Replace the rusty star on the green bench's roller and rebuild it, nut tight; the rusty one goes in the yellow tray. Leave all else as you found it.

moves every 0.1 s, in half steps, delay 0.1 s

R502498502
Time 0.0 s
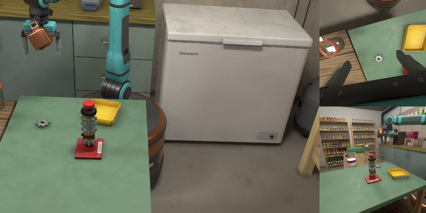C533 R402686617500600500600500503110

E492510
E473535
E447570
E422602
E406622
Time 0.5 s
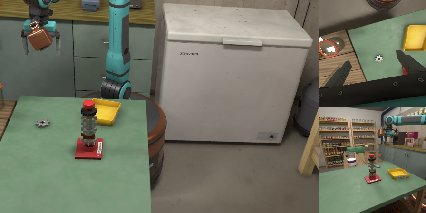C533 R402686617500600500600500503110

E405623
E419606
E445572
hold
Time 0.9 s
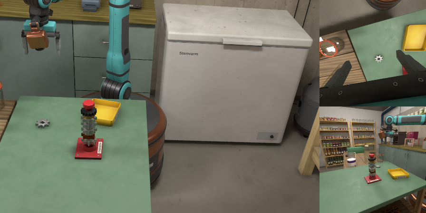C533 R402686617500600500600500503110

hold
hold
hold
hold
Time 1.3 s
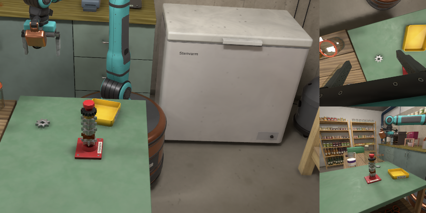C533 R402686617500600500600500503110

hold
R510492490500508500500
R523486475500520500500
R543484451500548500500
R557488432498576500500
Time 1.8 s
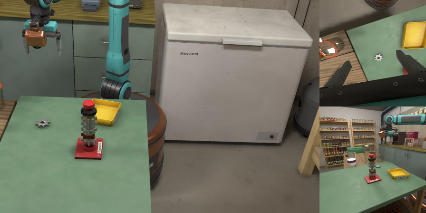C533 R405684613500600500600500493110

R570492417498600500500
R574494410498614500500
R576496410500620500500
R575496408500622500500
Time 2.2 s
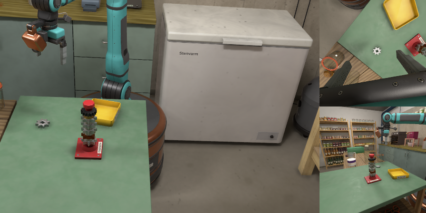C533 R415683601500600500583500444110

R575498411499622498470
R575498411498622499500
R575498410498622499500
R577496407500624500500
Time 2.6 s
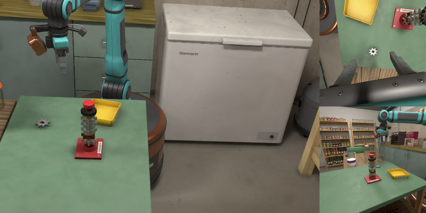C533 R427683586500600500528500404080

R578496405500626500500
R578496405500628498500
R578496406500628498500
R576496409499624498500
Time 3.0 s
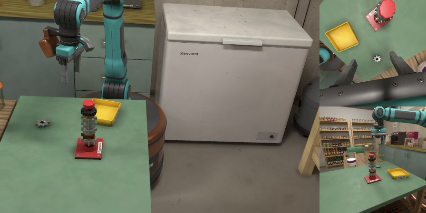C533 R440683570500600500458500409080

R574496413499618498500
R561496429499598498500
R545496449498572499500
R527498472500542500500
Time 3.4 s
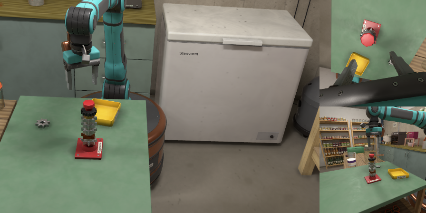C533 R451683556500600500412500453080

R512498488500520500500
hold
hold
hold
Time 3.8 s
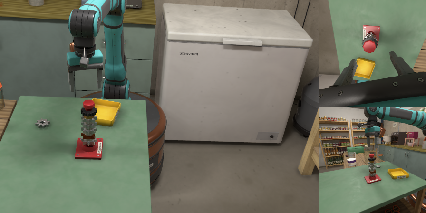C533 R453683553500600500406500465080

hold
hold
R501496503
R500494504
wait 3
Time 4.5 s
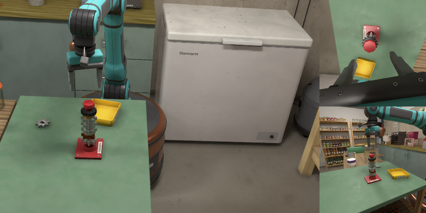C533 R453682553500600500406500465080

R506516496
R513536488500498500480
R517562483
R520578482
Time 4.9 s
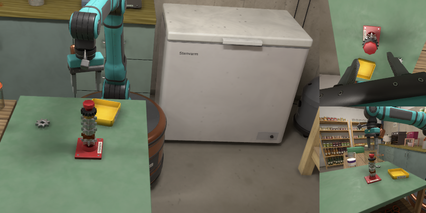C533 R454686552500600500406500465060

R513572488500498500500
R508554495
R502530501
R501514503
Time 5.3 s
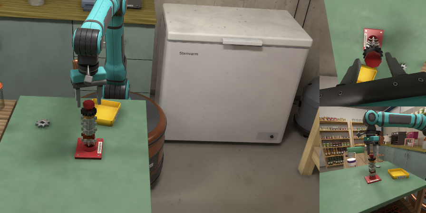C533 R456697550500600500407500464060

R499504502
hold
R499498502500500500460
R501498503500500500460
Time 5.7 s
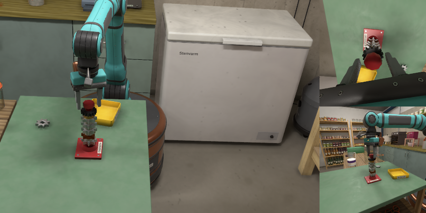C533 R456699550500600500407500464060

R501498503500500500460
R501498503500500500490
R501498503500500500490
R501498503500500500490
R501498503500500500490
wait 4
R501498503500454500500
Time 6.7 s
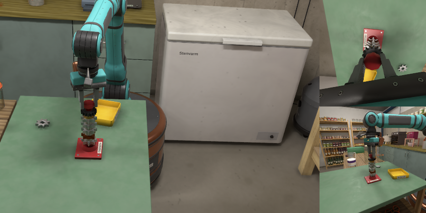C533 R456699550500600500407500463036

R501496503498408499500
R501496503498368499500
R501496503500356500500
R500496503499354501500
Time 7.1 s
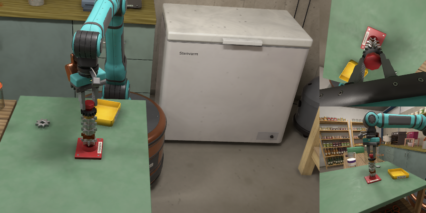C533 R456699550500600500436500423036

R501496502498354501500
R501496502498356501500
R500496502498354500500
R502496502498354500500
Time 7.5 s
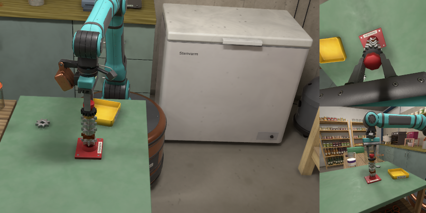C533 R456699550500600500503500400036

R501496502500354500500
R501494503500356500500
R502494501498356499500
R501494502499354498500
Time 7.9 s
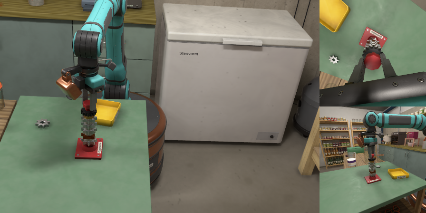C533 R456699550500600500582500443036

R501494502500354500500
R501494502500354500500
R502494502500354500500
R502494502500354500500
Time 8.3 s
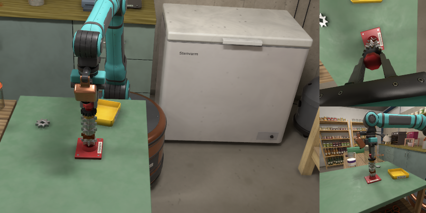C533 R456699550500600500599500513036

R502494501500354500500
R502494501500354500500
R501494501500356500500
R501492502500356500500
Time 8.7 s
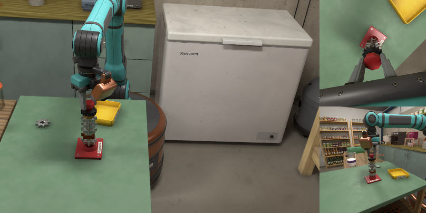C533 R456699550500600500557500582036

R503492501500354500500
R502492502500354500500
R502492502500354500500
R502492502500354500500
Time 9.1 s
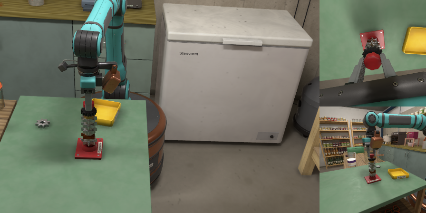C533 R456699550500600500468500595036

R503492503500362500500
R503492502500400500500
hold
hold
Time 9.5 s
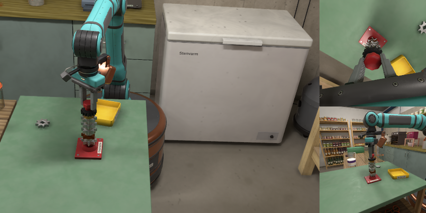C533 R456699550500600500416500554036

hold
hold
R502492504500500500520
hold
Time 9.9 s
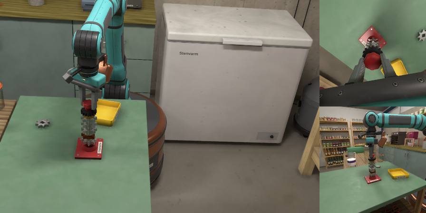C533 R456699550500600500412500547036

hold
hold
R500500500500508500500
R500498500500548500500
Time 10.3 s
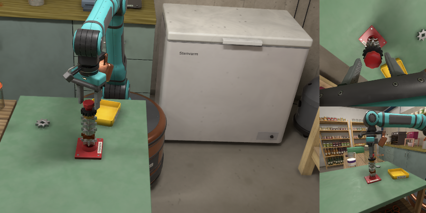C533 R456698550500600500411500547056

R501498502500592500500
R501498502500628500500
R500498503500640500500
R500498503498644499500
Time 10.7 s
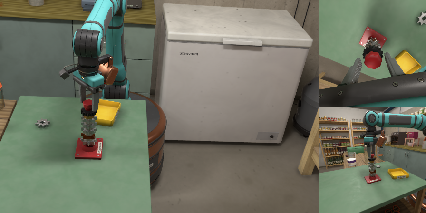C533 R456698550500600500437500578056

R499498502498646499500
R501498502498646499500
R500498502500646500500
R500498502500646500500
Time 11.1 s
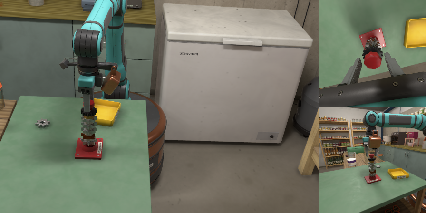C533 R456698550500600500515500599056

R501498502500646500500
R501498502499646498500
R500498503499644499500
R501498503498644499500
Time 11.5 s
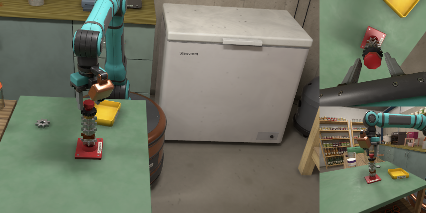C533 R456698550500600500583500555056

R501498503500644500500
R502498502500646500500
R500498502500646500500
R500498502500646500500
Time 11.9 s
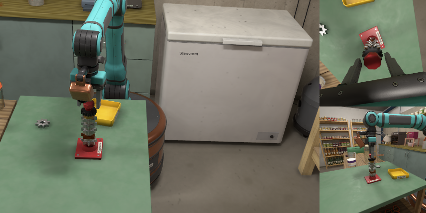C533 R456698550500600500597500476056

R501498502500646500500
R501498502500646500500
R500498503500646500500
R501498503500644500500
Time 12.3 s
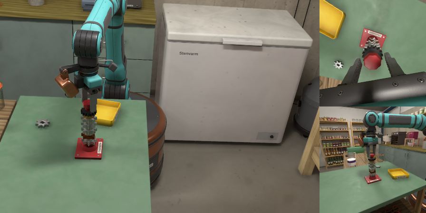C533 R456698550500600500538500407056

R501498502500644500500
R502498502500644500500
R500498502500646500500
R501498502502646499500
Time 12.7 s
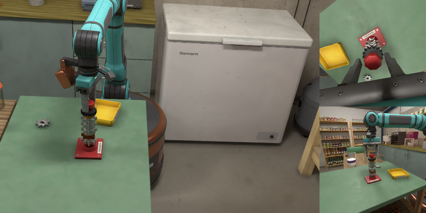C533 R456699550500600499457499410056

R499498503502638499500
R500498503501600499500
hold
hold
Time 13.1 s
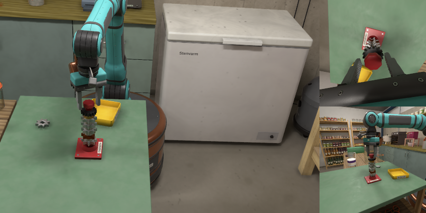C533 R456699550500600500410500456056

R500498500498504499460
R500498500498500499460
R501498503500500500460
R501496503
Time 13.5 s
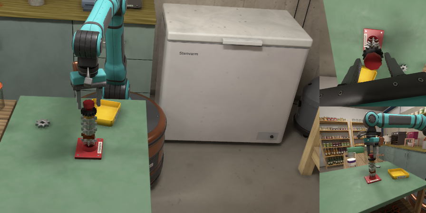C533 R456699550500600500407500464056

hold
R501498503500500500460
R501498503500500500461
hold
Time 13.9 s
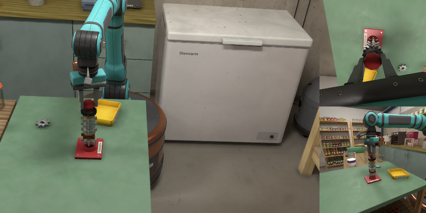C533 R456699550500600500407500464038

R501498503500492500500
R501498503500454500500
R501496503500408500500
R501496503500374500500
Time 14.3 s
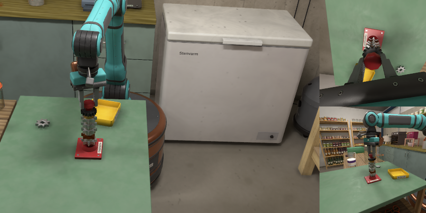C533 R456699550500600500412500452037

R501496503499360502500
R501496501499356501500
R501496502498354501500
R501496502498354501500
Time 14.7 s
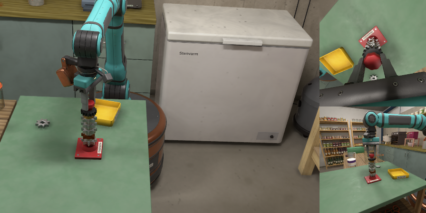C533 R456698550500600500472500404037

R500496502498354500500
R502496502498354500500
R501496502498354500500
R501494503498354499500
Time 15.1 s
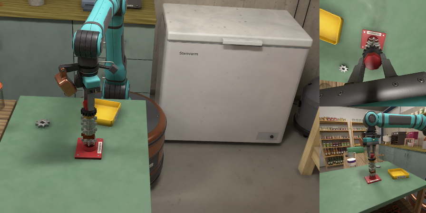C533 R456698550500600500553500415037

R502494501500354500500
R501494502500354500500
R501494502500356500500
R501494502500356500500
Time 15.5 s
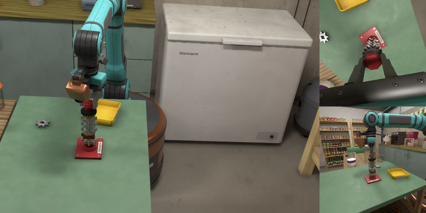C533 R456698550500600500598500482037

R502494502500356500500
R502494502500354500500
R501494503500354500500
R502494501500354500500
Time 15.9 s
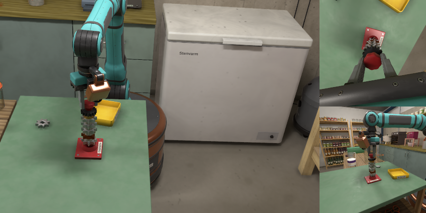C533 R456698550500600500573500568037

R501494501500354500500
R501492502500354500500
R501492502500354500500
R502492502500354500500
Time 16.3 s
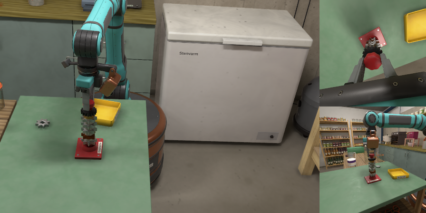C533 R456698550500600500498500600037

R502492502500354500500
R502492502500354500500
R501492503500362500500
R502492501500402500500
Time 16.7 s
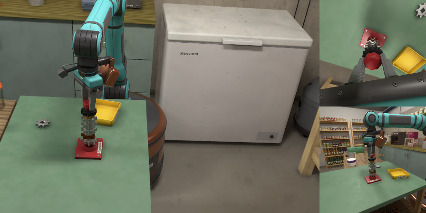C533 R456698550500600500432500573037

R501492501500446500500
hold
hold
hold
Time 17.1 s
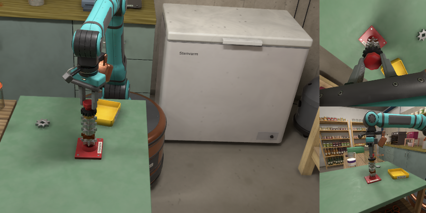C533 R456698550500600500412500547037

hold
R501492502500500500519
hold
hold
hold
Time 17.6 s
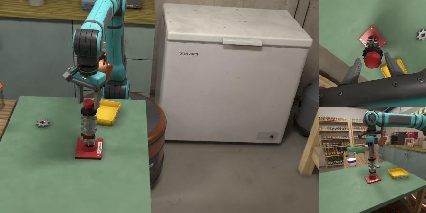C533 R456697550500600500412500547056

R501500502500526500500
R501498502500570500500
R502498503500612500500
R501498502500636500500
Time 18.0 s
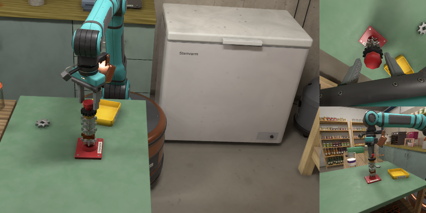C533 R456698550500600500423500564056

R500498503500644500500
R501498503500646500500
R499498502500646500500
R500498502500646500500
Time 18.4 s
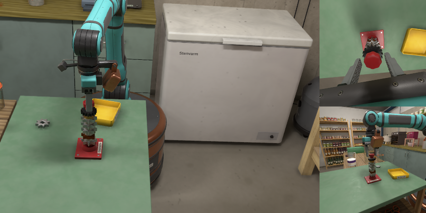C533 R456698550500600500504500600056

R500498502498644500500
R501498502498644501500
R502498504498644501500
R501498502500646500500
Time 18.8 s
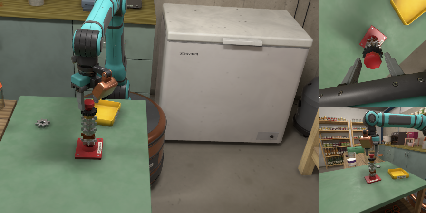C533 R456698550500600500577500564056

R500498503500646500500
R501498503500646500500
R501498502500646500500
R502498502500646500500
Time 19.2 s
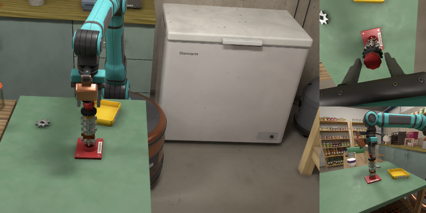C533 R456698550500600500600500497056

R500498502500646500500
R501498502500646500500
R499498503500644500500
R501498501500644500500
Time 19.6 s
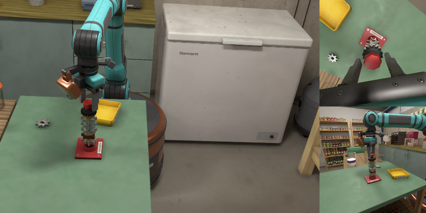C533 R456698550500600500564500423056

R501498503500644500500
R501498503500646500500
R500498502500646500500
R500498502500646500500
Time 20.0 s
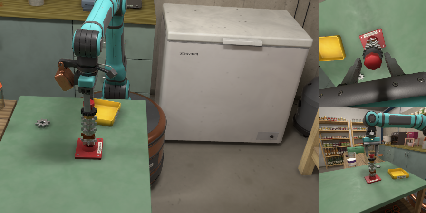C533 R456698550500600500487500401056

R500498502500646500500
R501498502500646500500
R501498502500620500500
R502498501500576500500
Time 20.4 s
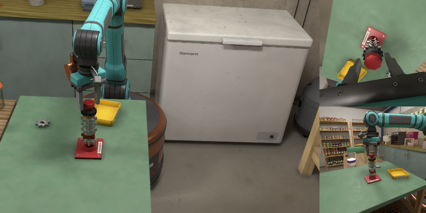C533 R456698550500600499418500443056

hold
hold
R499498502500502500460
R499498502500500500460
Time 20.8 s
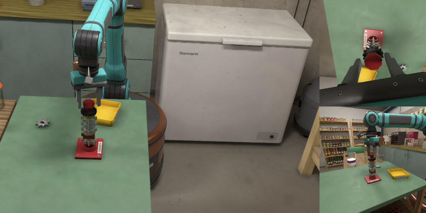C533 R456698550500600499407500464056

R499498502500500500460
R501496503500500500490
R501496503500474500490
R501496503500430500490
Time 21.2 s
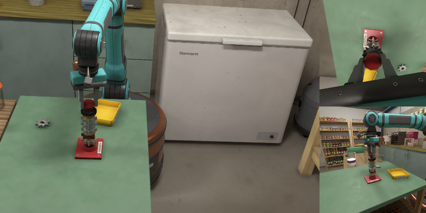C533 R456698550500600500408500462038

R501496503500388500500
R501496503500364500500
R500496503500356500500
R500496503500354500500
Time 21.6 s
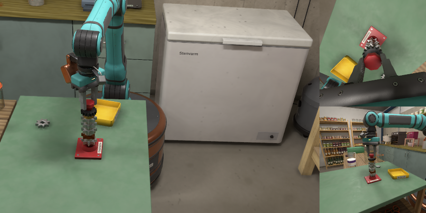C533 R456698550500600500444500417038

R501496502500354500500
R501496502501356502500
R500494502500356502500
R500494502500356502500
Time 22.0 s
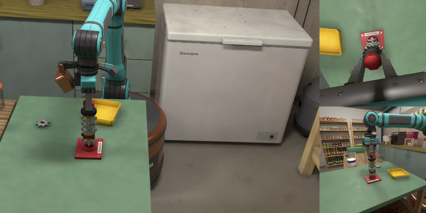C533 R456698550500600500524500403038

R501494503499354502500
R502494501499354502500
R501494501499354501500
R501494502498354501500
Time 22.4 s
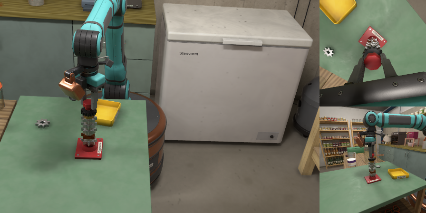C533 R456698550500600500592500462038

R501494502498354501500
R500494500498354500500
R502494500498354500500
R502494500498354500500
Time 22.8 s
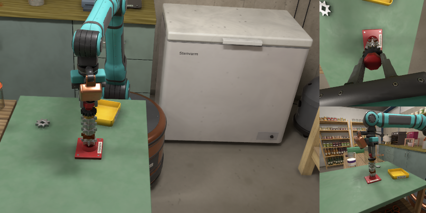C533 R456698550500600501594500533038

R502492501498354499500
R502492501498354499500
R503492500499356498500
R503492501499356498500
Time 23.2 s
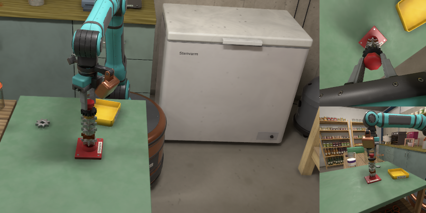C533 R456698550500600500529500596038

R502492501498354501500
R502492502498354500500
R504492502500354500500
R503492503500354500500
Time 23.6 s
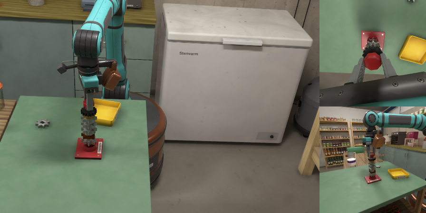C533 R456698550500600500449500586038

R503492502500380500500
R503492503500424500500
hold
R502492503499490498500
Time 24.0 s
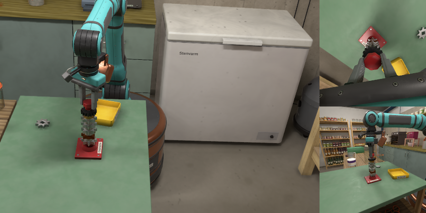C533 R456698550499600500412500548038

hold
hold
hold
R502492504500502500518
hold
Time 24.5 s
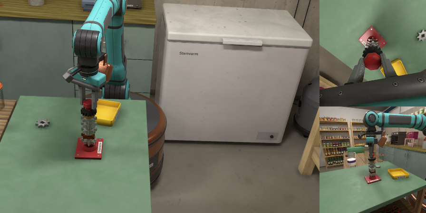C533 R456698550500600500411500546038

hold
hold
R500500500499508498500
R501498502499546498500
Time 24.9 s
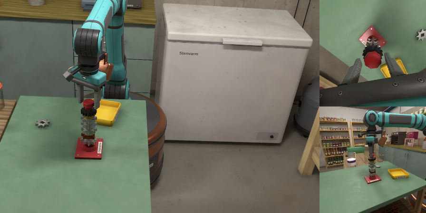C533 R456697550500600500412500547056

R501498502499592498500
R501498502500626500500
R501498502500640500500
R500498503500644500500
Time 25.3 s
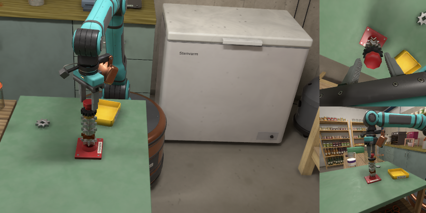C533 R456697550500600500437500578056

R501498503500646500500
R499498502500646500500
R500498502500646500500
R500498502500646498500
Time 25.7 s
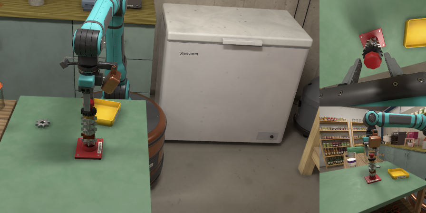C533 R456697550500600500525500597056

R501498504499646498500
R501498502499646498500
R501498501499646501500
R501498503499646502500
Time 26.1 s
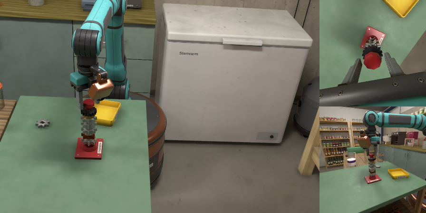C533 R456698550501600500588499547056

R501498503500644500500
R500498502500644500500
R500498502500644500500
R500498502500646500500
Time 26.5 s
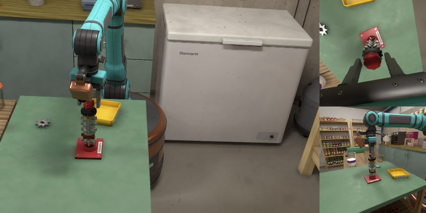C533 R456698550500600500597500476056

R502496504500646500500
R501496502500646500500
R500498503500646500500
R502498501500646500500
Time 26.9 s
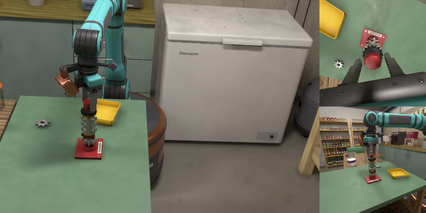C533 R456698550500600500538500407056

R501498502500646500500
R500498502500644500500
R500498502500644500500
R501498502500646500500
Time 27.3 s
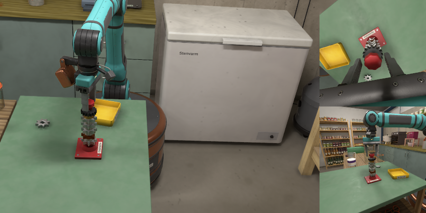C533 R456698550500600500467500406056

R501498502502638499500
R500498503501600499500
hold
R499498502500518500500
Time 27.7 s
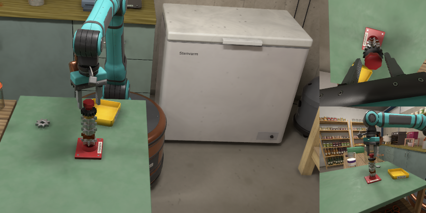C533 R456698550500600500408500460056

R501498503500504500460
R501498503500500500460
R501498503500500500460
R501496503500500500490
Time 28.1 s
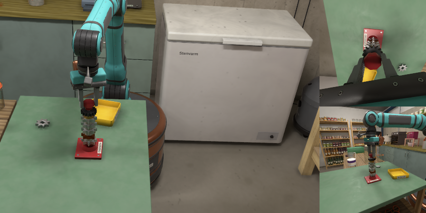C533 R456698550500600500407500464038

R501496503500492500490
R501496503500454500490
R501496503498408499500
R501496503500372500500
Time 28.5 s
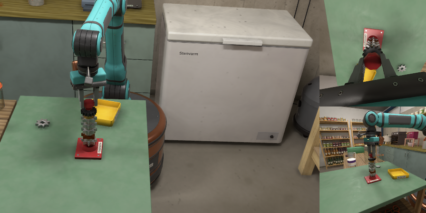C533 R456698550500600500409500458036

R502496501500358500500
R501496501499356501500
R501496502498356501500
R501496502498356501500
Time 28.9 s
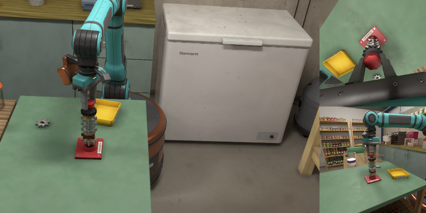C533 R456698550500600500463500407036

R502496502500354500500
R502494502500354500500
R501494502498354500500
R501494503498354499500
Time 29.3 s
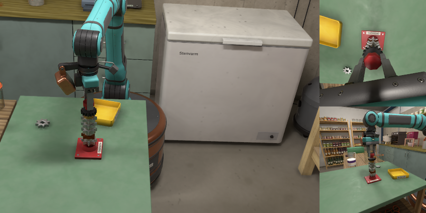C533 R456698550500600500543500410036

R502494501498354499500
R501494502500354500500
R501494502500354500500
R502494501500354500500
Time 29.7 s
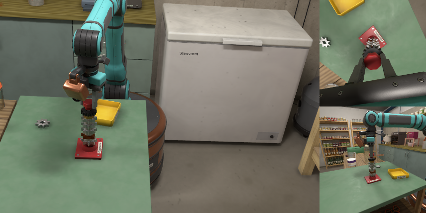C533 R456698550500600500596500472036

R502494502500356500500
R502494502500356500500
R501494503500354500500
R502492501500354500500
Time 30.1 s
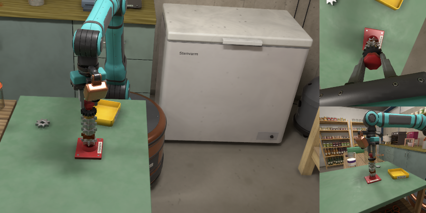C533 R456698550500600500586500552036

R501492501500354500500
R501492502500354500500
R501492502500354500500
R502492502500354500500
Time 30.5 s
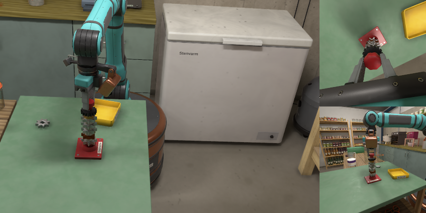C533 R456698550500600500519500598036

R502492502500356500500
R501492502500356500500
R501492503500362500500
R502492501500400500500
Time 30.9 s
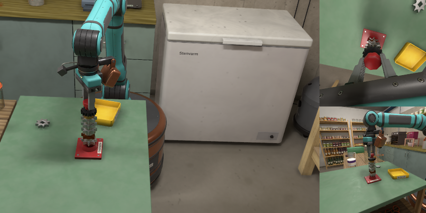C533 R456698550500600500432500574036

hold
R501492502500482500500
hold
hold
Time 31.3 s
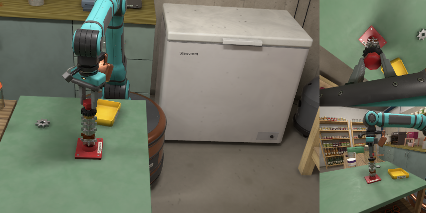C533 R456698550500600500412500547036

hold
R501492502500500500520
hold
hold
hold
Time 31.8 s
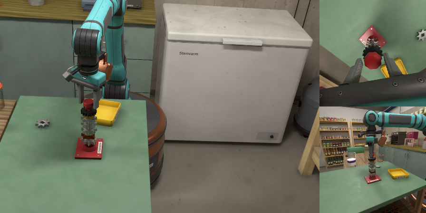C533 R456697550500600500412500547056

R501500502500526500500
R501498502500570500500
R501498502500612500500
R501498502500636500500
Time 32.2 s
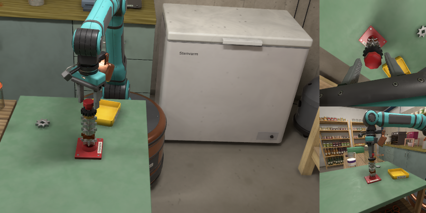C533 R456697550500600500418500558056

R500500503500642500500
R501498503500644500500
R501498503500646500500
R500498502498646500500
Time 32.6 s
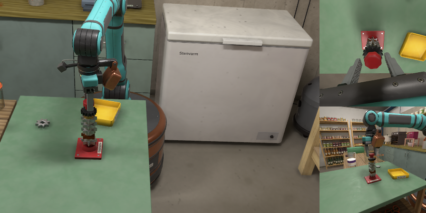C533 R456697550500600500483500599056

R500498502498646500500
R500498502498646500500
R502498504500646500500
R501498502500646500500
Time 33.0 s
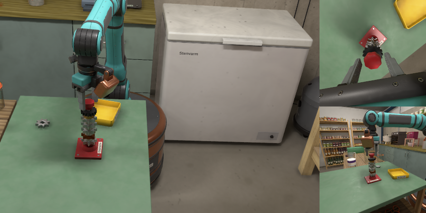C533 R456697550500600500562500578056

R500498503500644500500
R499498502500644500500
R501498502500644500500
R500498502500646500500
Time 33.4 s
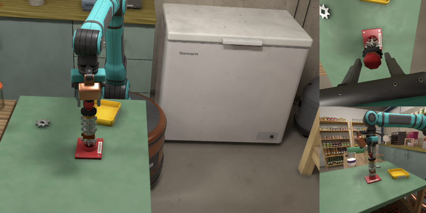C533 R456697550500600500600500497056

R500498502500646500500
R501498502498646501500
R501498502498646501500
R503498503500646500500
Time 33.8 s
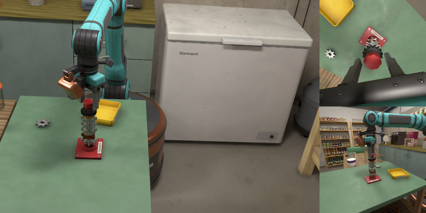C533 R456697550500600500565500424056

R501498503500646500500
R501498503500644500500
R500498502500644500500
R500496502500646500500
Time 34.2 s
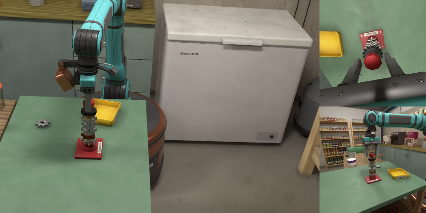C533 R456698550500600500497500400056

R500498502500646500500
R501498502500646500500
R501498502502620499500
R500498503501576498500
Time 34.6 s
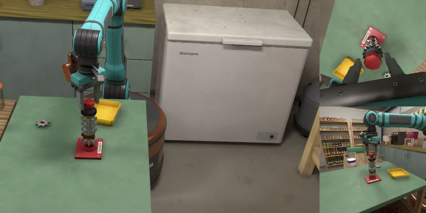C533 R456698550500600500424499435056

hold
hold
R501496503500502500460
R501496503500500500460
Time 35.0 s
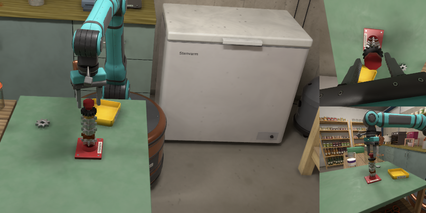C533 R456698550500600500407500464056

R501496503498500499460
hold
R501496503500474500500
R501496503500430500500
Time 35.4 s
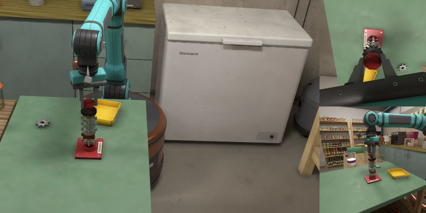C533 R456698550500600500407500464037

R501496503500388500500
R502496501499364502500
R502496501499356502500
R501496502498354501500
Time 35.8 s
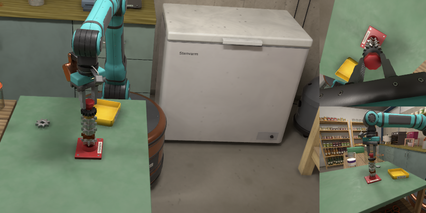C533 R456698550500600500436500423036

R501496502498354501500
R502494501498356501500
R502494502498356500500
R502494502498354500500
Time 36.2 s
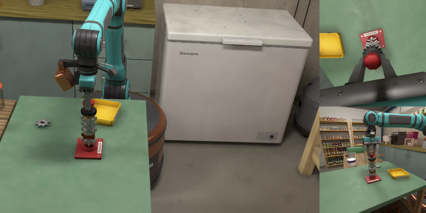C533 R456698550500600500524500403036

R501494503498354499500
R502494501498354499500
R501494501500354500500
R501494502500354500500
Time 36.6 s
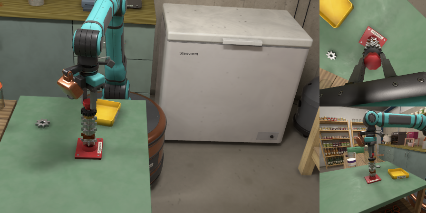C533 R456698550500600500588500452036

R501494502500354500500
R502494502500356500500
R502494502500356500500
R501492502500354500500
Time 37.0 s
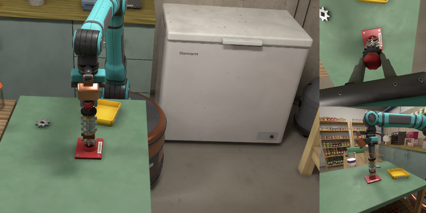C533 R456697550500600500597500523036

R501492503500354500500
R502492501500354500500
R501492502500354500500
R501492502500354500500
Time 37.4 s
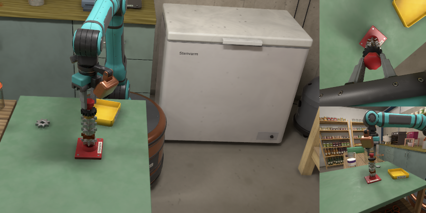C533 R456697550500600500548500588036

R501492502500354500500
R502492502500356500500
R502492502500356500500
R501492503500354500500
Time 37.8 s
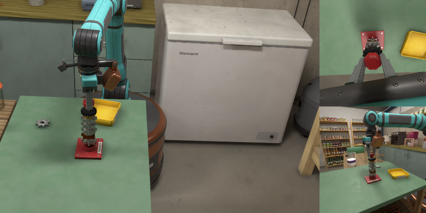C533 R456697550500600500458500591036

R502492501500378500500
R501492501500424500500
R501492502500466500500
hold
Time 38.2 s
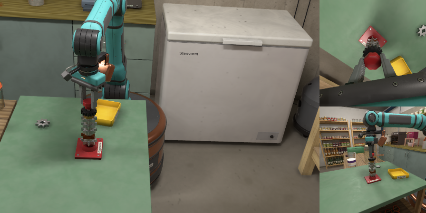C533 R456697550500600500413500549036

hold
hold
R501492502500502500520
hold
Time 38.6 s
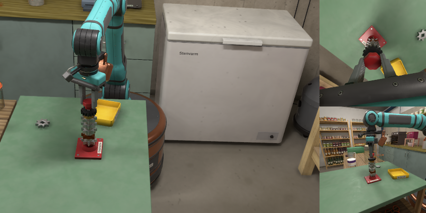C533 R456697550500600500411500546036

hold
R501498502500500500500
R501500502500508500500
R501498502500546500500
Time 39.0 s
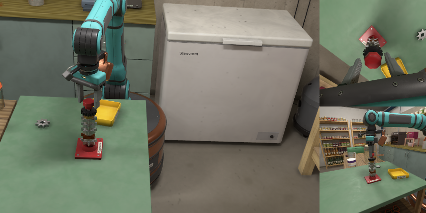C533 R456697550500600500412500548056

R501498502500590500500
R501498502500626500500
R500498503500640500500
R500498503500646500500
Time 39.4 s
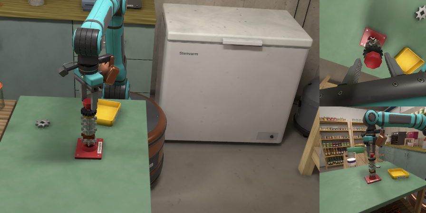C533 R456697550500600500454500589056

R501498503500646500500
R501498502500646500500
R500498502498646500500
R500498502498646500500
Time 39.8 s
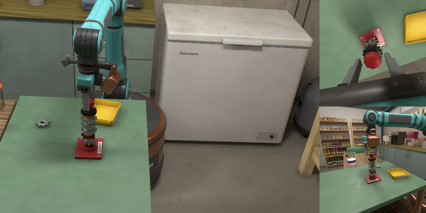C533 R456697550500600500525500597056

R499498503500646500500
R501498502500644500500
R501498501500644500500
R501498503498646499500
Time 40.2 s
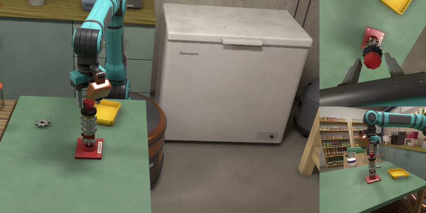C533 R456697550500600500588500547056

R501498503498646499500
R500498502500646500500
R500498502500646500500
R500498502500646500500
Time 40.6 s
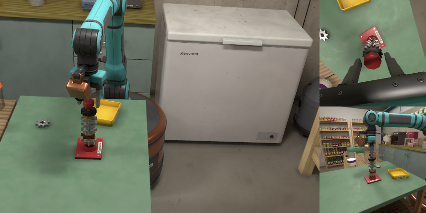C533 R456697550500600500594500466056

R501498502500646500500
R501498502500644500500
R502498501500644500500
R501498503500644500500
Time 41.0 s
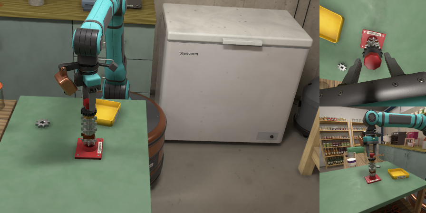C533 R456697550500600500538500407056

R501498502500646500500
R500498502500646500500
R500498502502646500500
R501498502502646499500
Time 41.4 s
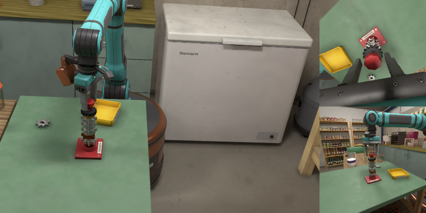C533 R456697550500600500448500415056

R501498502502638499500
R500498503500600500500
hold
hold
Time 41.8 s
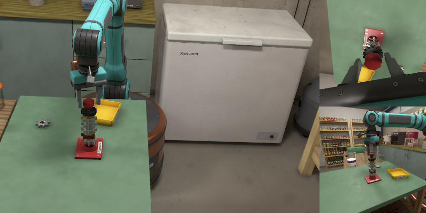C533 R456697550500600500408500460056

R501496503500504500460
R501498503500500500460
R502498501500500500460
R501498503500498500490
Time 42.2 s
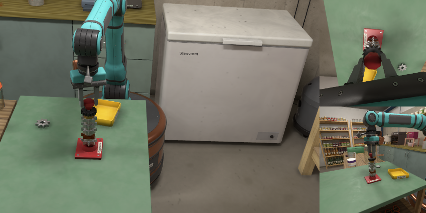C533 R456697550500600500407500464038

R501498503500492500490
R501498503500454500490
R501496503500408500500
R501496503500372500500
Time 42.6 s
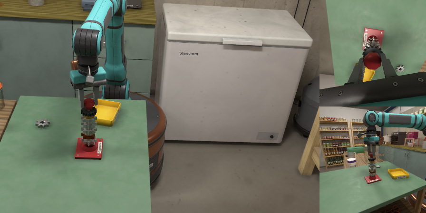C533 R456697550500600500416500445038

R502496501500358500500
R501496501500356500500
R501496502500356500500
R501496502500356500500
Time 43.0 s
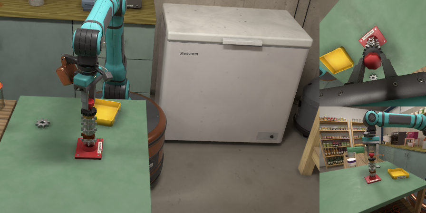C533 R456697550500600500472500404038

R502496502500354500500
R502496502500354500500
R501496502500354500500
R501496503500354500500
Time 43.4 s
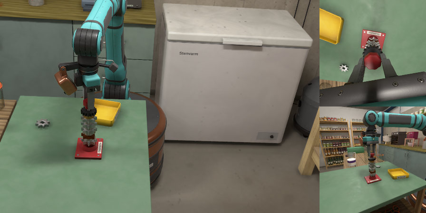C533 R456697550500600500553500415038

R500496503498354499500
R501496502499354498500
R501496502499356498500
R501496502500356500500
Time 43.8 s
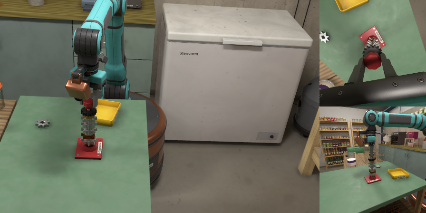C533 R456697550500600500600500492038

R500496502500356500500
R502496502500354500500
R501496503500354500500
R501496503500354500500
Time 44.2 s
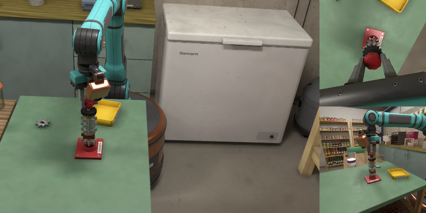C533 R456697550500600500580500560038

R500496503500354500500
R501496502500354500500
R501496502500354500500
R500496502500354500500
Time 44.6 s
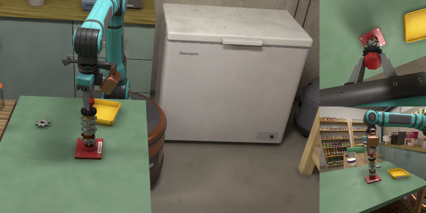C533 R456696550500600500498500600038

R500496502500356500500
R500496502500356500500
R501496503500362500500
R500498503500400500500
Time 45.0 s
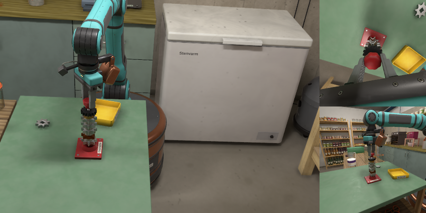C533 R456696550500600500432500574038

R501498501
hold
R501496502500496500500
hold
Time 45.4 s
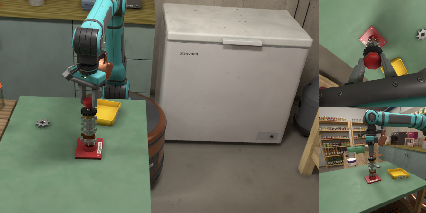C533 R456696550500600500412500547038

hold
hold
R501490502
R501484502
R501476502
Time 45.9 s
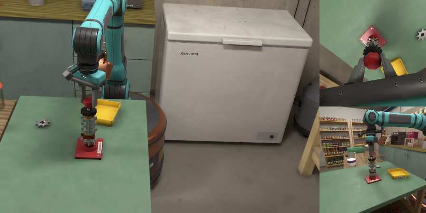C533 R456696550500600500412500547038

R499476503
R499480503
hold
hold
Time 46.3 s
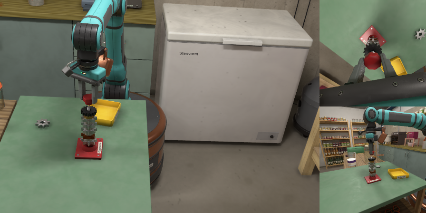C533 R456692550500600500412500547038

hold
R517490502
R537486505500502500500
R570494508500504500500
R594512511500508500500
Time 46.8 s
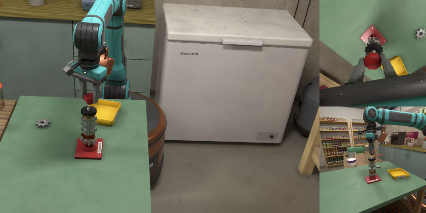C533 R459691550500600500412500547038

R608546514500508500500
R607578516500508500500
R595606516500508500500
R584622515
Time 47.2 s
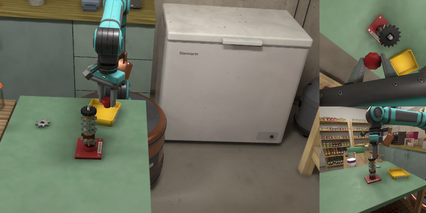C533 R476700552500600500414500551038

R569634514499506498500
R558638513
R544640513499504498500
R531636508
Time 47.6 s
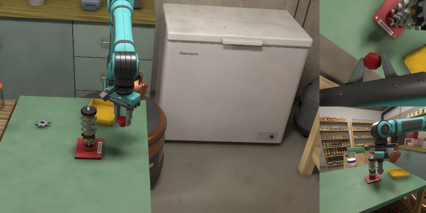C533 R487719554500600500416500554038

R519614507
R509584503
R502552503
R499530503
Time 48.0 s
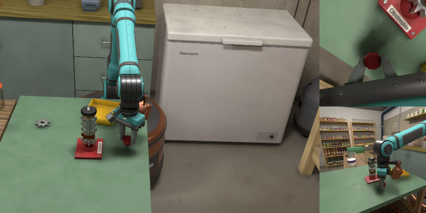C533 R491740555500600500416500555038

R499516503
hold
hold
R500502500500500500514
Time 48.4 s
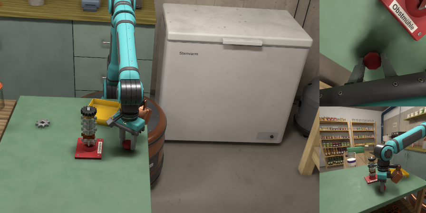C533 R491744555500600500416500555038

hold
hold
hold
hold
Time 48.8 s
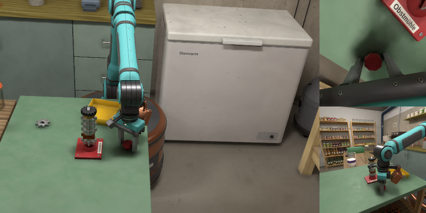C533 R491744555500600500416500555052

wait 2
R499478503
R497458502498500501522
R488436503488504508500
R473426506475506516500
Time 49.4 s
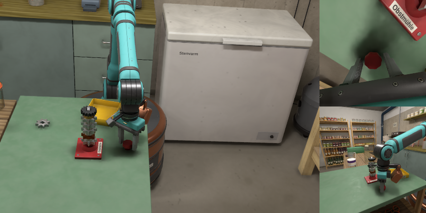C533 R491742555500600500416500555053

R440416511453514534500
R409408519434518549500
R386408522427520556500
R382412519433516553500
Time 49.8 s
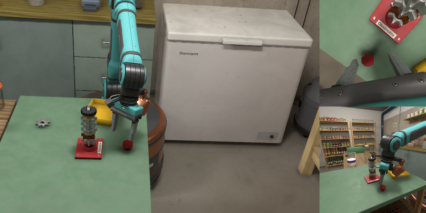C533 R483730556484597480420500560074

R400432513447512543500
R427452507465508530500
R460472503480504517500
hold
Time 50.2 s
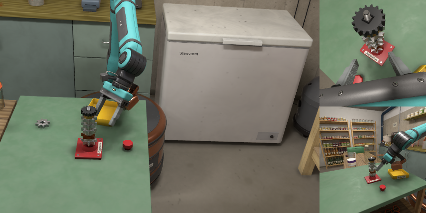C533 R466717558459578453425500566074

R494494503
hold
hold
R489502491
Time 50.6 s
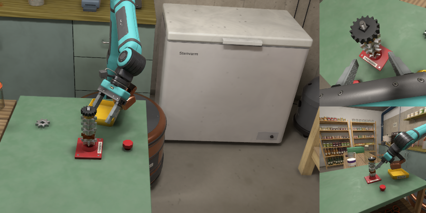C533 R464716558456575450426500567074

R477508478
R461518463
R454526455
R460526461
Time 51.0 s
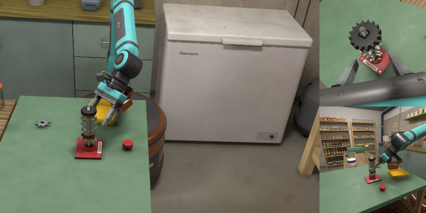C533 R459719553456575450426500567074

R472522472
R485512486499500501500
R492506494
hold
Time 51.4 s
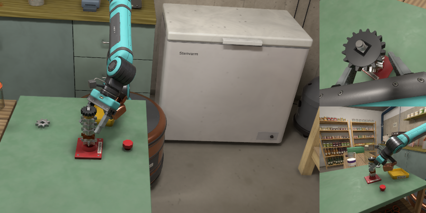C533 R455722549455574450426500567074

hold
hold
R500498503500500500460
R500498503500500500460
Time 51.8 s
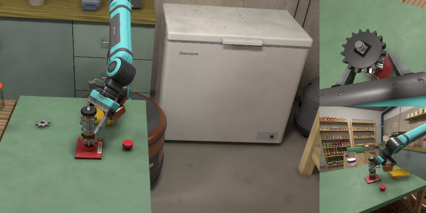C533 R455722549455574450426500567071

R500498503500500500460
R500498503500500500490
R500498503500500500490
R500498503500500500490
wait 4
R500482503
R500464503
R500438503
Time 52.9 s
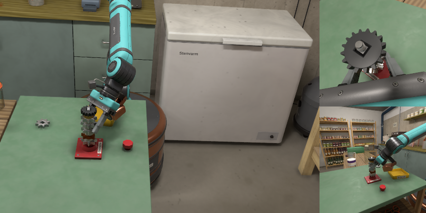C533 R455721549455574450426500567055

R500424503
R500416503
R500412503
R500410503
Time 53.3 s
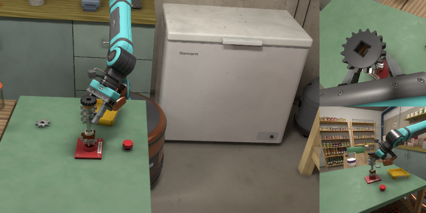C533 R455710549455574450426500567055

R500412503
R500420503
R500436503
R500458503
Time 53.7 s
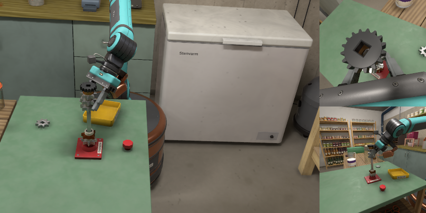C533 R455695549455574450426500567055

hold
hold
hold
R500490492500502500500
R500484479500506500500
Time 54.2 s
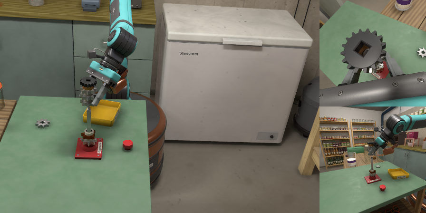C533 R455693549455574450426500567055

R499484455500514500500
R499490431499520501500
R496516409499528501500
R493544395499534501500
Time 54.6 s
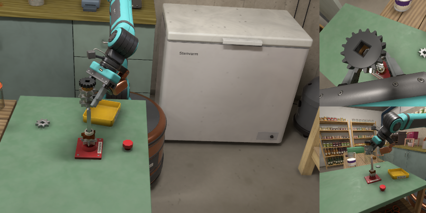C533 R455691543452575453430500571055

R492576393500538500500
R491596397500538500500
R491612410499538502500
R492620421497534501500
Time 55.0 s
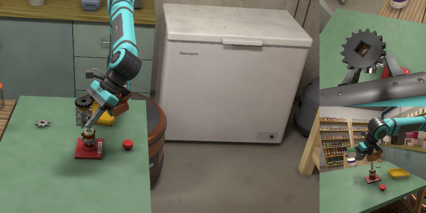C533 R454702525444575464446500584055

R491628431497532501500
R492632440498526499500
R494628456500522500500
R495616470500514500500
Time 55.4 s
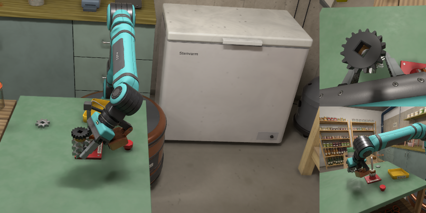C533 R453723513438574475463500593055

R497590484500508500500
R498564495
R500542500
R499526502
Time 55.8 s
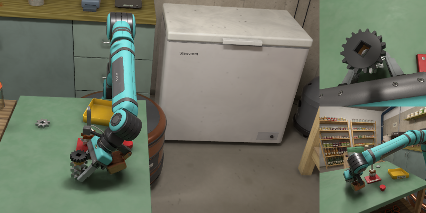C533 R452740508436574479469500595055

hold
hold
R499498502
hold
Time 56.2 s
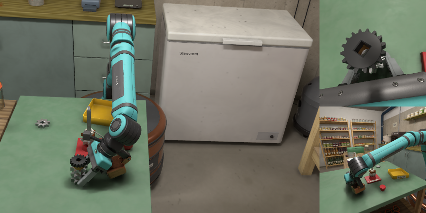C533 R452744508437574479469500595055

hold
R499498502500502500518
hold
hold
hold
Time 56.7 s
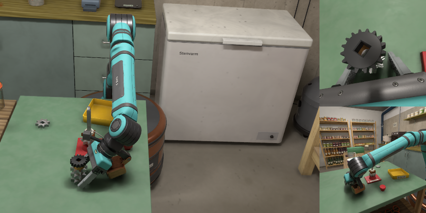C533 R452744508436574480470500595073

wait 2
R515486507
R534474513
R562448530500502500500
R579428550500506500500
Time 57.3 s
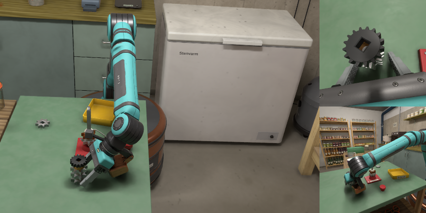C533 R455742509436574480470500595073

R581412576500512500500
R570406599500518500475
R544408621500524500500
R519418635500528500500
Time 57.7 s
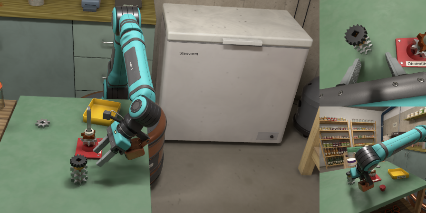C533 R468728521435574484476500597050

R483438638500528500500
R456464630500526500500
R435498602502520498500
R428524571
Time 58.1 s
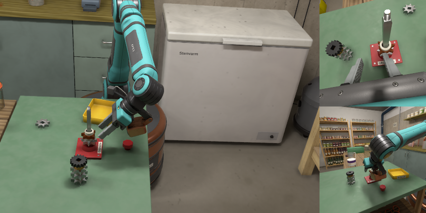C533 R466719543433574493491501600048

R437534537502506500500
R455530517
R474516506500502500500
R488510503500500500460
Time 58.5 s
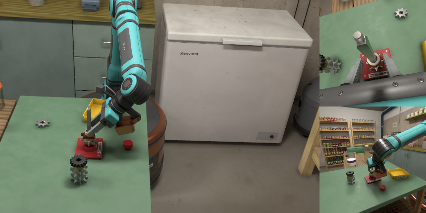C533 R456724550433574497495500600048

R496502502500500500460
R498500502500500500462
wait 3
R500480502
R500456502
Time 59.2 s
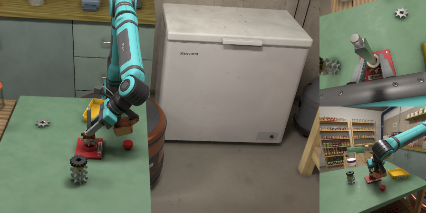C533 R455725550433574497495500600031

R500418502
R500390502
R500372502
R500370502
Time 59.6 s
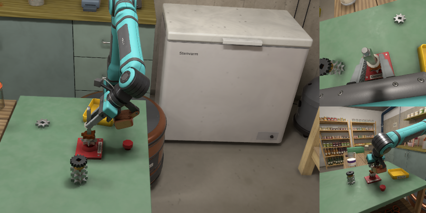C533 R455715550433574497495500600031

R500388502
R498414502
R498448502
hold
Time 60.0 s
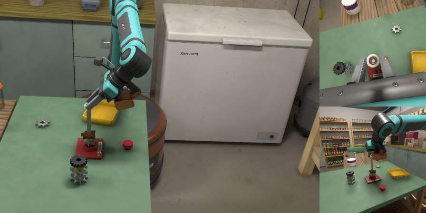C533 R455696550433575497495500600031

hold
hold
hold
R488492503498508500500
R470486504498516498500
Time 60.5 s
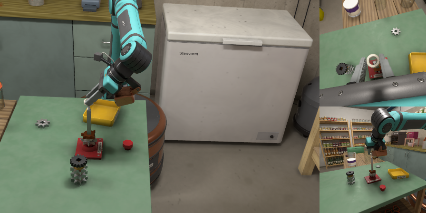C533 R455693550433574497495500600031

R438478507500534496500
R406478510500550494500
R380490517500568494500
R368512526500578496500
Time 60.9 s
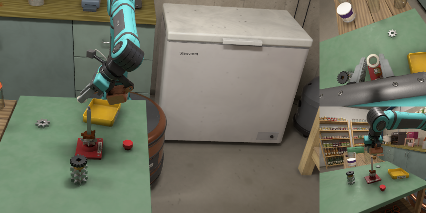C533 R447690550435576506510500599031

R373540538500582498500
R385566546500582500500
R404590554500576500500
R419606559501570502500
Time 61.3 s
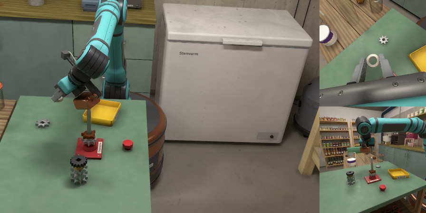C533 R424697556448577536557500582031

R435618563501562502500
R449620565503558503500
R461618567504552501500
R469612562504548501500
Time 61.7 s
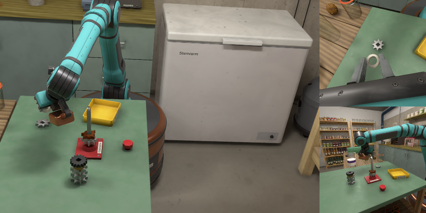C533 R414714565461576552581500559031

R478590550503536502500
R487564536502526501500
R494532522
R500512511500506500500
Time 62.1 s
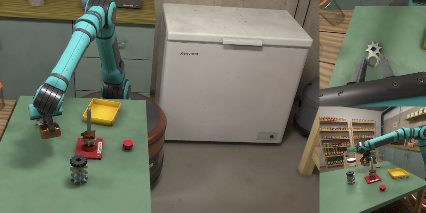C533 R409731574474575561592500539031

hold
hold
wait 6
R497498512
R492500527500502500500
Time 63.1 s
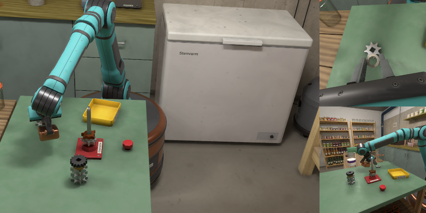C533 R409733575476574562593500537031

R484506547
R479514559
R483526551
R489534534
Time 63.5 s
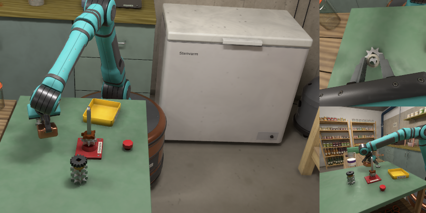C533 R407734581476574563593500536031

R496532516
R500524506
R501512503
hold
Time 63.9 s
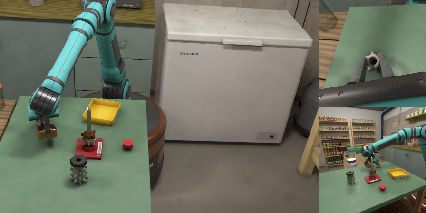C533 R405740585476574563593500536031

hold
hold
R501498503500500500514
hold
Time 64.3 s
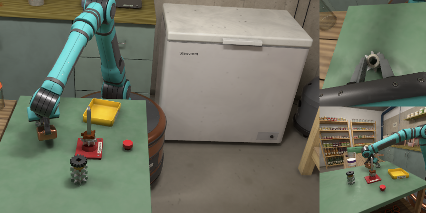C533 R405740585476574562593500536031

hold
hold
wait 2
R502480501
R504458501
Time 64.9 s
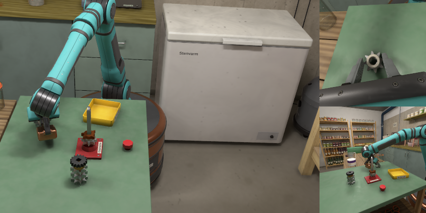C533 R405741585476574563593500536045

R508418497498498499500
R512386492498494499500
R521364478496488499500
R532358468496480499528
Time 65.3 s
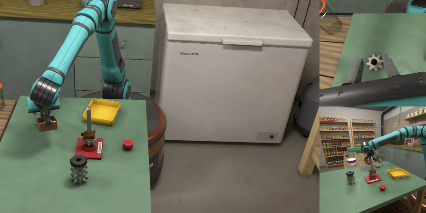C533 R406728584476575561593500537045

R548364453494472498500
R563372443495464498500
R579390430493454496500
R593406421495446497500
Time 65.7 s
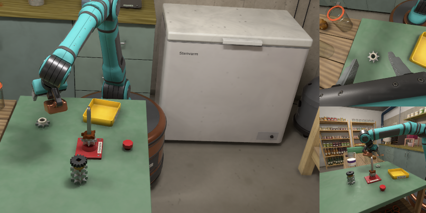C533 R415704574466578553584500555073

R605432416495436497500
R617458414497430498500
R624492419499426499500
R630520426498424501500
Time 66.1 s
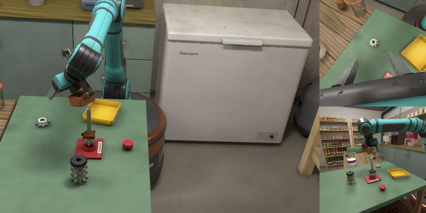C533 R431695562452579538562500579073

R624554440501424504500
R616580454501424506500
R597606473501430508500
R575622486501438510500
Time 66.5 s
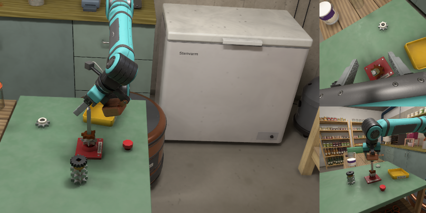C533 R451704551439578515523500597073

R540622498500454508500
R510610503499468506500
R488576504500482502500
R480548504
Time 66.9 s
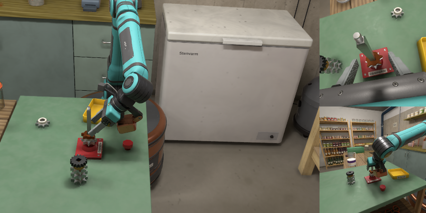C533 R458723551433574498497500600073

R482522501500498500500
R490510502500500500460
R496502502498500500460
R498500502500500500460
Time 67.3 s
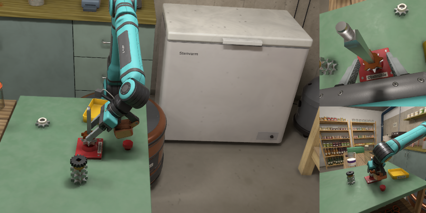C533 R455728551433574497495500600054

R498498502500500500460
R498498502500500500490
R498498502500500500490
R498498502500500500490
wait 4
R498484502
R498466502
R498434502
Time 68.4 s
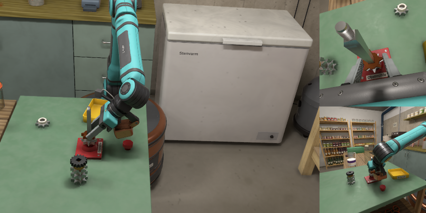C533 R455728551433574497495499600047

R500402502
R500384502
R502368502
R502366502
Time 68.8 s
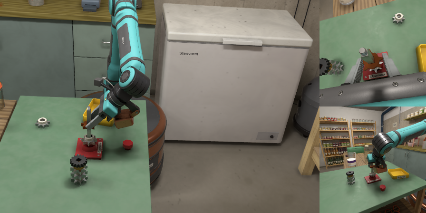C533 R455715551434575497495499600047

R502370502
R502392502498500502500
R500420502
R500450502
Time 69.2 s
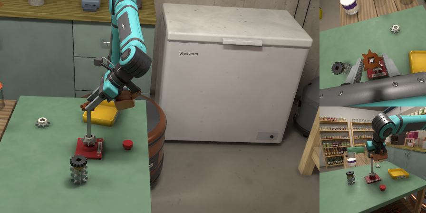C533 R455696551434575497495500600047

hold
R498502500
hold
hold
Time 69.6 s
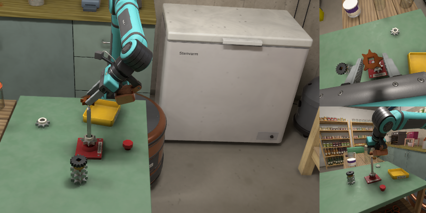C533 R456692551433574497495500600047

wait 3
R498498502
hold
hold
R499488518
R502482536500502500500
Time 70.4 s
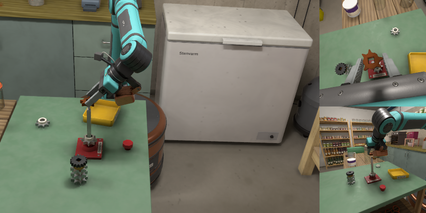C533 R455693551433574497495500600047

R509490570500506500500
R516508599500510498500
R520540619500514498500
R519564626500516498500
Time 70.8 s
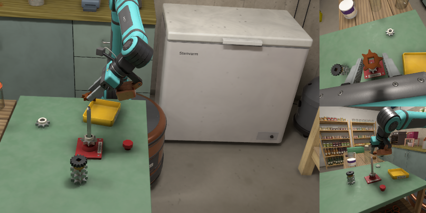C533 R456692559433574498498500600047

R517586624500516500500
R518596622500516500500
R517600619500516500500
R517602617500516498500
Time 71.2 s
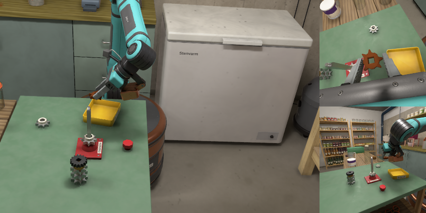C533 R460707582433574504507501600047

R516602613500516498500
R516596607502514498500
R512578589502512500500
R510556565
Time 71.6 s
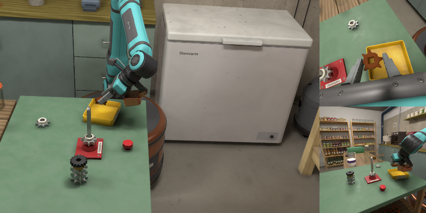C533 R462722598434574509515501599047

R506530537500504498500
R503512518500502498500
hold
hold
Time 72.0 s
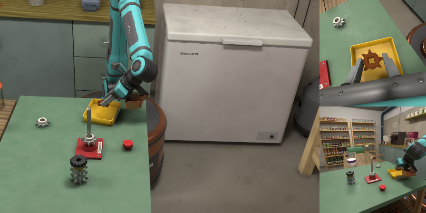C533 R464729607434574512518500598047

hold
R498516500
R498538500
R498560500
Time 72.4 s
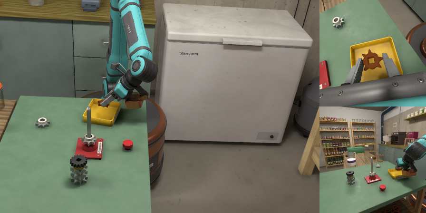C533 R463730607434574512518500598047

R500570502
R500558502
R500542502
R500522502
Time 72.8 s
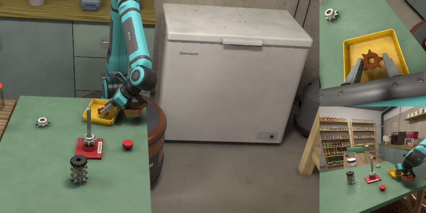C533 R463741607434574512518500598047

hold
hold
hold
R498500502500500500510
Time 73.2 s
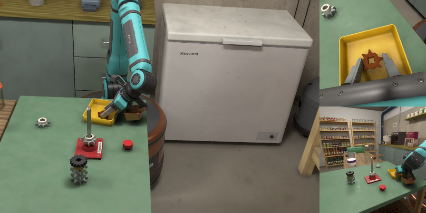C533 R464743607434574512518500598047

R498500502500500500509
hold
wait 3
R500498500
hold
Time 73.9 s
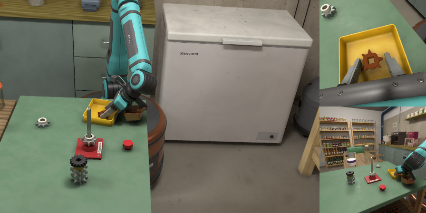C533 R463743607434574512518500598056

hold
hold
R498478502
R498460502
R496440503500502500500
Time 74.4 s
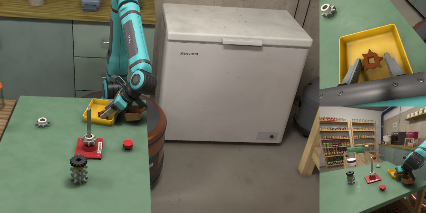C533 R463742606434574512518500598056

R488436502500506500517
R456442502500518498500
R418452500499532496500
R378464494497548497500
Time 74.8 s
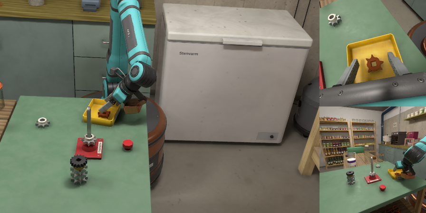C533 R462733607435574514521500598073

R356476487497560497500
R345488475497568499500
R344498461499572498500
R349506442500574500500
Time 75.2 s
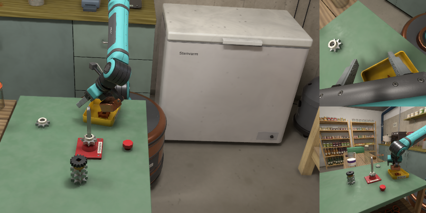C533 R440729605444576532550500587073

R359512425501574502500
R379518407503572503500
R401522398504566504500
R430522408505552503500
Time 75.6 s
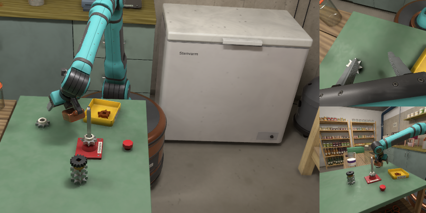C533 R415731591465576554584500554073

R457518431505536503500
R481510462
R494502482501508503500
hold
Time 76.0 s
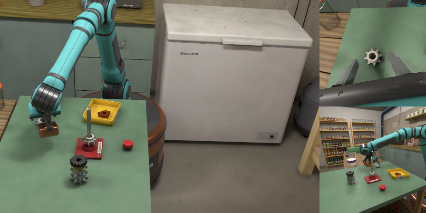C533 R407734580476574563593499536073

hold
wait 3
R504498501
R506496502
hold
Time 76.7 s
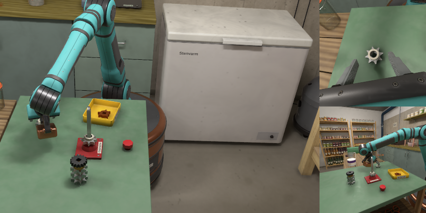C533 R407734579476574563594500535073

hold
hold
hold
R497506514
R493516525
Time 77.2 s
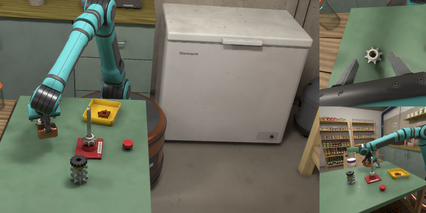C533 R407734579476574563594500535073

R489534534
R489548534
R493546525
R496536516
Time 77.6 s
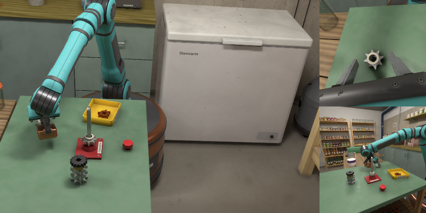C533 R406739583476574563594500535073

R500518506
R501508503
R502502501
R502500501500500500460
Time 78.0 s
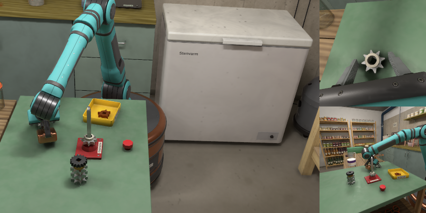C533 R405744585476574563594500535073

R504498501500500500460
R502496501500500500460
R501496503500500500490
R501496503500500500490
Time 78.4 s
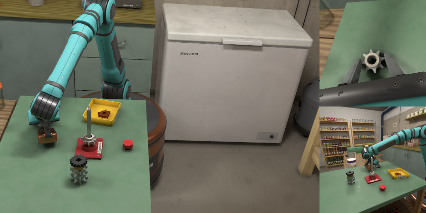C533 R405744585476574563594500535055

R501498503500500500490
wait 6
R502484501
R503468503498496499500
R504442508498486499500
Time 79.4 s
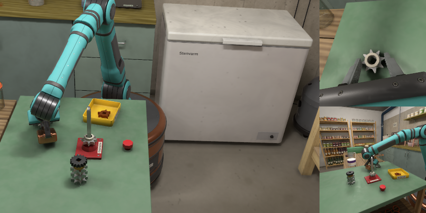C533 R405744585476574563594500535055

R505418515500472500500
R510396517500450500500
R517386516499432502500
R527384510499420502500
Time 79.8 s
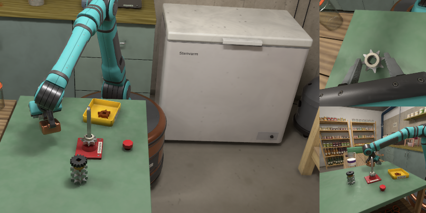C533 R406731587466575557586500552055

R535388502499414502500
R545396488502412501500
R554402479501412501500
R562408467500412500500
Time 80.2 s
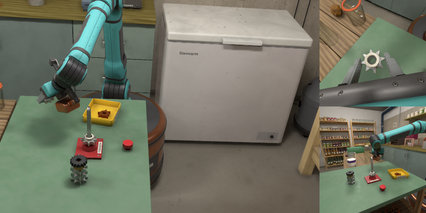C533 R412713587443574534551500586055

R570414457498412501500
R580422445498412501500
R588432435498412500500
R597442422500412500500
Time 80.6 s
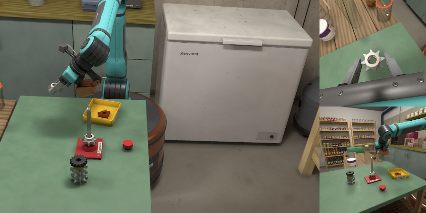C533 R422700580433574507510500600055

R602452411500412500500
R608468401500414500500
R608480398498418499500
R599492405498428499500
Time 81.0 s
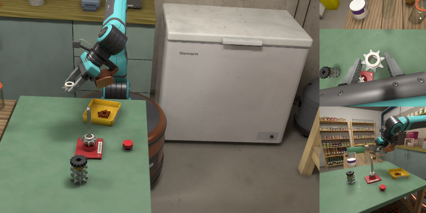C533 R438692566438574474461499592055

R584500417498440499500
R562506438498458499500
R541508459498472499500
R522506477
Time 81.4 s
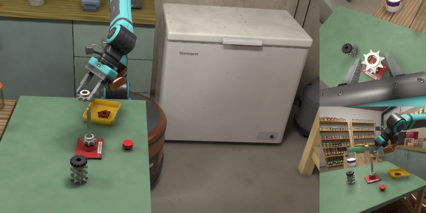C533 R453691552451574454430499572055

hold
hold
hold
hold
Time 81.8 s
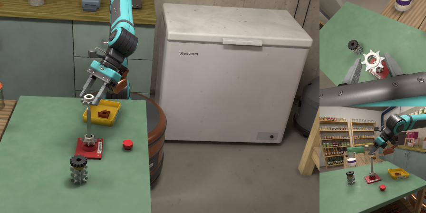C533 R456693549455574450426500567055

hold
hold
R497498503
hold
R497498503
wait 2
R500510503
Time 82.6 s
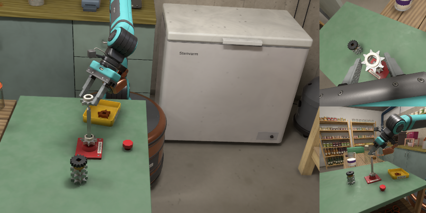C533 R455693549455574450426500567055

R500524503
R500540503
R501548501
R500550500
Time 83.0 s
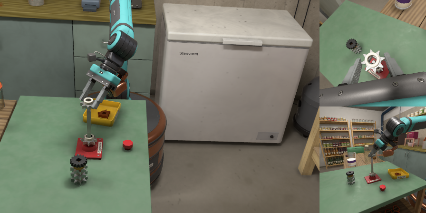C533 R455698549455574450426500567055

R500552503
R500552503
R500556503
R499568501
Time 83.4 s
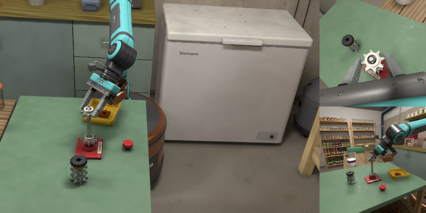C533 R455707549455574450426500568055

R499584501
R499596501
R500596503
R500576503
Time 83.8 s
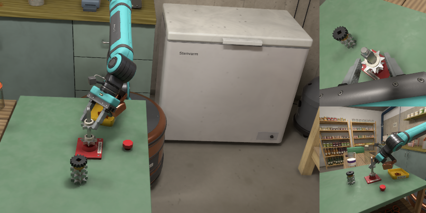C533 R455720549455574450426500568055

R500550503
R500522503
hold
R500500500
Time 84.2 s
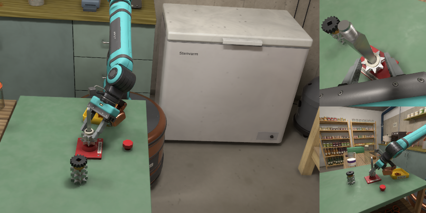C533 R455729549455574450426500567055

hold
hold
R499500501501500499514
hold
hold
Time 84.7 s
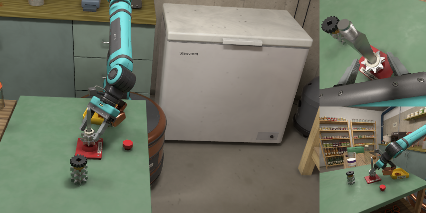C533 R455729549455574451426500567069

hold
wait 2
R512488513
R526478525
R548460535499506501500
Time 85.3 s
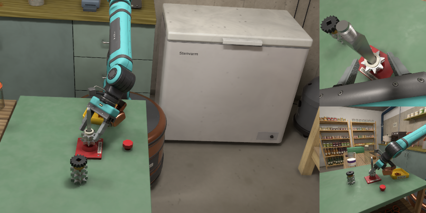C533 R455729549455575451426500567069

R565448530500512500504
R575448499500524500500
R576456463500532500500
R561484420500540500500
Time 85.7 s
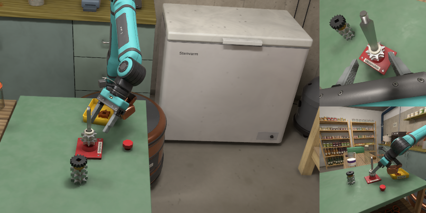C533 R465722553452574453430500572073

R544510390500544500500
R520540371500542500500
R501560367500540500500
R484574374499534502500
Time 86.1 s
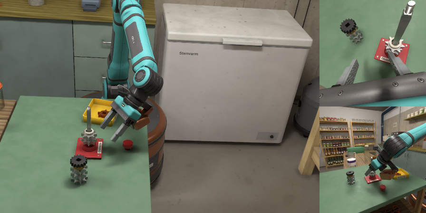C533 R474723535442575468451500587073

R473578387497530501500
R472568412497524501500
R476550438498516499500
R484526469
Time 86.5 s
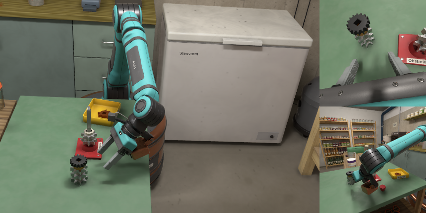C533 R471734518437574477465500594073

R492510487500504500500
hold
hold
hold
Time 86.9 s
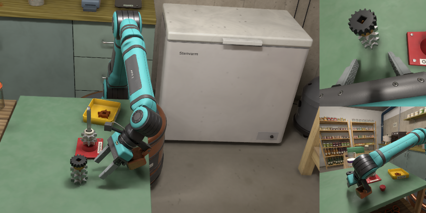C533 R469738514436574480470500595073

hold
R480502496
R459508489
R427518479500498500500
R410524473
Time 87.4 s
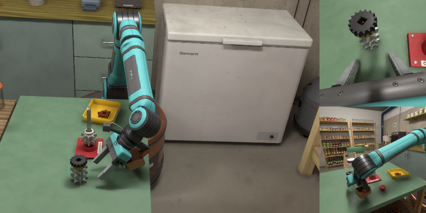C533 R465739512436574480470500595073

R419524476
R446522485
R475512494
R490506499
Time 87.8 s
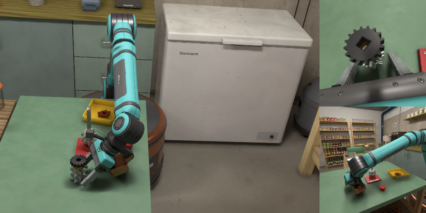C533 R454743509436574480469500595073

hold
hold
R497498501500500500460
R499498502500500500460
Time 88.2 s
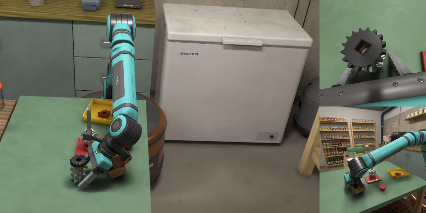C533 R453744508436574479469500595073

R499498502500500500460
R499498502500500500490
R499498502498500499490
R499498502498500499490
hold
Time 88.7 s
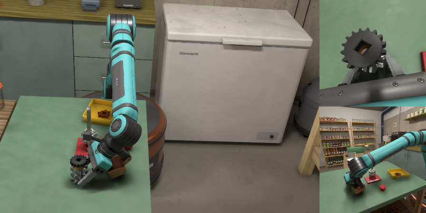C533 R452744508436574479469500595055

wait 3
R499484502
R499468504500500500500
R499436508500498500500
R501406515500494500500
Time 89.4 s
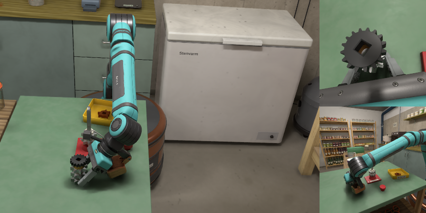C533 R452742508437574479469500595055

R504376527500488500500
R505360542500482500500
R505354557500476500500
R507358571499472502500
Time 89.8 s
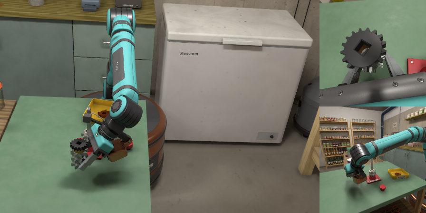C533 R453726512438574476463500593055

R508364582499468502500
R508372593499464502500
R507386604500462500500
R506404614498460499500
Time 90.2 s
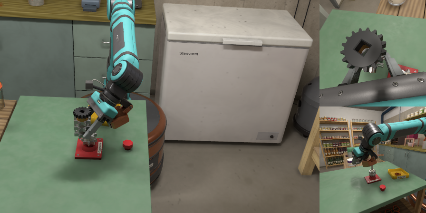C533 R454703524443574465448500585055

R505436613498464499500
R504466605500468500500
R504494581501478498500
R503508555501486499500
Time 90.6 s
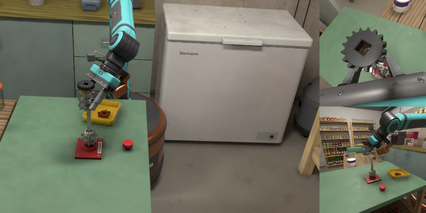C533 R455691542452574453431500572055

R501508530
R500504514500496500500
hold
hold
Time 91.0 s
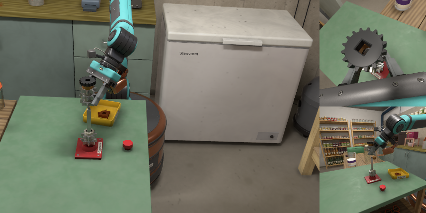C533 R455693549455574451426500568055

hold
hold
R503508503500502500500
R503520503
R503534503
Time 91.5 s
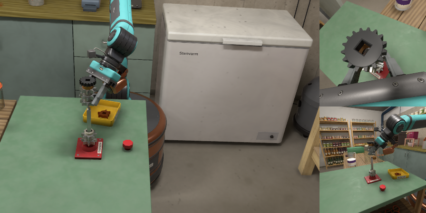C533 R455694549455574451426500568055

R500542503500502500500
R500544503
R500546503
R500546503
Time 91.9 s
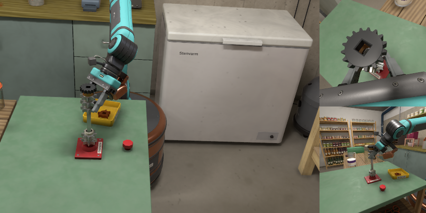C533 R456701549454574451427500568055

R500546503
R500546503
R500548503
R500548503
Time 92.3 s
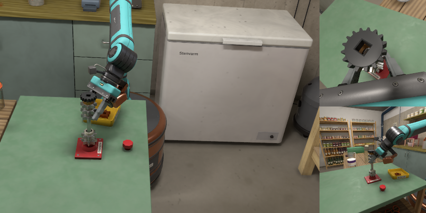C533 R455709549454574451427500568055

R500548503
R500546503
R500544503
R500538503
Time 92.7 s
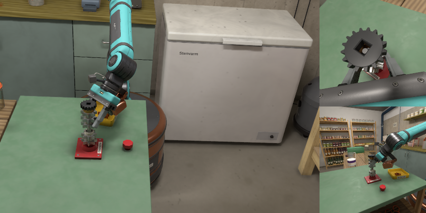C533 R455718549454574451427500568055

R500528503
R500516503
hold
hold
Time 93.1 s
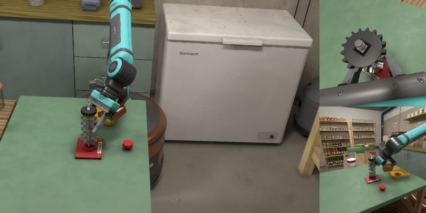C533 R455722549454574451427500568055

R500500503500500500514
hold
hold
hold
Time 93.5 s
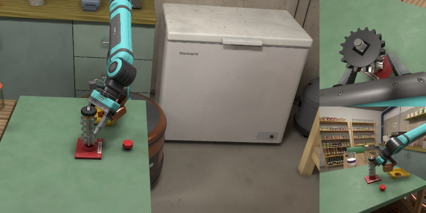C533 R455723549454574451427500568069

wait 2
R511488512
R523484525501500499500
R549486544513500488500
R570502555526500475495
R600526546548496458500
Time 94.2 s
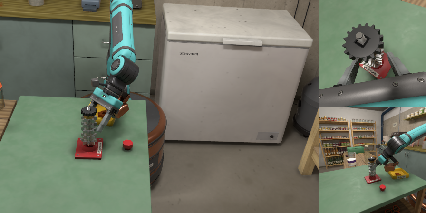C533 R459721552455576452427500568069

R624546529561488445500
R634558503567480443500
R630556485563476448500
R602542478550476460500
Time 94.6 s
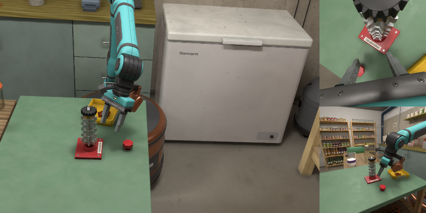C533 R476727558479595476424499565064

R572528481536482471500
R540514490520488483500
hold
hold
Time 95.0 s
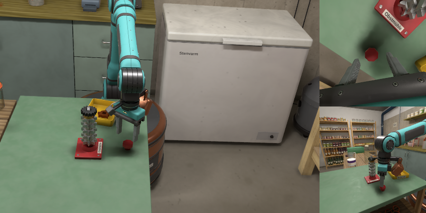C533 R491733555498600499417500556064

hold
hold
hold
R498508501
R497520502
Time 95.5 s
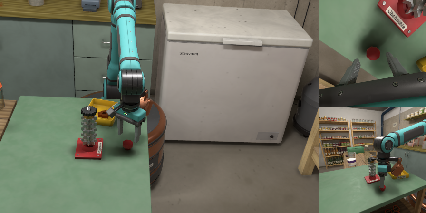C533 R491733555500600500416500555064

R497536502
R498546501
R498544501
R500536500
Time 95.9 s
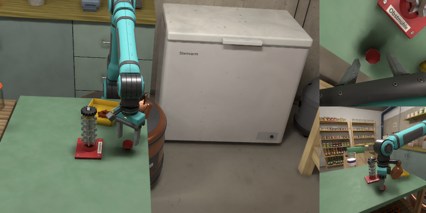C533 R491738555500600500416500555064

R498520501
R499510503
hold
hold
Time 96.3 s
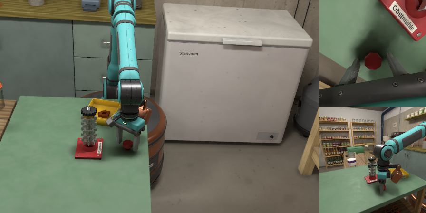C533 R491743554500600500416500555064

R501498502500500500460
R499498503500500500460
R498498501500500500460
R498498501500500500490
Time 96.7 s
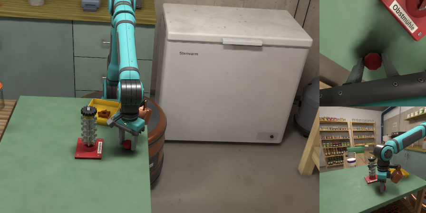C533 R491744555500600500416500555038

R498498501500500500490
R501498502500500500490
hold
hold
hold
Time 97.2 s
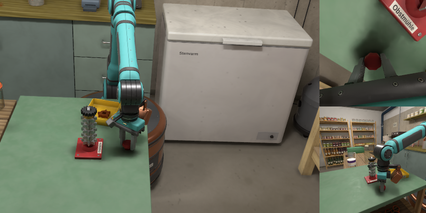C533 R491744555500600500416500555037

hold
R498478501
R497456502
R491414501500498500500
R484382501500496500500
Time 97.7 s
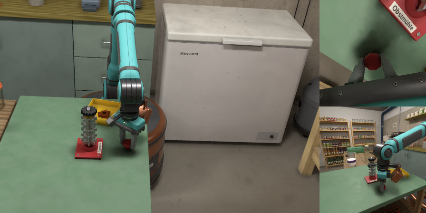C533 R491741554500600500416500555037

R473358496500492500500
R461350494500490500500
R445352492500486500500
R433356489500482500500
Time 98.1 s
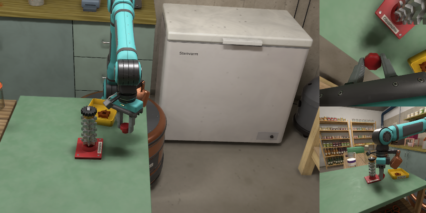C533 R487718554500600500414500551037

R417364488500478500500
R404378487500476500500
R391408488500474500500
R385440489501476502500
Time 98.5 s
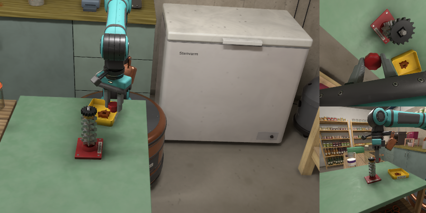C533 R475698552501600500409501542037

R401476492501480502500
R425498494499486503500
R458508500
hold
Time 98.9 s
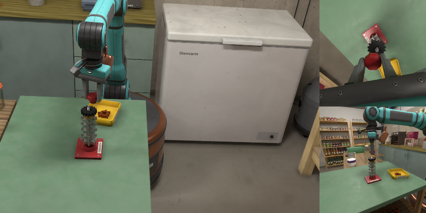C533 R458692550500600500405500530037

hold
hold
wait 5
R501504502
R501510502
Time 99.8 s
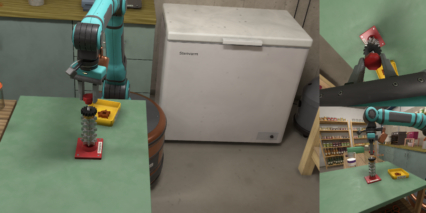C533 R456693550500600500404500529037

R502516501
R502518501
R501518502
R501516502
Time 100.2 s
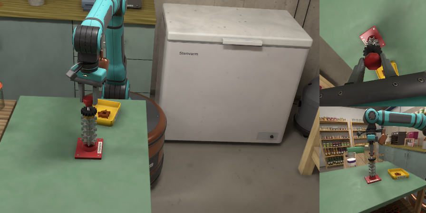C533 R456695550500600500404500529037

R501510502
R501506502
hold
hold
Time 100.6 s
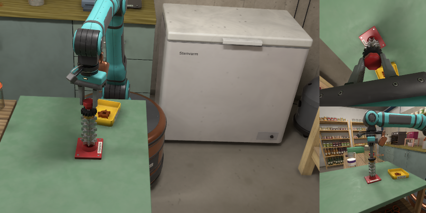C533 R456697550499600500404500529037

R501500504499546498500
R501500504499592498500
R501500504499630498500
R502500504499642498500
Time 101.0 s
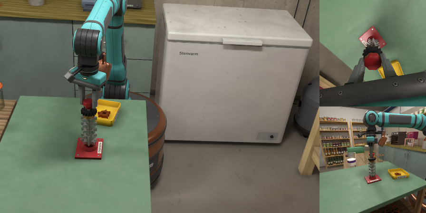C533 R456697550499600500417499555037

R503500503499646498500
R503500503498646499500
R503500504499646497500
R501500502499646498500
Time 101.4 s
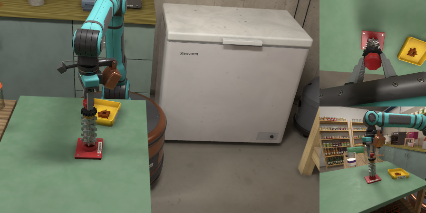C533 R456697550499600500484499599037

R502500502498646498500
R502500502498646498500
R503500501497646499500
R503500501497646499500
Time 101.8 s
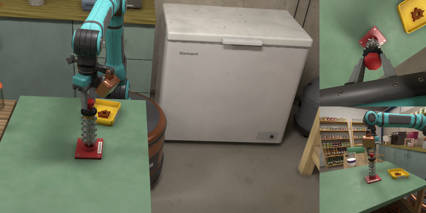C533 R456697550500600501553500585037

R503500500497646500500
R502500501497646501500
R502500501498646499500
R502500500498646500500
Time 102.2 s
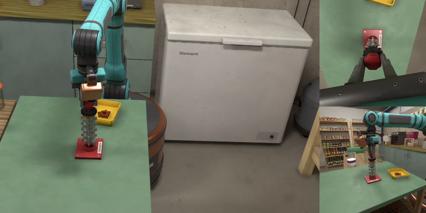C533 R456697550500600500600500507037

R502500500500646500500
R502500500500646500500
R502500499500646500500
R500500500500646500500
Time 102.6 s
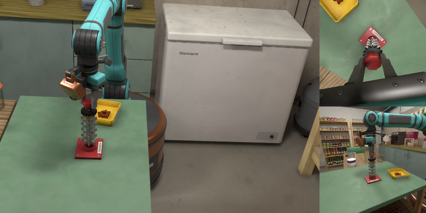C533 R456698550501600500579500439037

R502500501500646500500
R500500500500646500500
R500500500500646500500
R500500500500646500500
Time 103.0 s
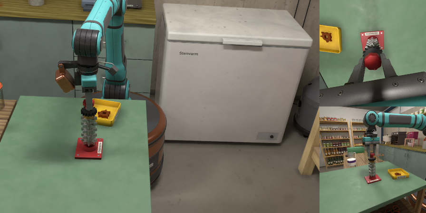C533 R456698550500600500509500400037

R500500502500646500500
R501500502500646500500
R501500502500646500500
R500500503501640499500
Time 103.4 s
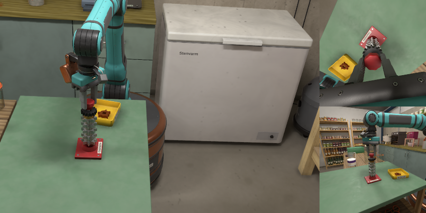C533 R456698550500600500425499434037

R500500503501600498500
R501500503501556498500
hold
hold
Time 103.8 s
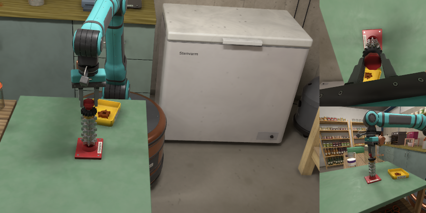C533 R456698550500600500402500480037

hold
hold
R502500502500500500519
hold
hold
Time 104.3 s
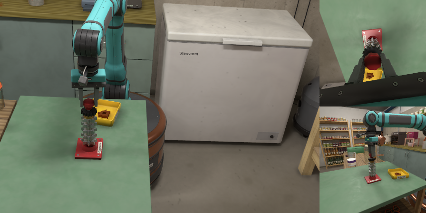C533 R456698550500600500402500482039

hold
R500498502500476498500
R500498502500432500500
R500498502500390500500
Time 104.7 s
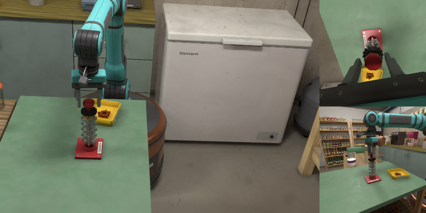C533 R456698550500600500402500480056

R501496502500364500500
R501496503500356500500
R500496503500354500500
R500498503498356501500
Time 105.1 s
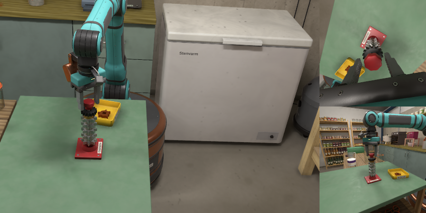C533 R456698550500600500436500423056

R501496502498356501500
R501498502498356501500
R500496502500354500500
R500498502500354500500
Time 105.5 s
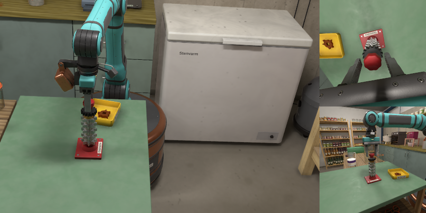C533 R456698550500600500524500403056

R501496503500354500500
R501498503500356500500
R500496503499356501500
R499498503498356501500
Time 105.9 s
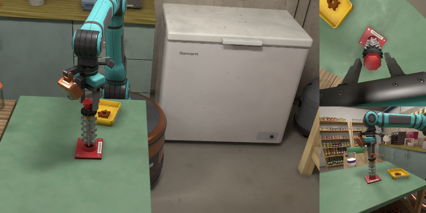C533 R456698550500600500583500444056

R501496502498356501500
R500496502500356500500
R500496502500354500500
R500498502500354500500
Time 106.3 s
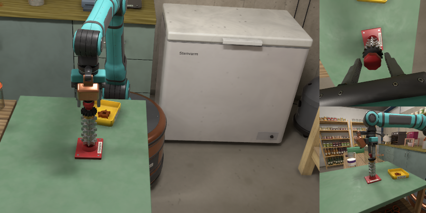C533 R456698550500600500597501523056

R501498503500354500500
R500498503500356500500
R501496502500356500500
R501496502500356500500
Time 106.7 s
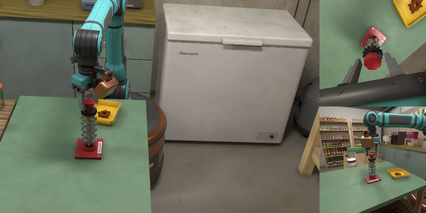C533 R456698550500600500539501592056

R501496502500356500500
R500498502500356500500
R500498502500354500500
R499498502499354502500
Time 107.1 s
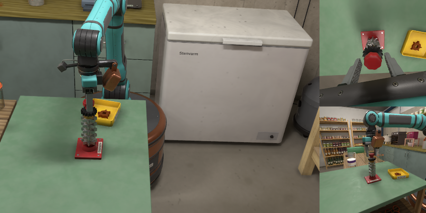C533 R456698550500600499469501595056

R501498503501354503500
R501496501500380503500
R501496502501424502500
hold
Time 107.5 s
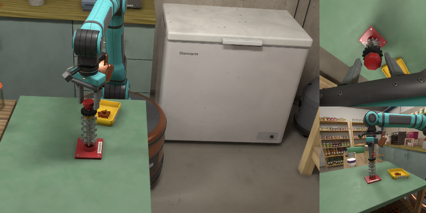C533 R456698550500600500409500542056

hold
R501498502500500500460
R501498502500500500460
R501498502500500500460
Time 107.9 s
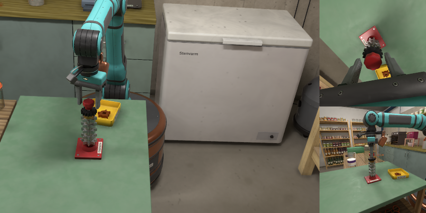C533 R456698550500600500404500529048

R501498502500500500490
R501498502500526500490
R501498502500570500490
R501498502500612500500
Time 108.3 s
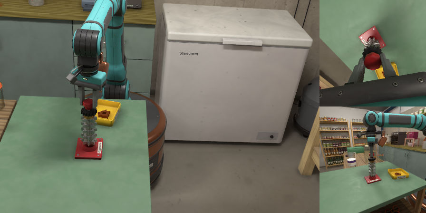C533 R456698550500600500406500535037

R501498502499634498500
R501498502499642498500
R501498501499644499500
R502498501500646500500
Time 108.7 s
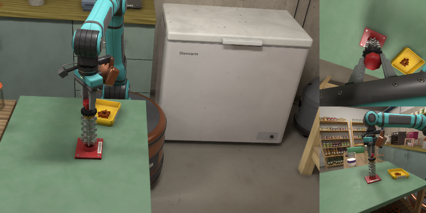C533 R456698550500600500455500589036

R502498501498646499500
R502498502498644500500
R502498502498644500500
R502498501500644500500
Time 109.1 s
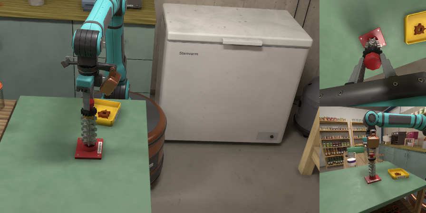C533 R456698550500600500535500594036

R503498501500646500500
R501498502499646498500
R502498501498646499500
R502498501498644499500
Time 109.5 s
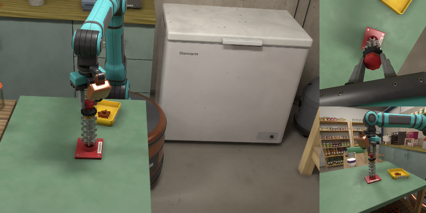C533 R456698550500600500589500546036

R502498501500644500500
R502498500500644500500
R502498500500644500500
R501498502500646500500
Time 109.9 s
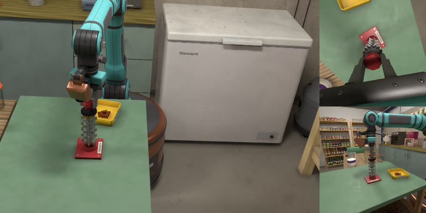C533 R456698550500600500590500457036

R501498502500646500500
R501498501500646500500
R502498501500644500500
R502498501500644500500
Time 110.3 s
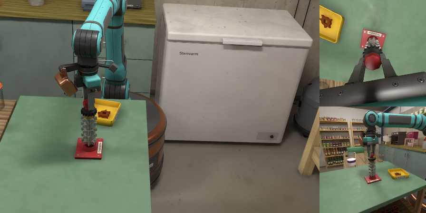C533 R456698550500600500538500408036

R502498502500644500500
R500498502500646500500
R500498502500646500500
R501498502500646500500
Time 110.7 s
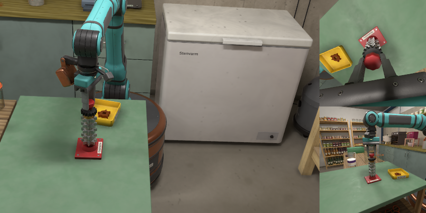C533 R456698550500600500448500414036

R501498502500644500500
R502498501500620500500
R501498503500576500500
hold
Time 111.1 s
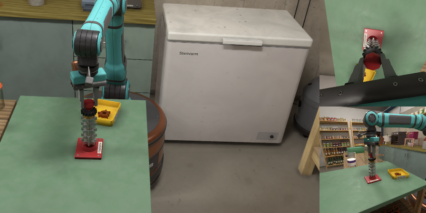C533 R456698550500600500405500468036

hold
hold
hold
R502498502500500500520
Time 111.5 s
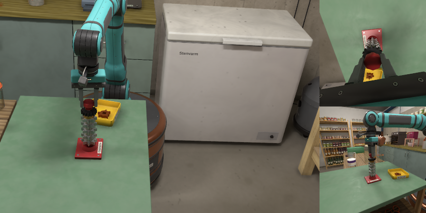C533 R456698550500600500402500483036

hold
hold
hold
R500498502500492500500
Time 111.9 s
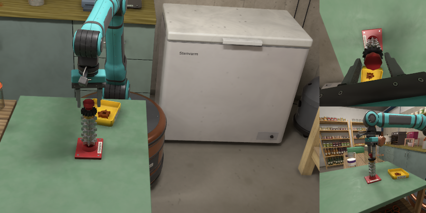C533 R456698550500600500402500483056

R500498502500454500500
R500498502500410500500
R501496502500374500500
R501496503500360500500
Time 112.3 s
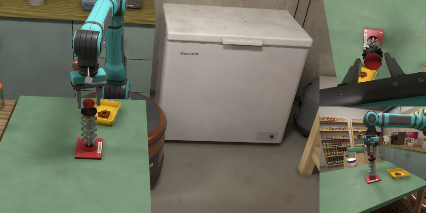C533 R456698550500600500411500455056

R501496503500356500500
R500498503500354500500
R501498502498354501500
R501498502498354501500
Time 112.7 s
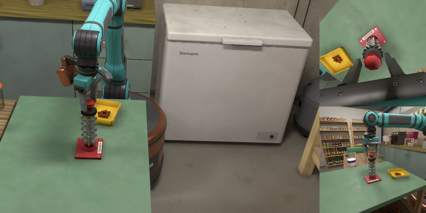C533 R456698550500600500473500404056

R500498502498356500500
R500496502500356500500
R500498502500356500500
R501496503500354500500
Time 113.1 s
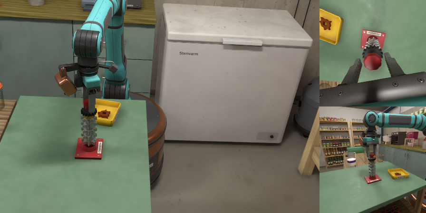C533 R456698550500600500553500415056

R500498503500354500500
R501496502500356500500
R501498502498356501500
R501498502498356501500
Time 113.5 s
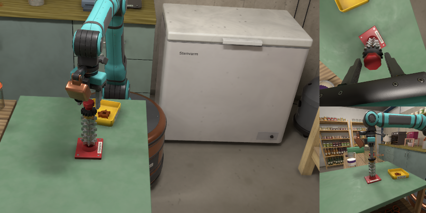C533 R456698550500600500598500482056

R500498502500354500500
R500496502500354500500
R499498502500356500500
R501498503500356500500
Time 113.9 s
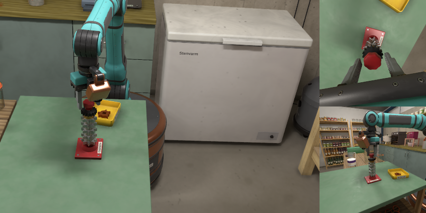C533 R456698550500600500580500560056

R500496503500356500500
R501496502500354500500
R501498502500354500500
R500498502500356500500
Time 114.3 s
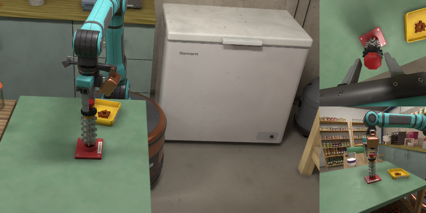C533 R456698550500600500509500600056

R500498502500356500500
R500498502500356500500
R501498503500354500500
R500498503500362503500
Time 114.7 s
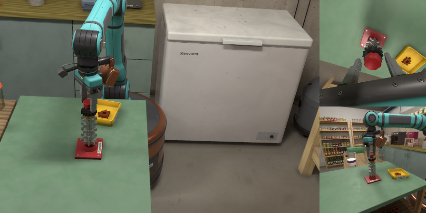C533 R456698550501600500426501567056

R501496501500402503500
R501496502501446502500
R501496502500482500500
R501498502500496500460
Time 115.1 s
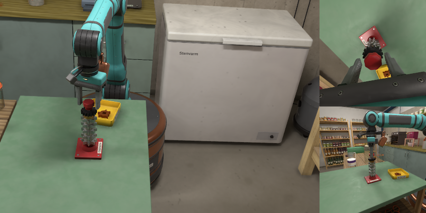C533 R456698550500600500404500529056

R501498502500500500460
R501498502500500500460
R501498502500500500490
R501498502500508500490
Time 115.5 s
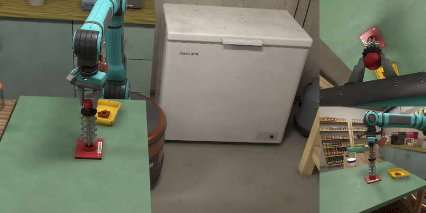C533 R456698550500600500404500529038

R501498502500546500490
R501498502500592500500
R501498502500626500500
R501498502500640500500
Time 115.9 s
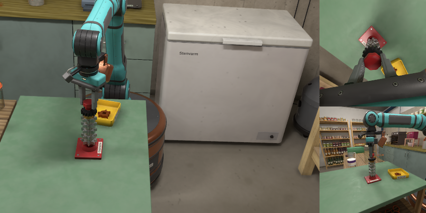C533 R456698550500600500423500564038

R501498502500644500500
R502498501500646500500
R502498501498646499500
R501498502498644499500
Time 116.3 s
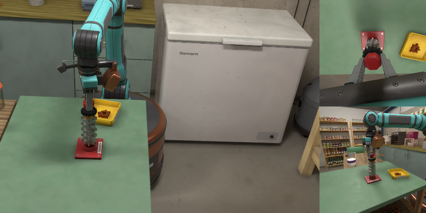C533 R456698550500600500484500599038

R502498502500644500500
R502498502500644498500
R503498501499646498500
R503498501499646498500
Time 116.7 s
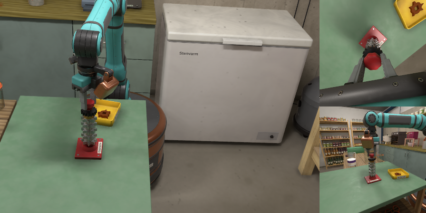C533 R456698550500600500562500578038

R501498501499646499500
R502498501498644499500
R502498501498644499500
R502498500500644500500
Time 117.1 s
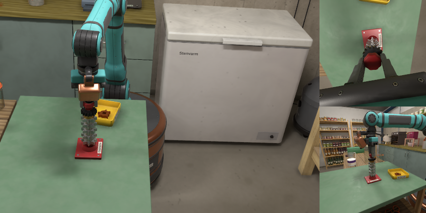C533 R456698550500600500600500507038

R502498500500646500500
R502498501500646500500
R501498502498644501500
R501498502500644500500
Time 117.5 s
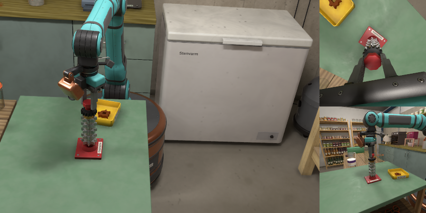C533 R456698550500600500572500431038

R502498501500644500500
R502498501500646500500
R502498501500646500500
R502498502500646500500
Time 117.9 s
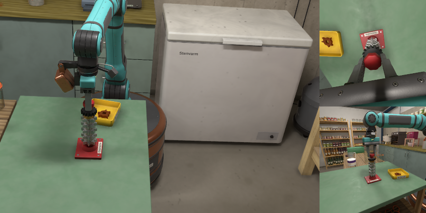C533 R456698550500600500487500401038

R500498502500644500500
R501498502500644500500
R501498502500644500500
R501498501500638500500
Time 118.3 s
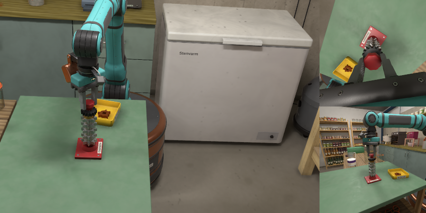C533 R456698550500600500425500434038

R502498501500600500500
hold
hold
hold
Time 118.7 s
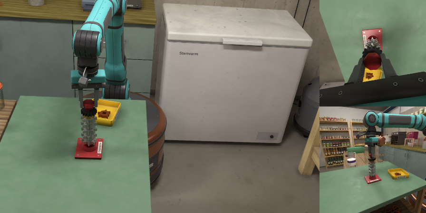C533 R456698550500600500402500482038

hold
R502498502500500500519
hold
hold
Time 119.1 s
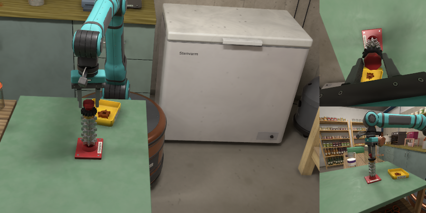C533 R456698550500600500401500483057

hold
R500496502500492500500
R500496502500454500500
R500498502500408500500
R500498502498374500500
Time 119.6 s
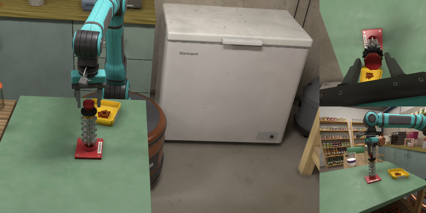C533 R456698550500600500404500471057

R501498503498360499500
R501496503499356502500
R500496503499354501500
R501498502498354501500
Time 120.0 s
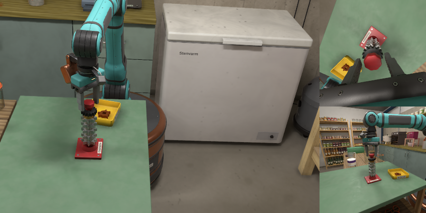C533 R456698550500600500444500417057

R501498502500356500500
R500498502500356500500
R500498502500356502500
R501496502500354500500
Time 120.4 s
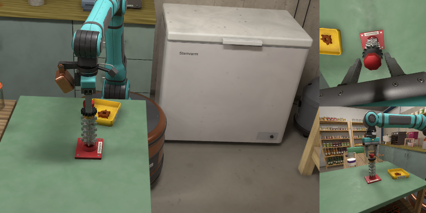C533 R456698550500600500524500403057

R501496503500354500500
R500496503500354500500
R500498503497356500500
R501498502497356499500
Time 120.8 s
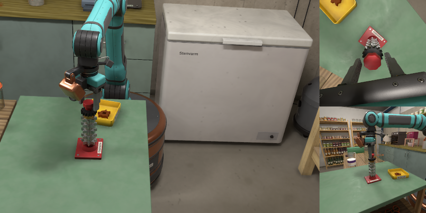C533 R456698550500600501588500453057

R501498502500356500500
R500498502500356500500
R500498502500354500500
R501496503500354500500
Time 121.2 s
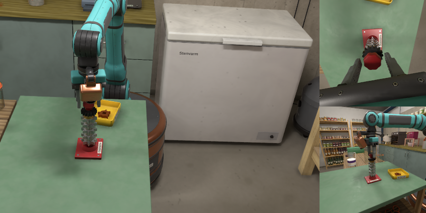C533 R456698550500600500595500533057

R501496503500354500500
R501498501500356500500
R501498502500356500500
R499498503500356500500
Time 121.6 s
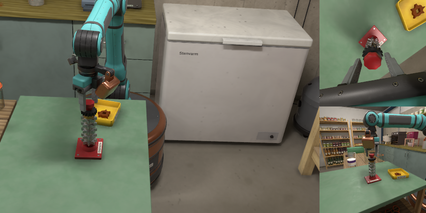C533 R456698550500600500539500592057

R500496502500356500500
R500498502500356500500
R500498502500354500500
R501498503500354500500
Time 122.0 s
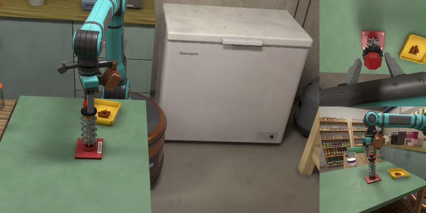C533 R456698550500600500459500591057

R500496503499362502500
R501496501499402501500
R501498502500446500500
R501498502
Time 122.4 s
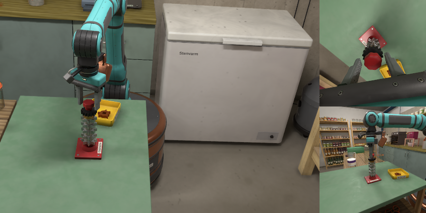C533 R456698550500600500407500536057

R501498502500496500460
R501496502500500500460
R501496502500500500460
R501496502500500500490
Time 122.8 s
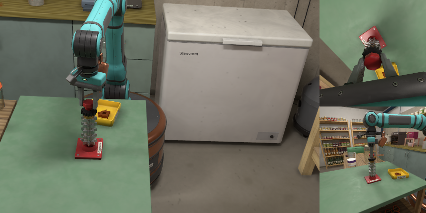C533 R456698550500600500404500529037

R501496502500508500490
R501496502500548500490
R501496502500592500500
R501498502500626500500
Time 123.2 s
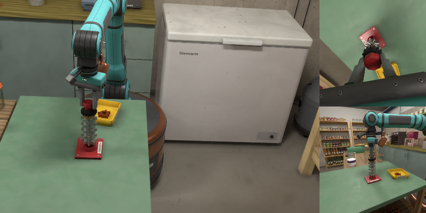C533 R456698550500600500406500534037

R501498502500640500500
R503498503500644500500
R503498503500644500500
R501498503500644500500
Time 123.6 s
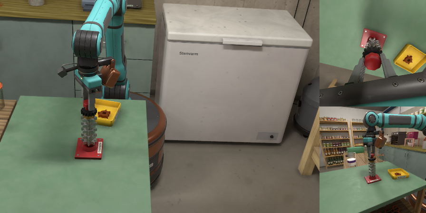C533 R456699550500600500455500589036

R501498502500644500500
R502498502500646500500
R502498502500646500500
R503498501499646498500
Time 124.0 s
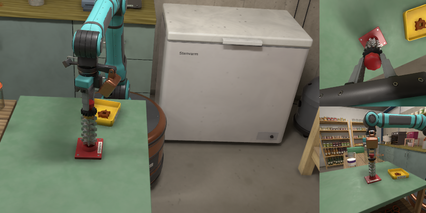C533 R456699550500600500535500594036

R503498501499644498500
R501498501499644499500
R502498501498644499500
R502498501499646497500
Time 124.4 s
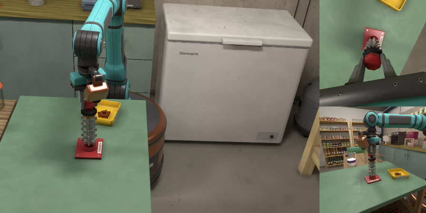C533 R456699550500600500593500537036

R502498500498646498500
R502498500500646498500
R502498500500644498500
R503498501499644498500
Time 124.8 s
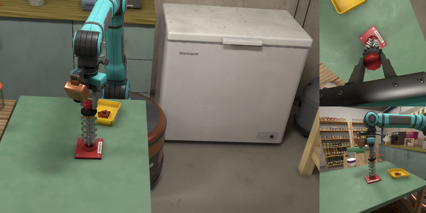C533 R456699550500600500585500447036

R501498502499644498500
R502498501498646499500
R502498501498646499500
R502498501498646499500
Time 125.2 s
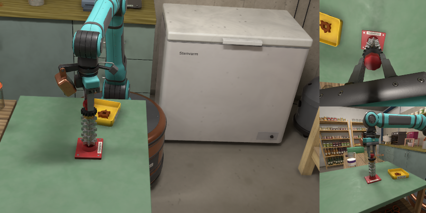C533 R456699550500600500529500404036

R500498502498644500500
R500498502498644500500
R501498502498644501500
R501498502500646500500
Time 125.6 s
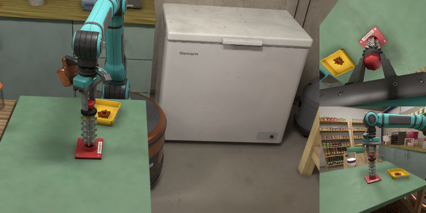C533 R456699550500600500449500414036

R501498501500638500500
R500498503500598500500
R501496503500554500500
hold
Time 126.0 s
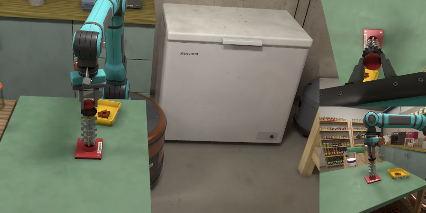C533 R456699550500600500402500478036

hold
hold
hold
R502496502500500500520
hold
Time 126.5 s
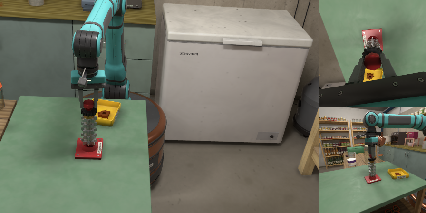C533 R456699550500600500402500483036

hold
hold
R500498502500474500500
R500498502500430502500
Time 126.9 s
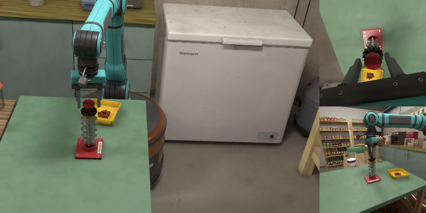C533 R456699550500600500402500482056

R500498502500388502500
R501498503499366502500
R501498503500358500500
R500498503500356500500
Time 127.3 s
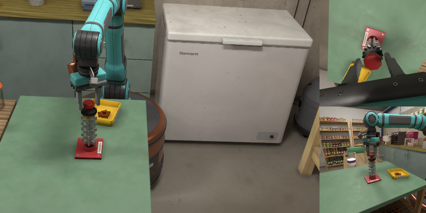C533 R456699550500600500429500430056

R500498503500354500500
R501498502500354500500
R501498502500354500500
R500496502498356500500
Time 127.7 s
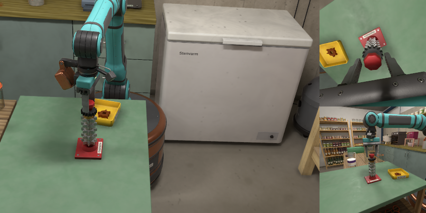C533 R456699550500600500504500400056

R500496502498356500500
R501496503498356499500
R501498503500356500500
R501498501500356500500
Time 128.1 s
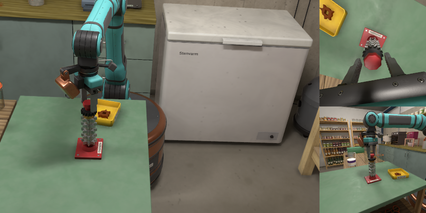C533 R456699550500600500569500428056

R501498502500354500500
R501498502498354501500
R500498502498354500500
R500496502500356500500
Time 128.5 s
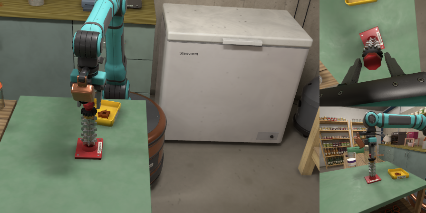C533 R456699550500600500600500502056

R500496502500356500500
R499498502500356500500
R500498503500356500500
R500498503500356500500
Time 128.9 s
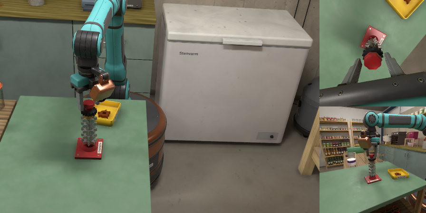C533 R456699550500600500558500582056

R501498502500354500500
R501498502500354500500
R500496502500354500500
R500496502500356500500
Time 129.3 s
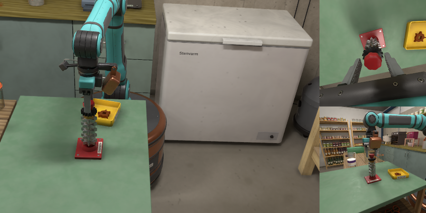C533 R456699550500600500489500599056

R501496503500356500500
R501498503499356502500
R501498501499380501500
R501498502500424500500
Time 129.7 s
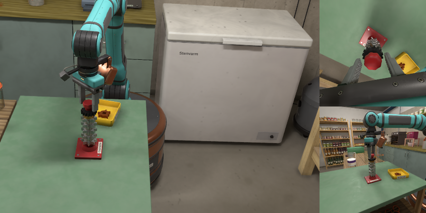C533 R456699550500600500414500550056

R501498502500466500500
hold
R501496502501498502460
R501496502500500500460
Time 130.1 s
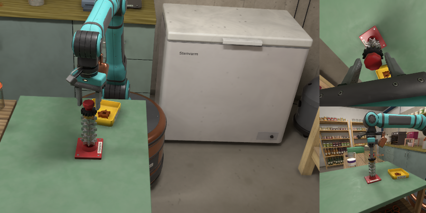C533 R456699550500600500404500529056

R501498502500500500460
R501498502500502500461
hold
hold
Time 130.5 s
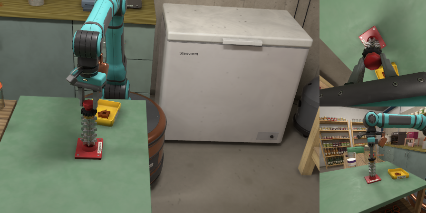C533 R456699550500600500404500529038

hold
hold
R501498502500546500500
R502498501500592500500
R501498502500630500500
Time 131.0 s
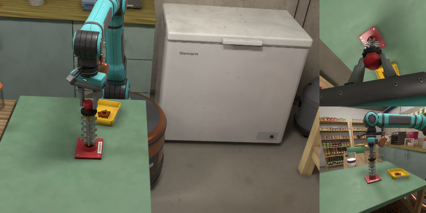C533 R456699550500600500406500533037

R501498502500640500500
R501498502500644500500
R502498501498644499500
R502498501498646499500
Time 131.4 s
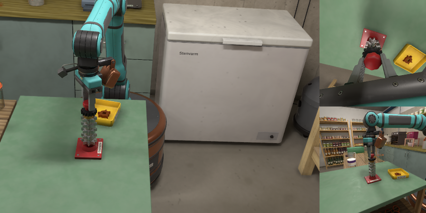C533 R456699550500600500455500589037

R501498502500644500500
R502498502500644500500
R502498502500644500500
R503498501500646500500
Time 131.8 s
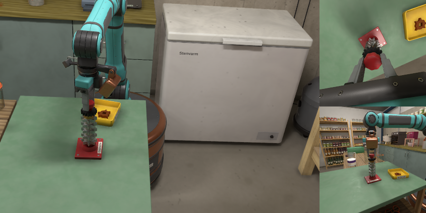C533 R456699550500600500545500590037

R501498502500646500500
R501498501499646499500
R502498501498644499500
R502498501498644499500
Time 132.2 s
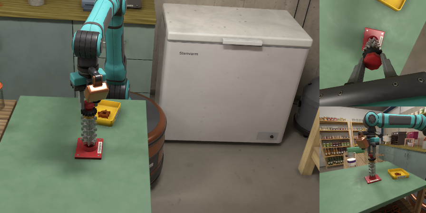C533 R456699550500600500596500527037

R502498500500644500500
R502498502500646500500
R502498501500646500500
R501498502500646500500
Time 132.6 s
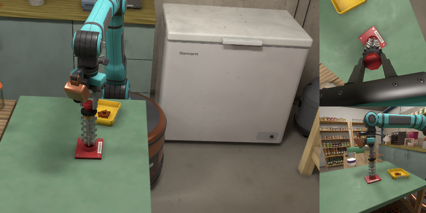C533 R456699550500600500585500447037

R501498502500644500500
R502498501500644500500
R502498501500644500500
R502498501500646500500
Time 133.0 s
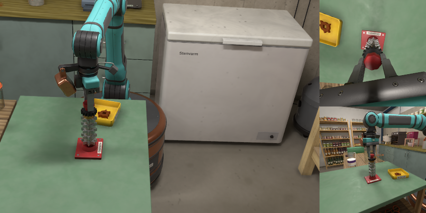C533 R456699550500600500529500404037

R502498502500646500500
R500498502500646500500
R501498502500644500500
R501498502500644500500
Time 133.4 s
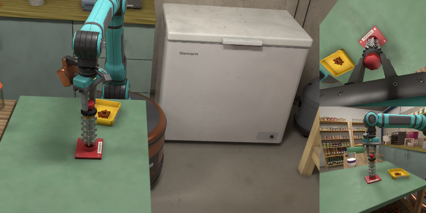C533 R456699550500600500440500420037

R501498501500636500500
R502498501500598500500
R501498503500554500500
hold
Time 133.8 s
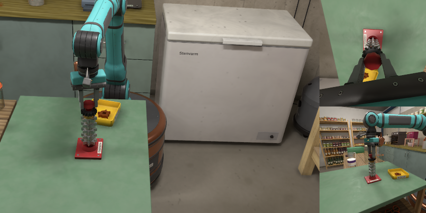C533 R456699550500600500403500474037

hold
hold
hold
R502498502500500500519
hold
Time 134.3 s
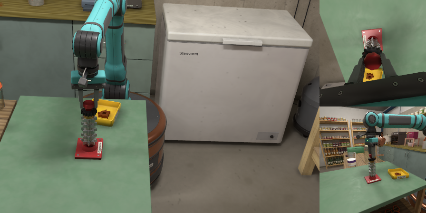C533 R456699550500600500402500482037

hold
hold
R500498502500476500500
R500498502500432500500
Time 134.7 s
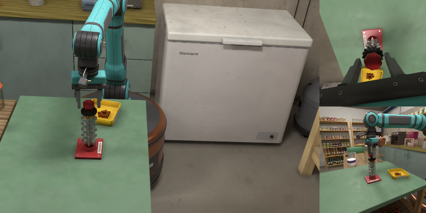C533 R456699550500600500402500482056

R500498502500392500500
R501496502500368500500
R501496503500360500500
R502496501500358500500
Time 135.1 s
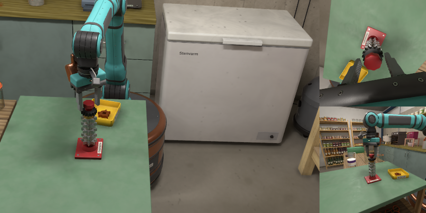C533 R456699550500600500428500431056

R501498502498358501500
R501498502498358501500
R501498502498358501500
R500498502500360500500
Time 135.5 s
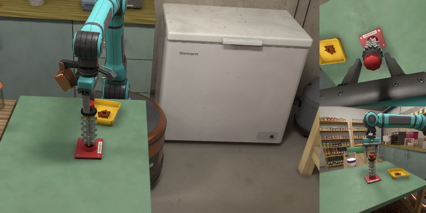C533 R456699550500600500501500400056

R500498502500360500500
R499498502500360500500
R501496503500358500500
R500496503500358500500
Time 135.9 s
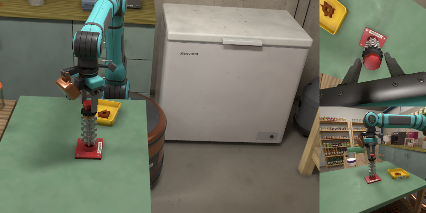C533 R456699550500600500579500439056

R501498502500358500500
R501498502500358500500
R500498502500358500500
R500496502498358500500
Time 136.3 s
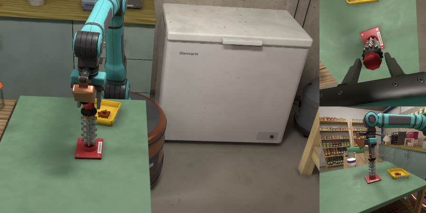C533 R456699550500600500600500506056

R500496502498382500500
R499496502500426500500
R501498503
hold
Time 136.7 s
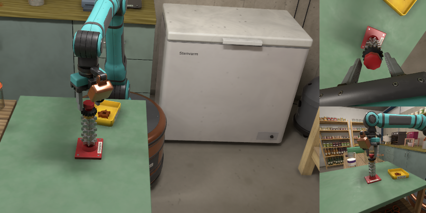C533 R456699550500600500578500563056

R500498503500500500460
R500498503498500499460
R500498503498500499460
hold
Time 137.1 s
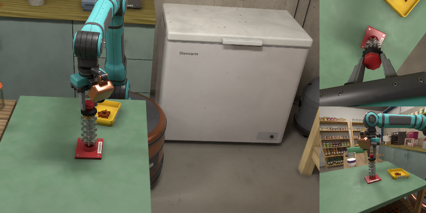C533 R456699550500600500577500564037

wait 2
R500498503500546500500
R500498503500590500500
R500498503500628500500
R501498503500638500500
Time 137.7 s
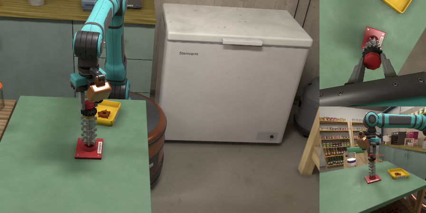C533 R456699550500600500592500539037

R501498503501640498500
R502498502500642498500
R500498504500642498500
R501498504499642498500
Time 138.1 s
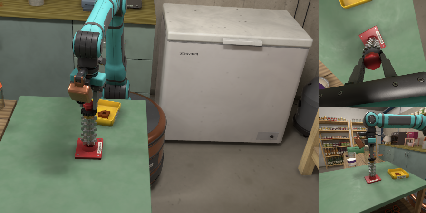C533 R456699550500600500596500470037

R502498503499642498500
R503498503499642498500
R503498502498640499500
R503498504498640499500
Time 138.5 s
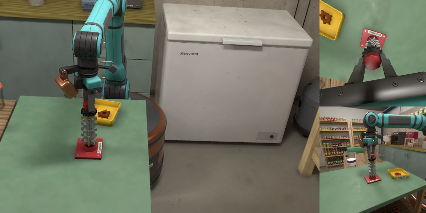C533 R456699550500600500535500406037

R503498503498640499500
R502498502498634500500
R502498502500604500500
R501498502500562500500
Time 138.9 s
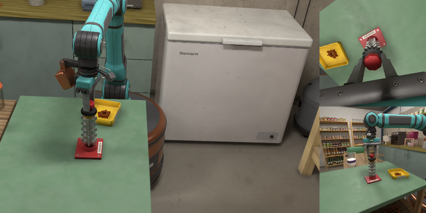C533 R456699550500600500471500404039

R499498503
R499498503500514500500
hold
hold
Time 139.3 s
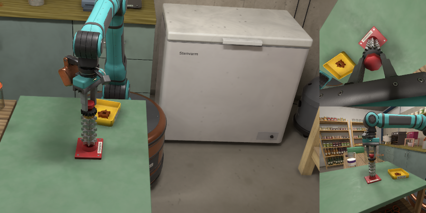C533 R457699549500600500450500413038

R499498503500512500532
hold
hold
hold
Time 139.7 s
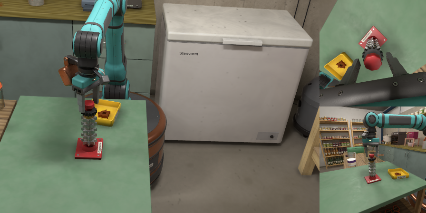C533 R456699550500600500447500415070

R499488503
R499472503500500500500
R499442503
R501408502
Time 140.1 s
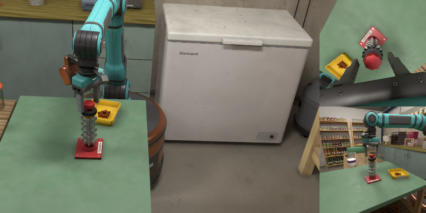C533 R456697550500600500446500416070

R501394502
R501406502
R501436502
hold
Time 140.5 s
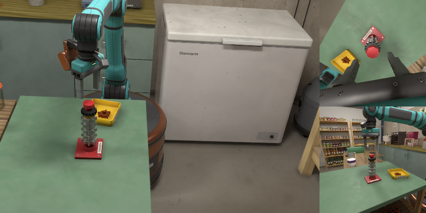C533 R456683550500600500446500416070

hold
hold
hold
hold
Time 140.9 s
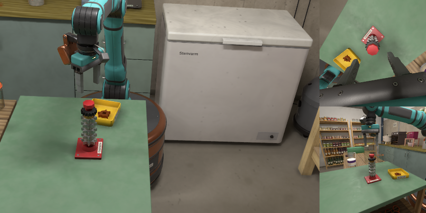C533 R456679550500600500446500416070

hold
hold
hold
hold
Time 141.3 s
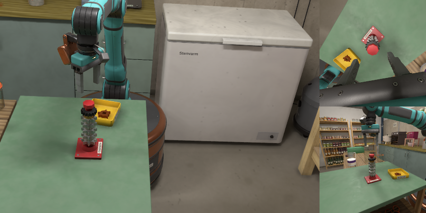C533 R456679550500600500446500416070

hold
hold
hold
hold
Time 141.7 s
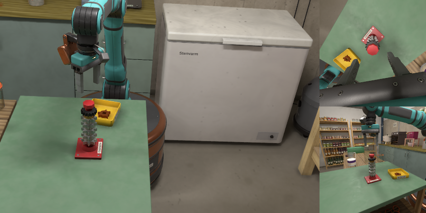C533 R456679550500600500446500416070

done
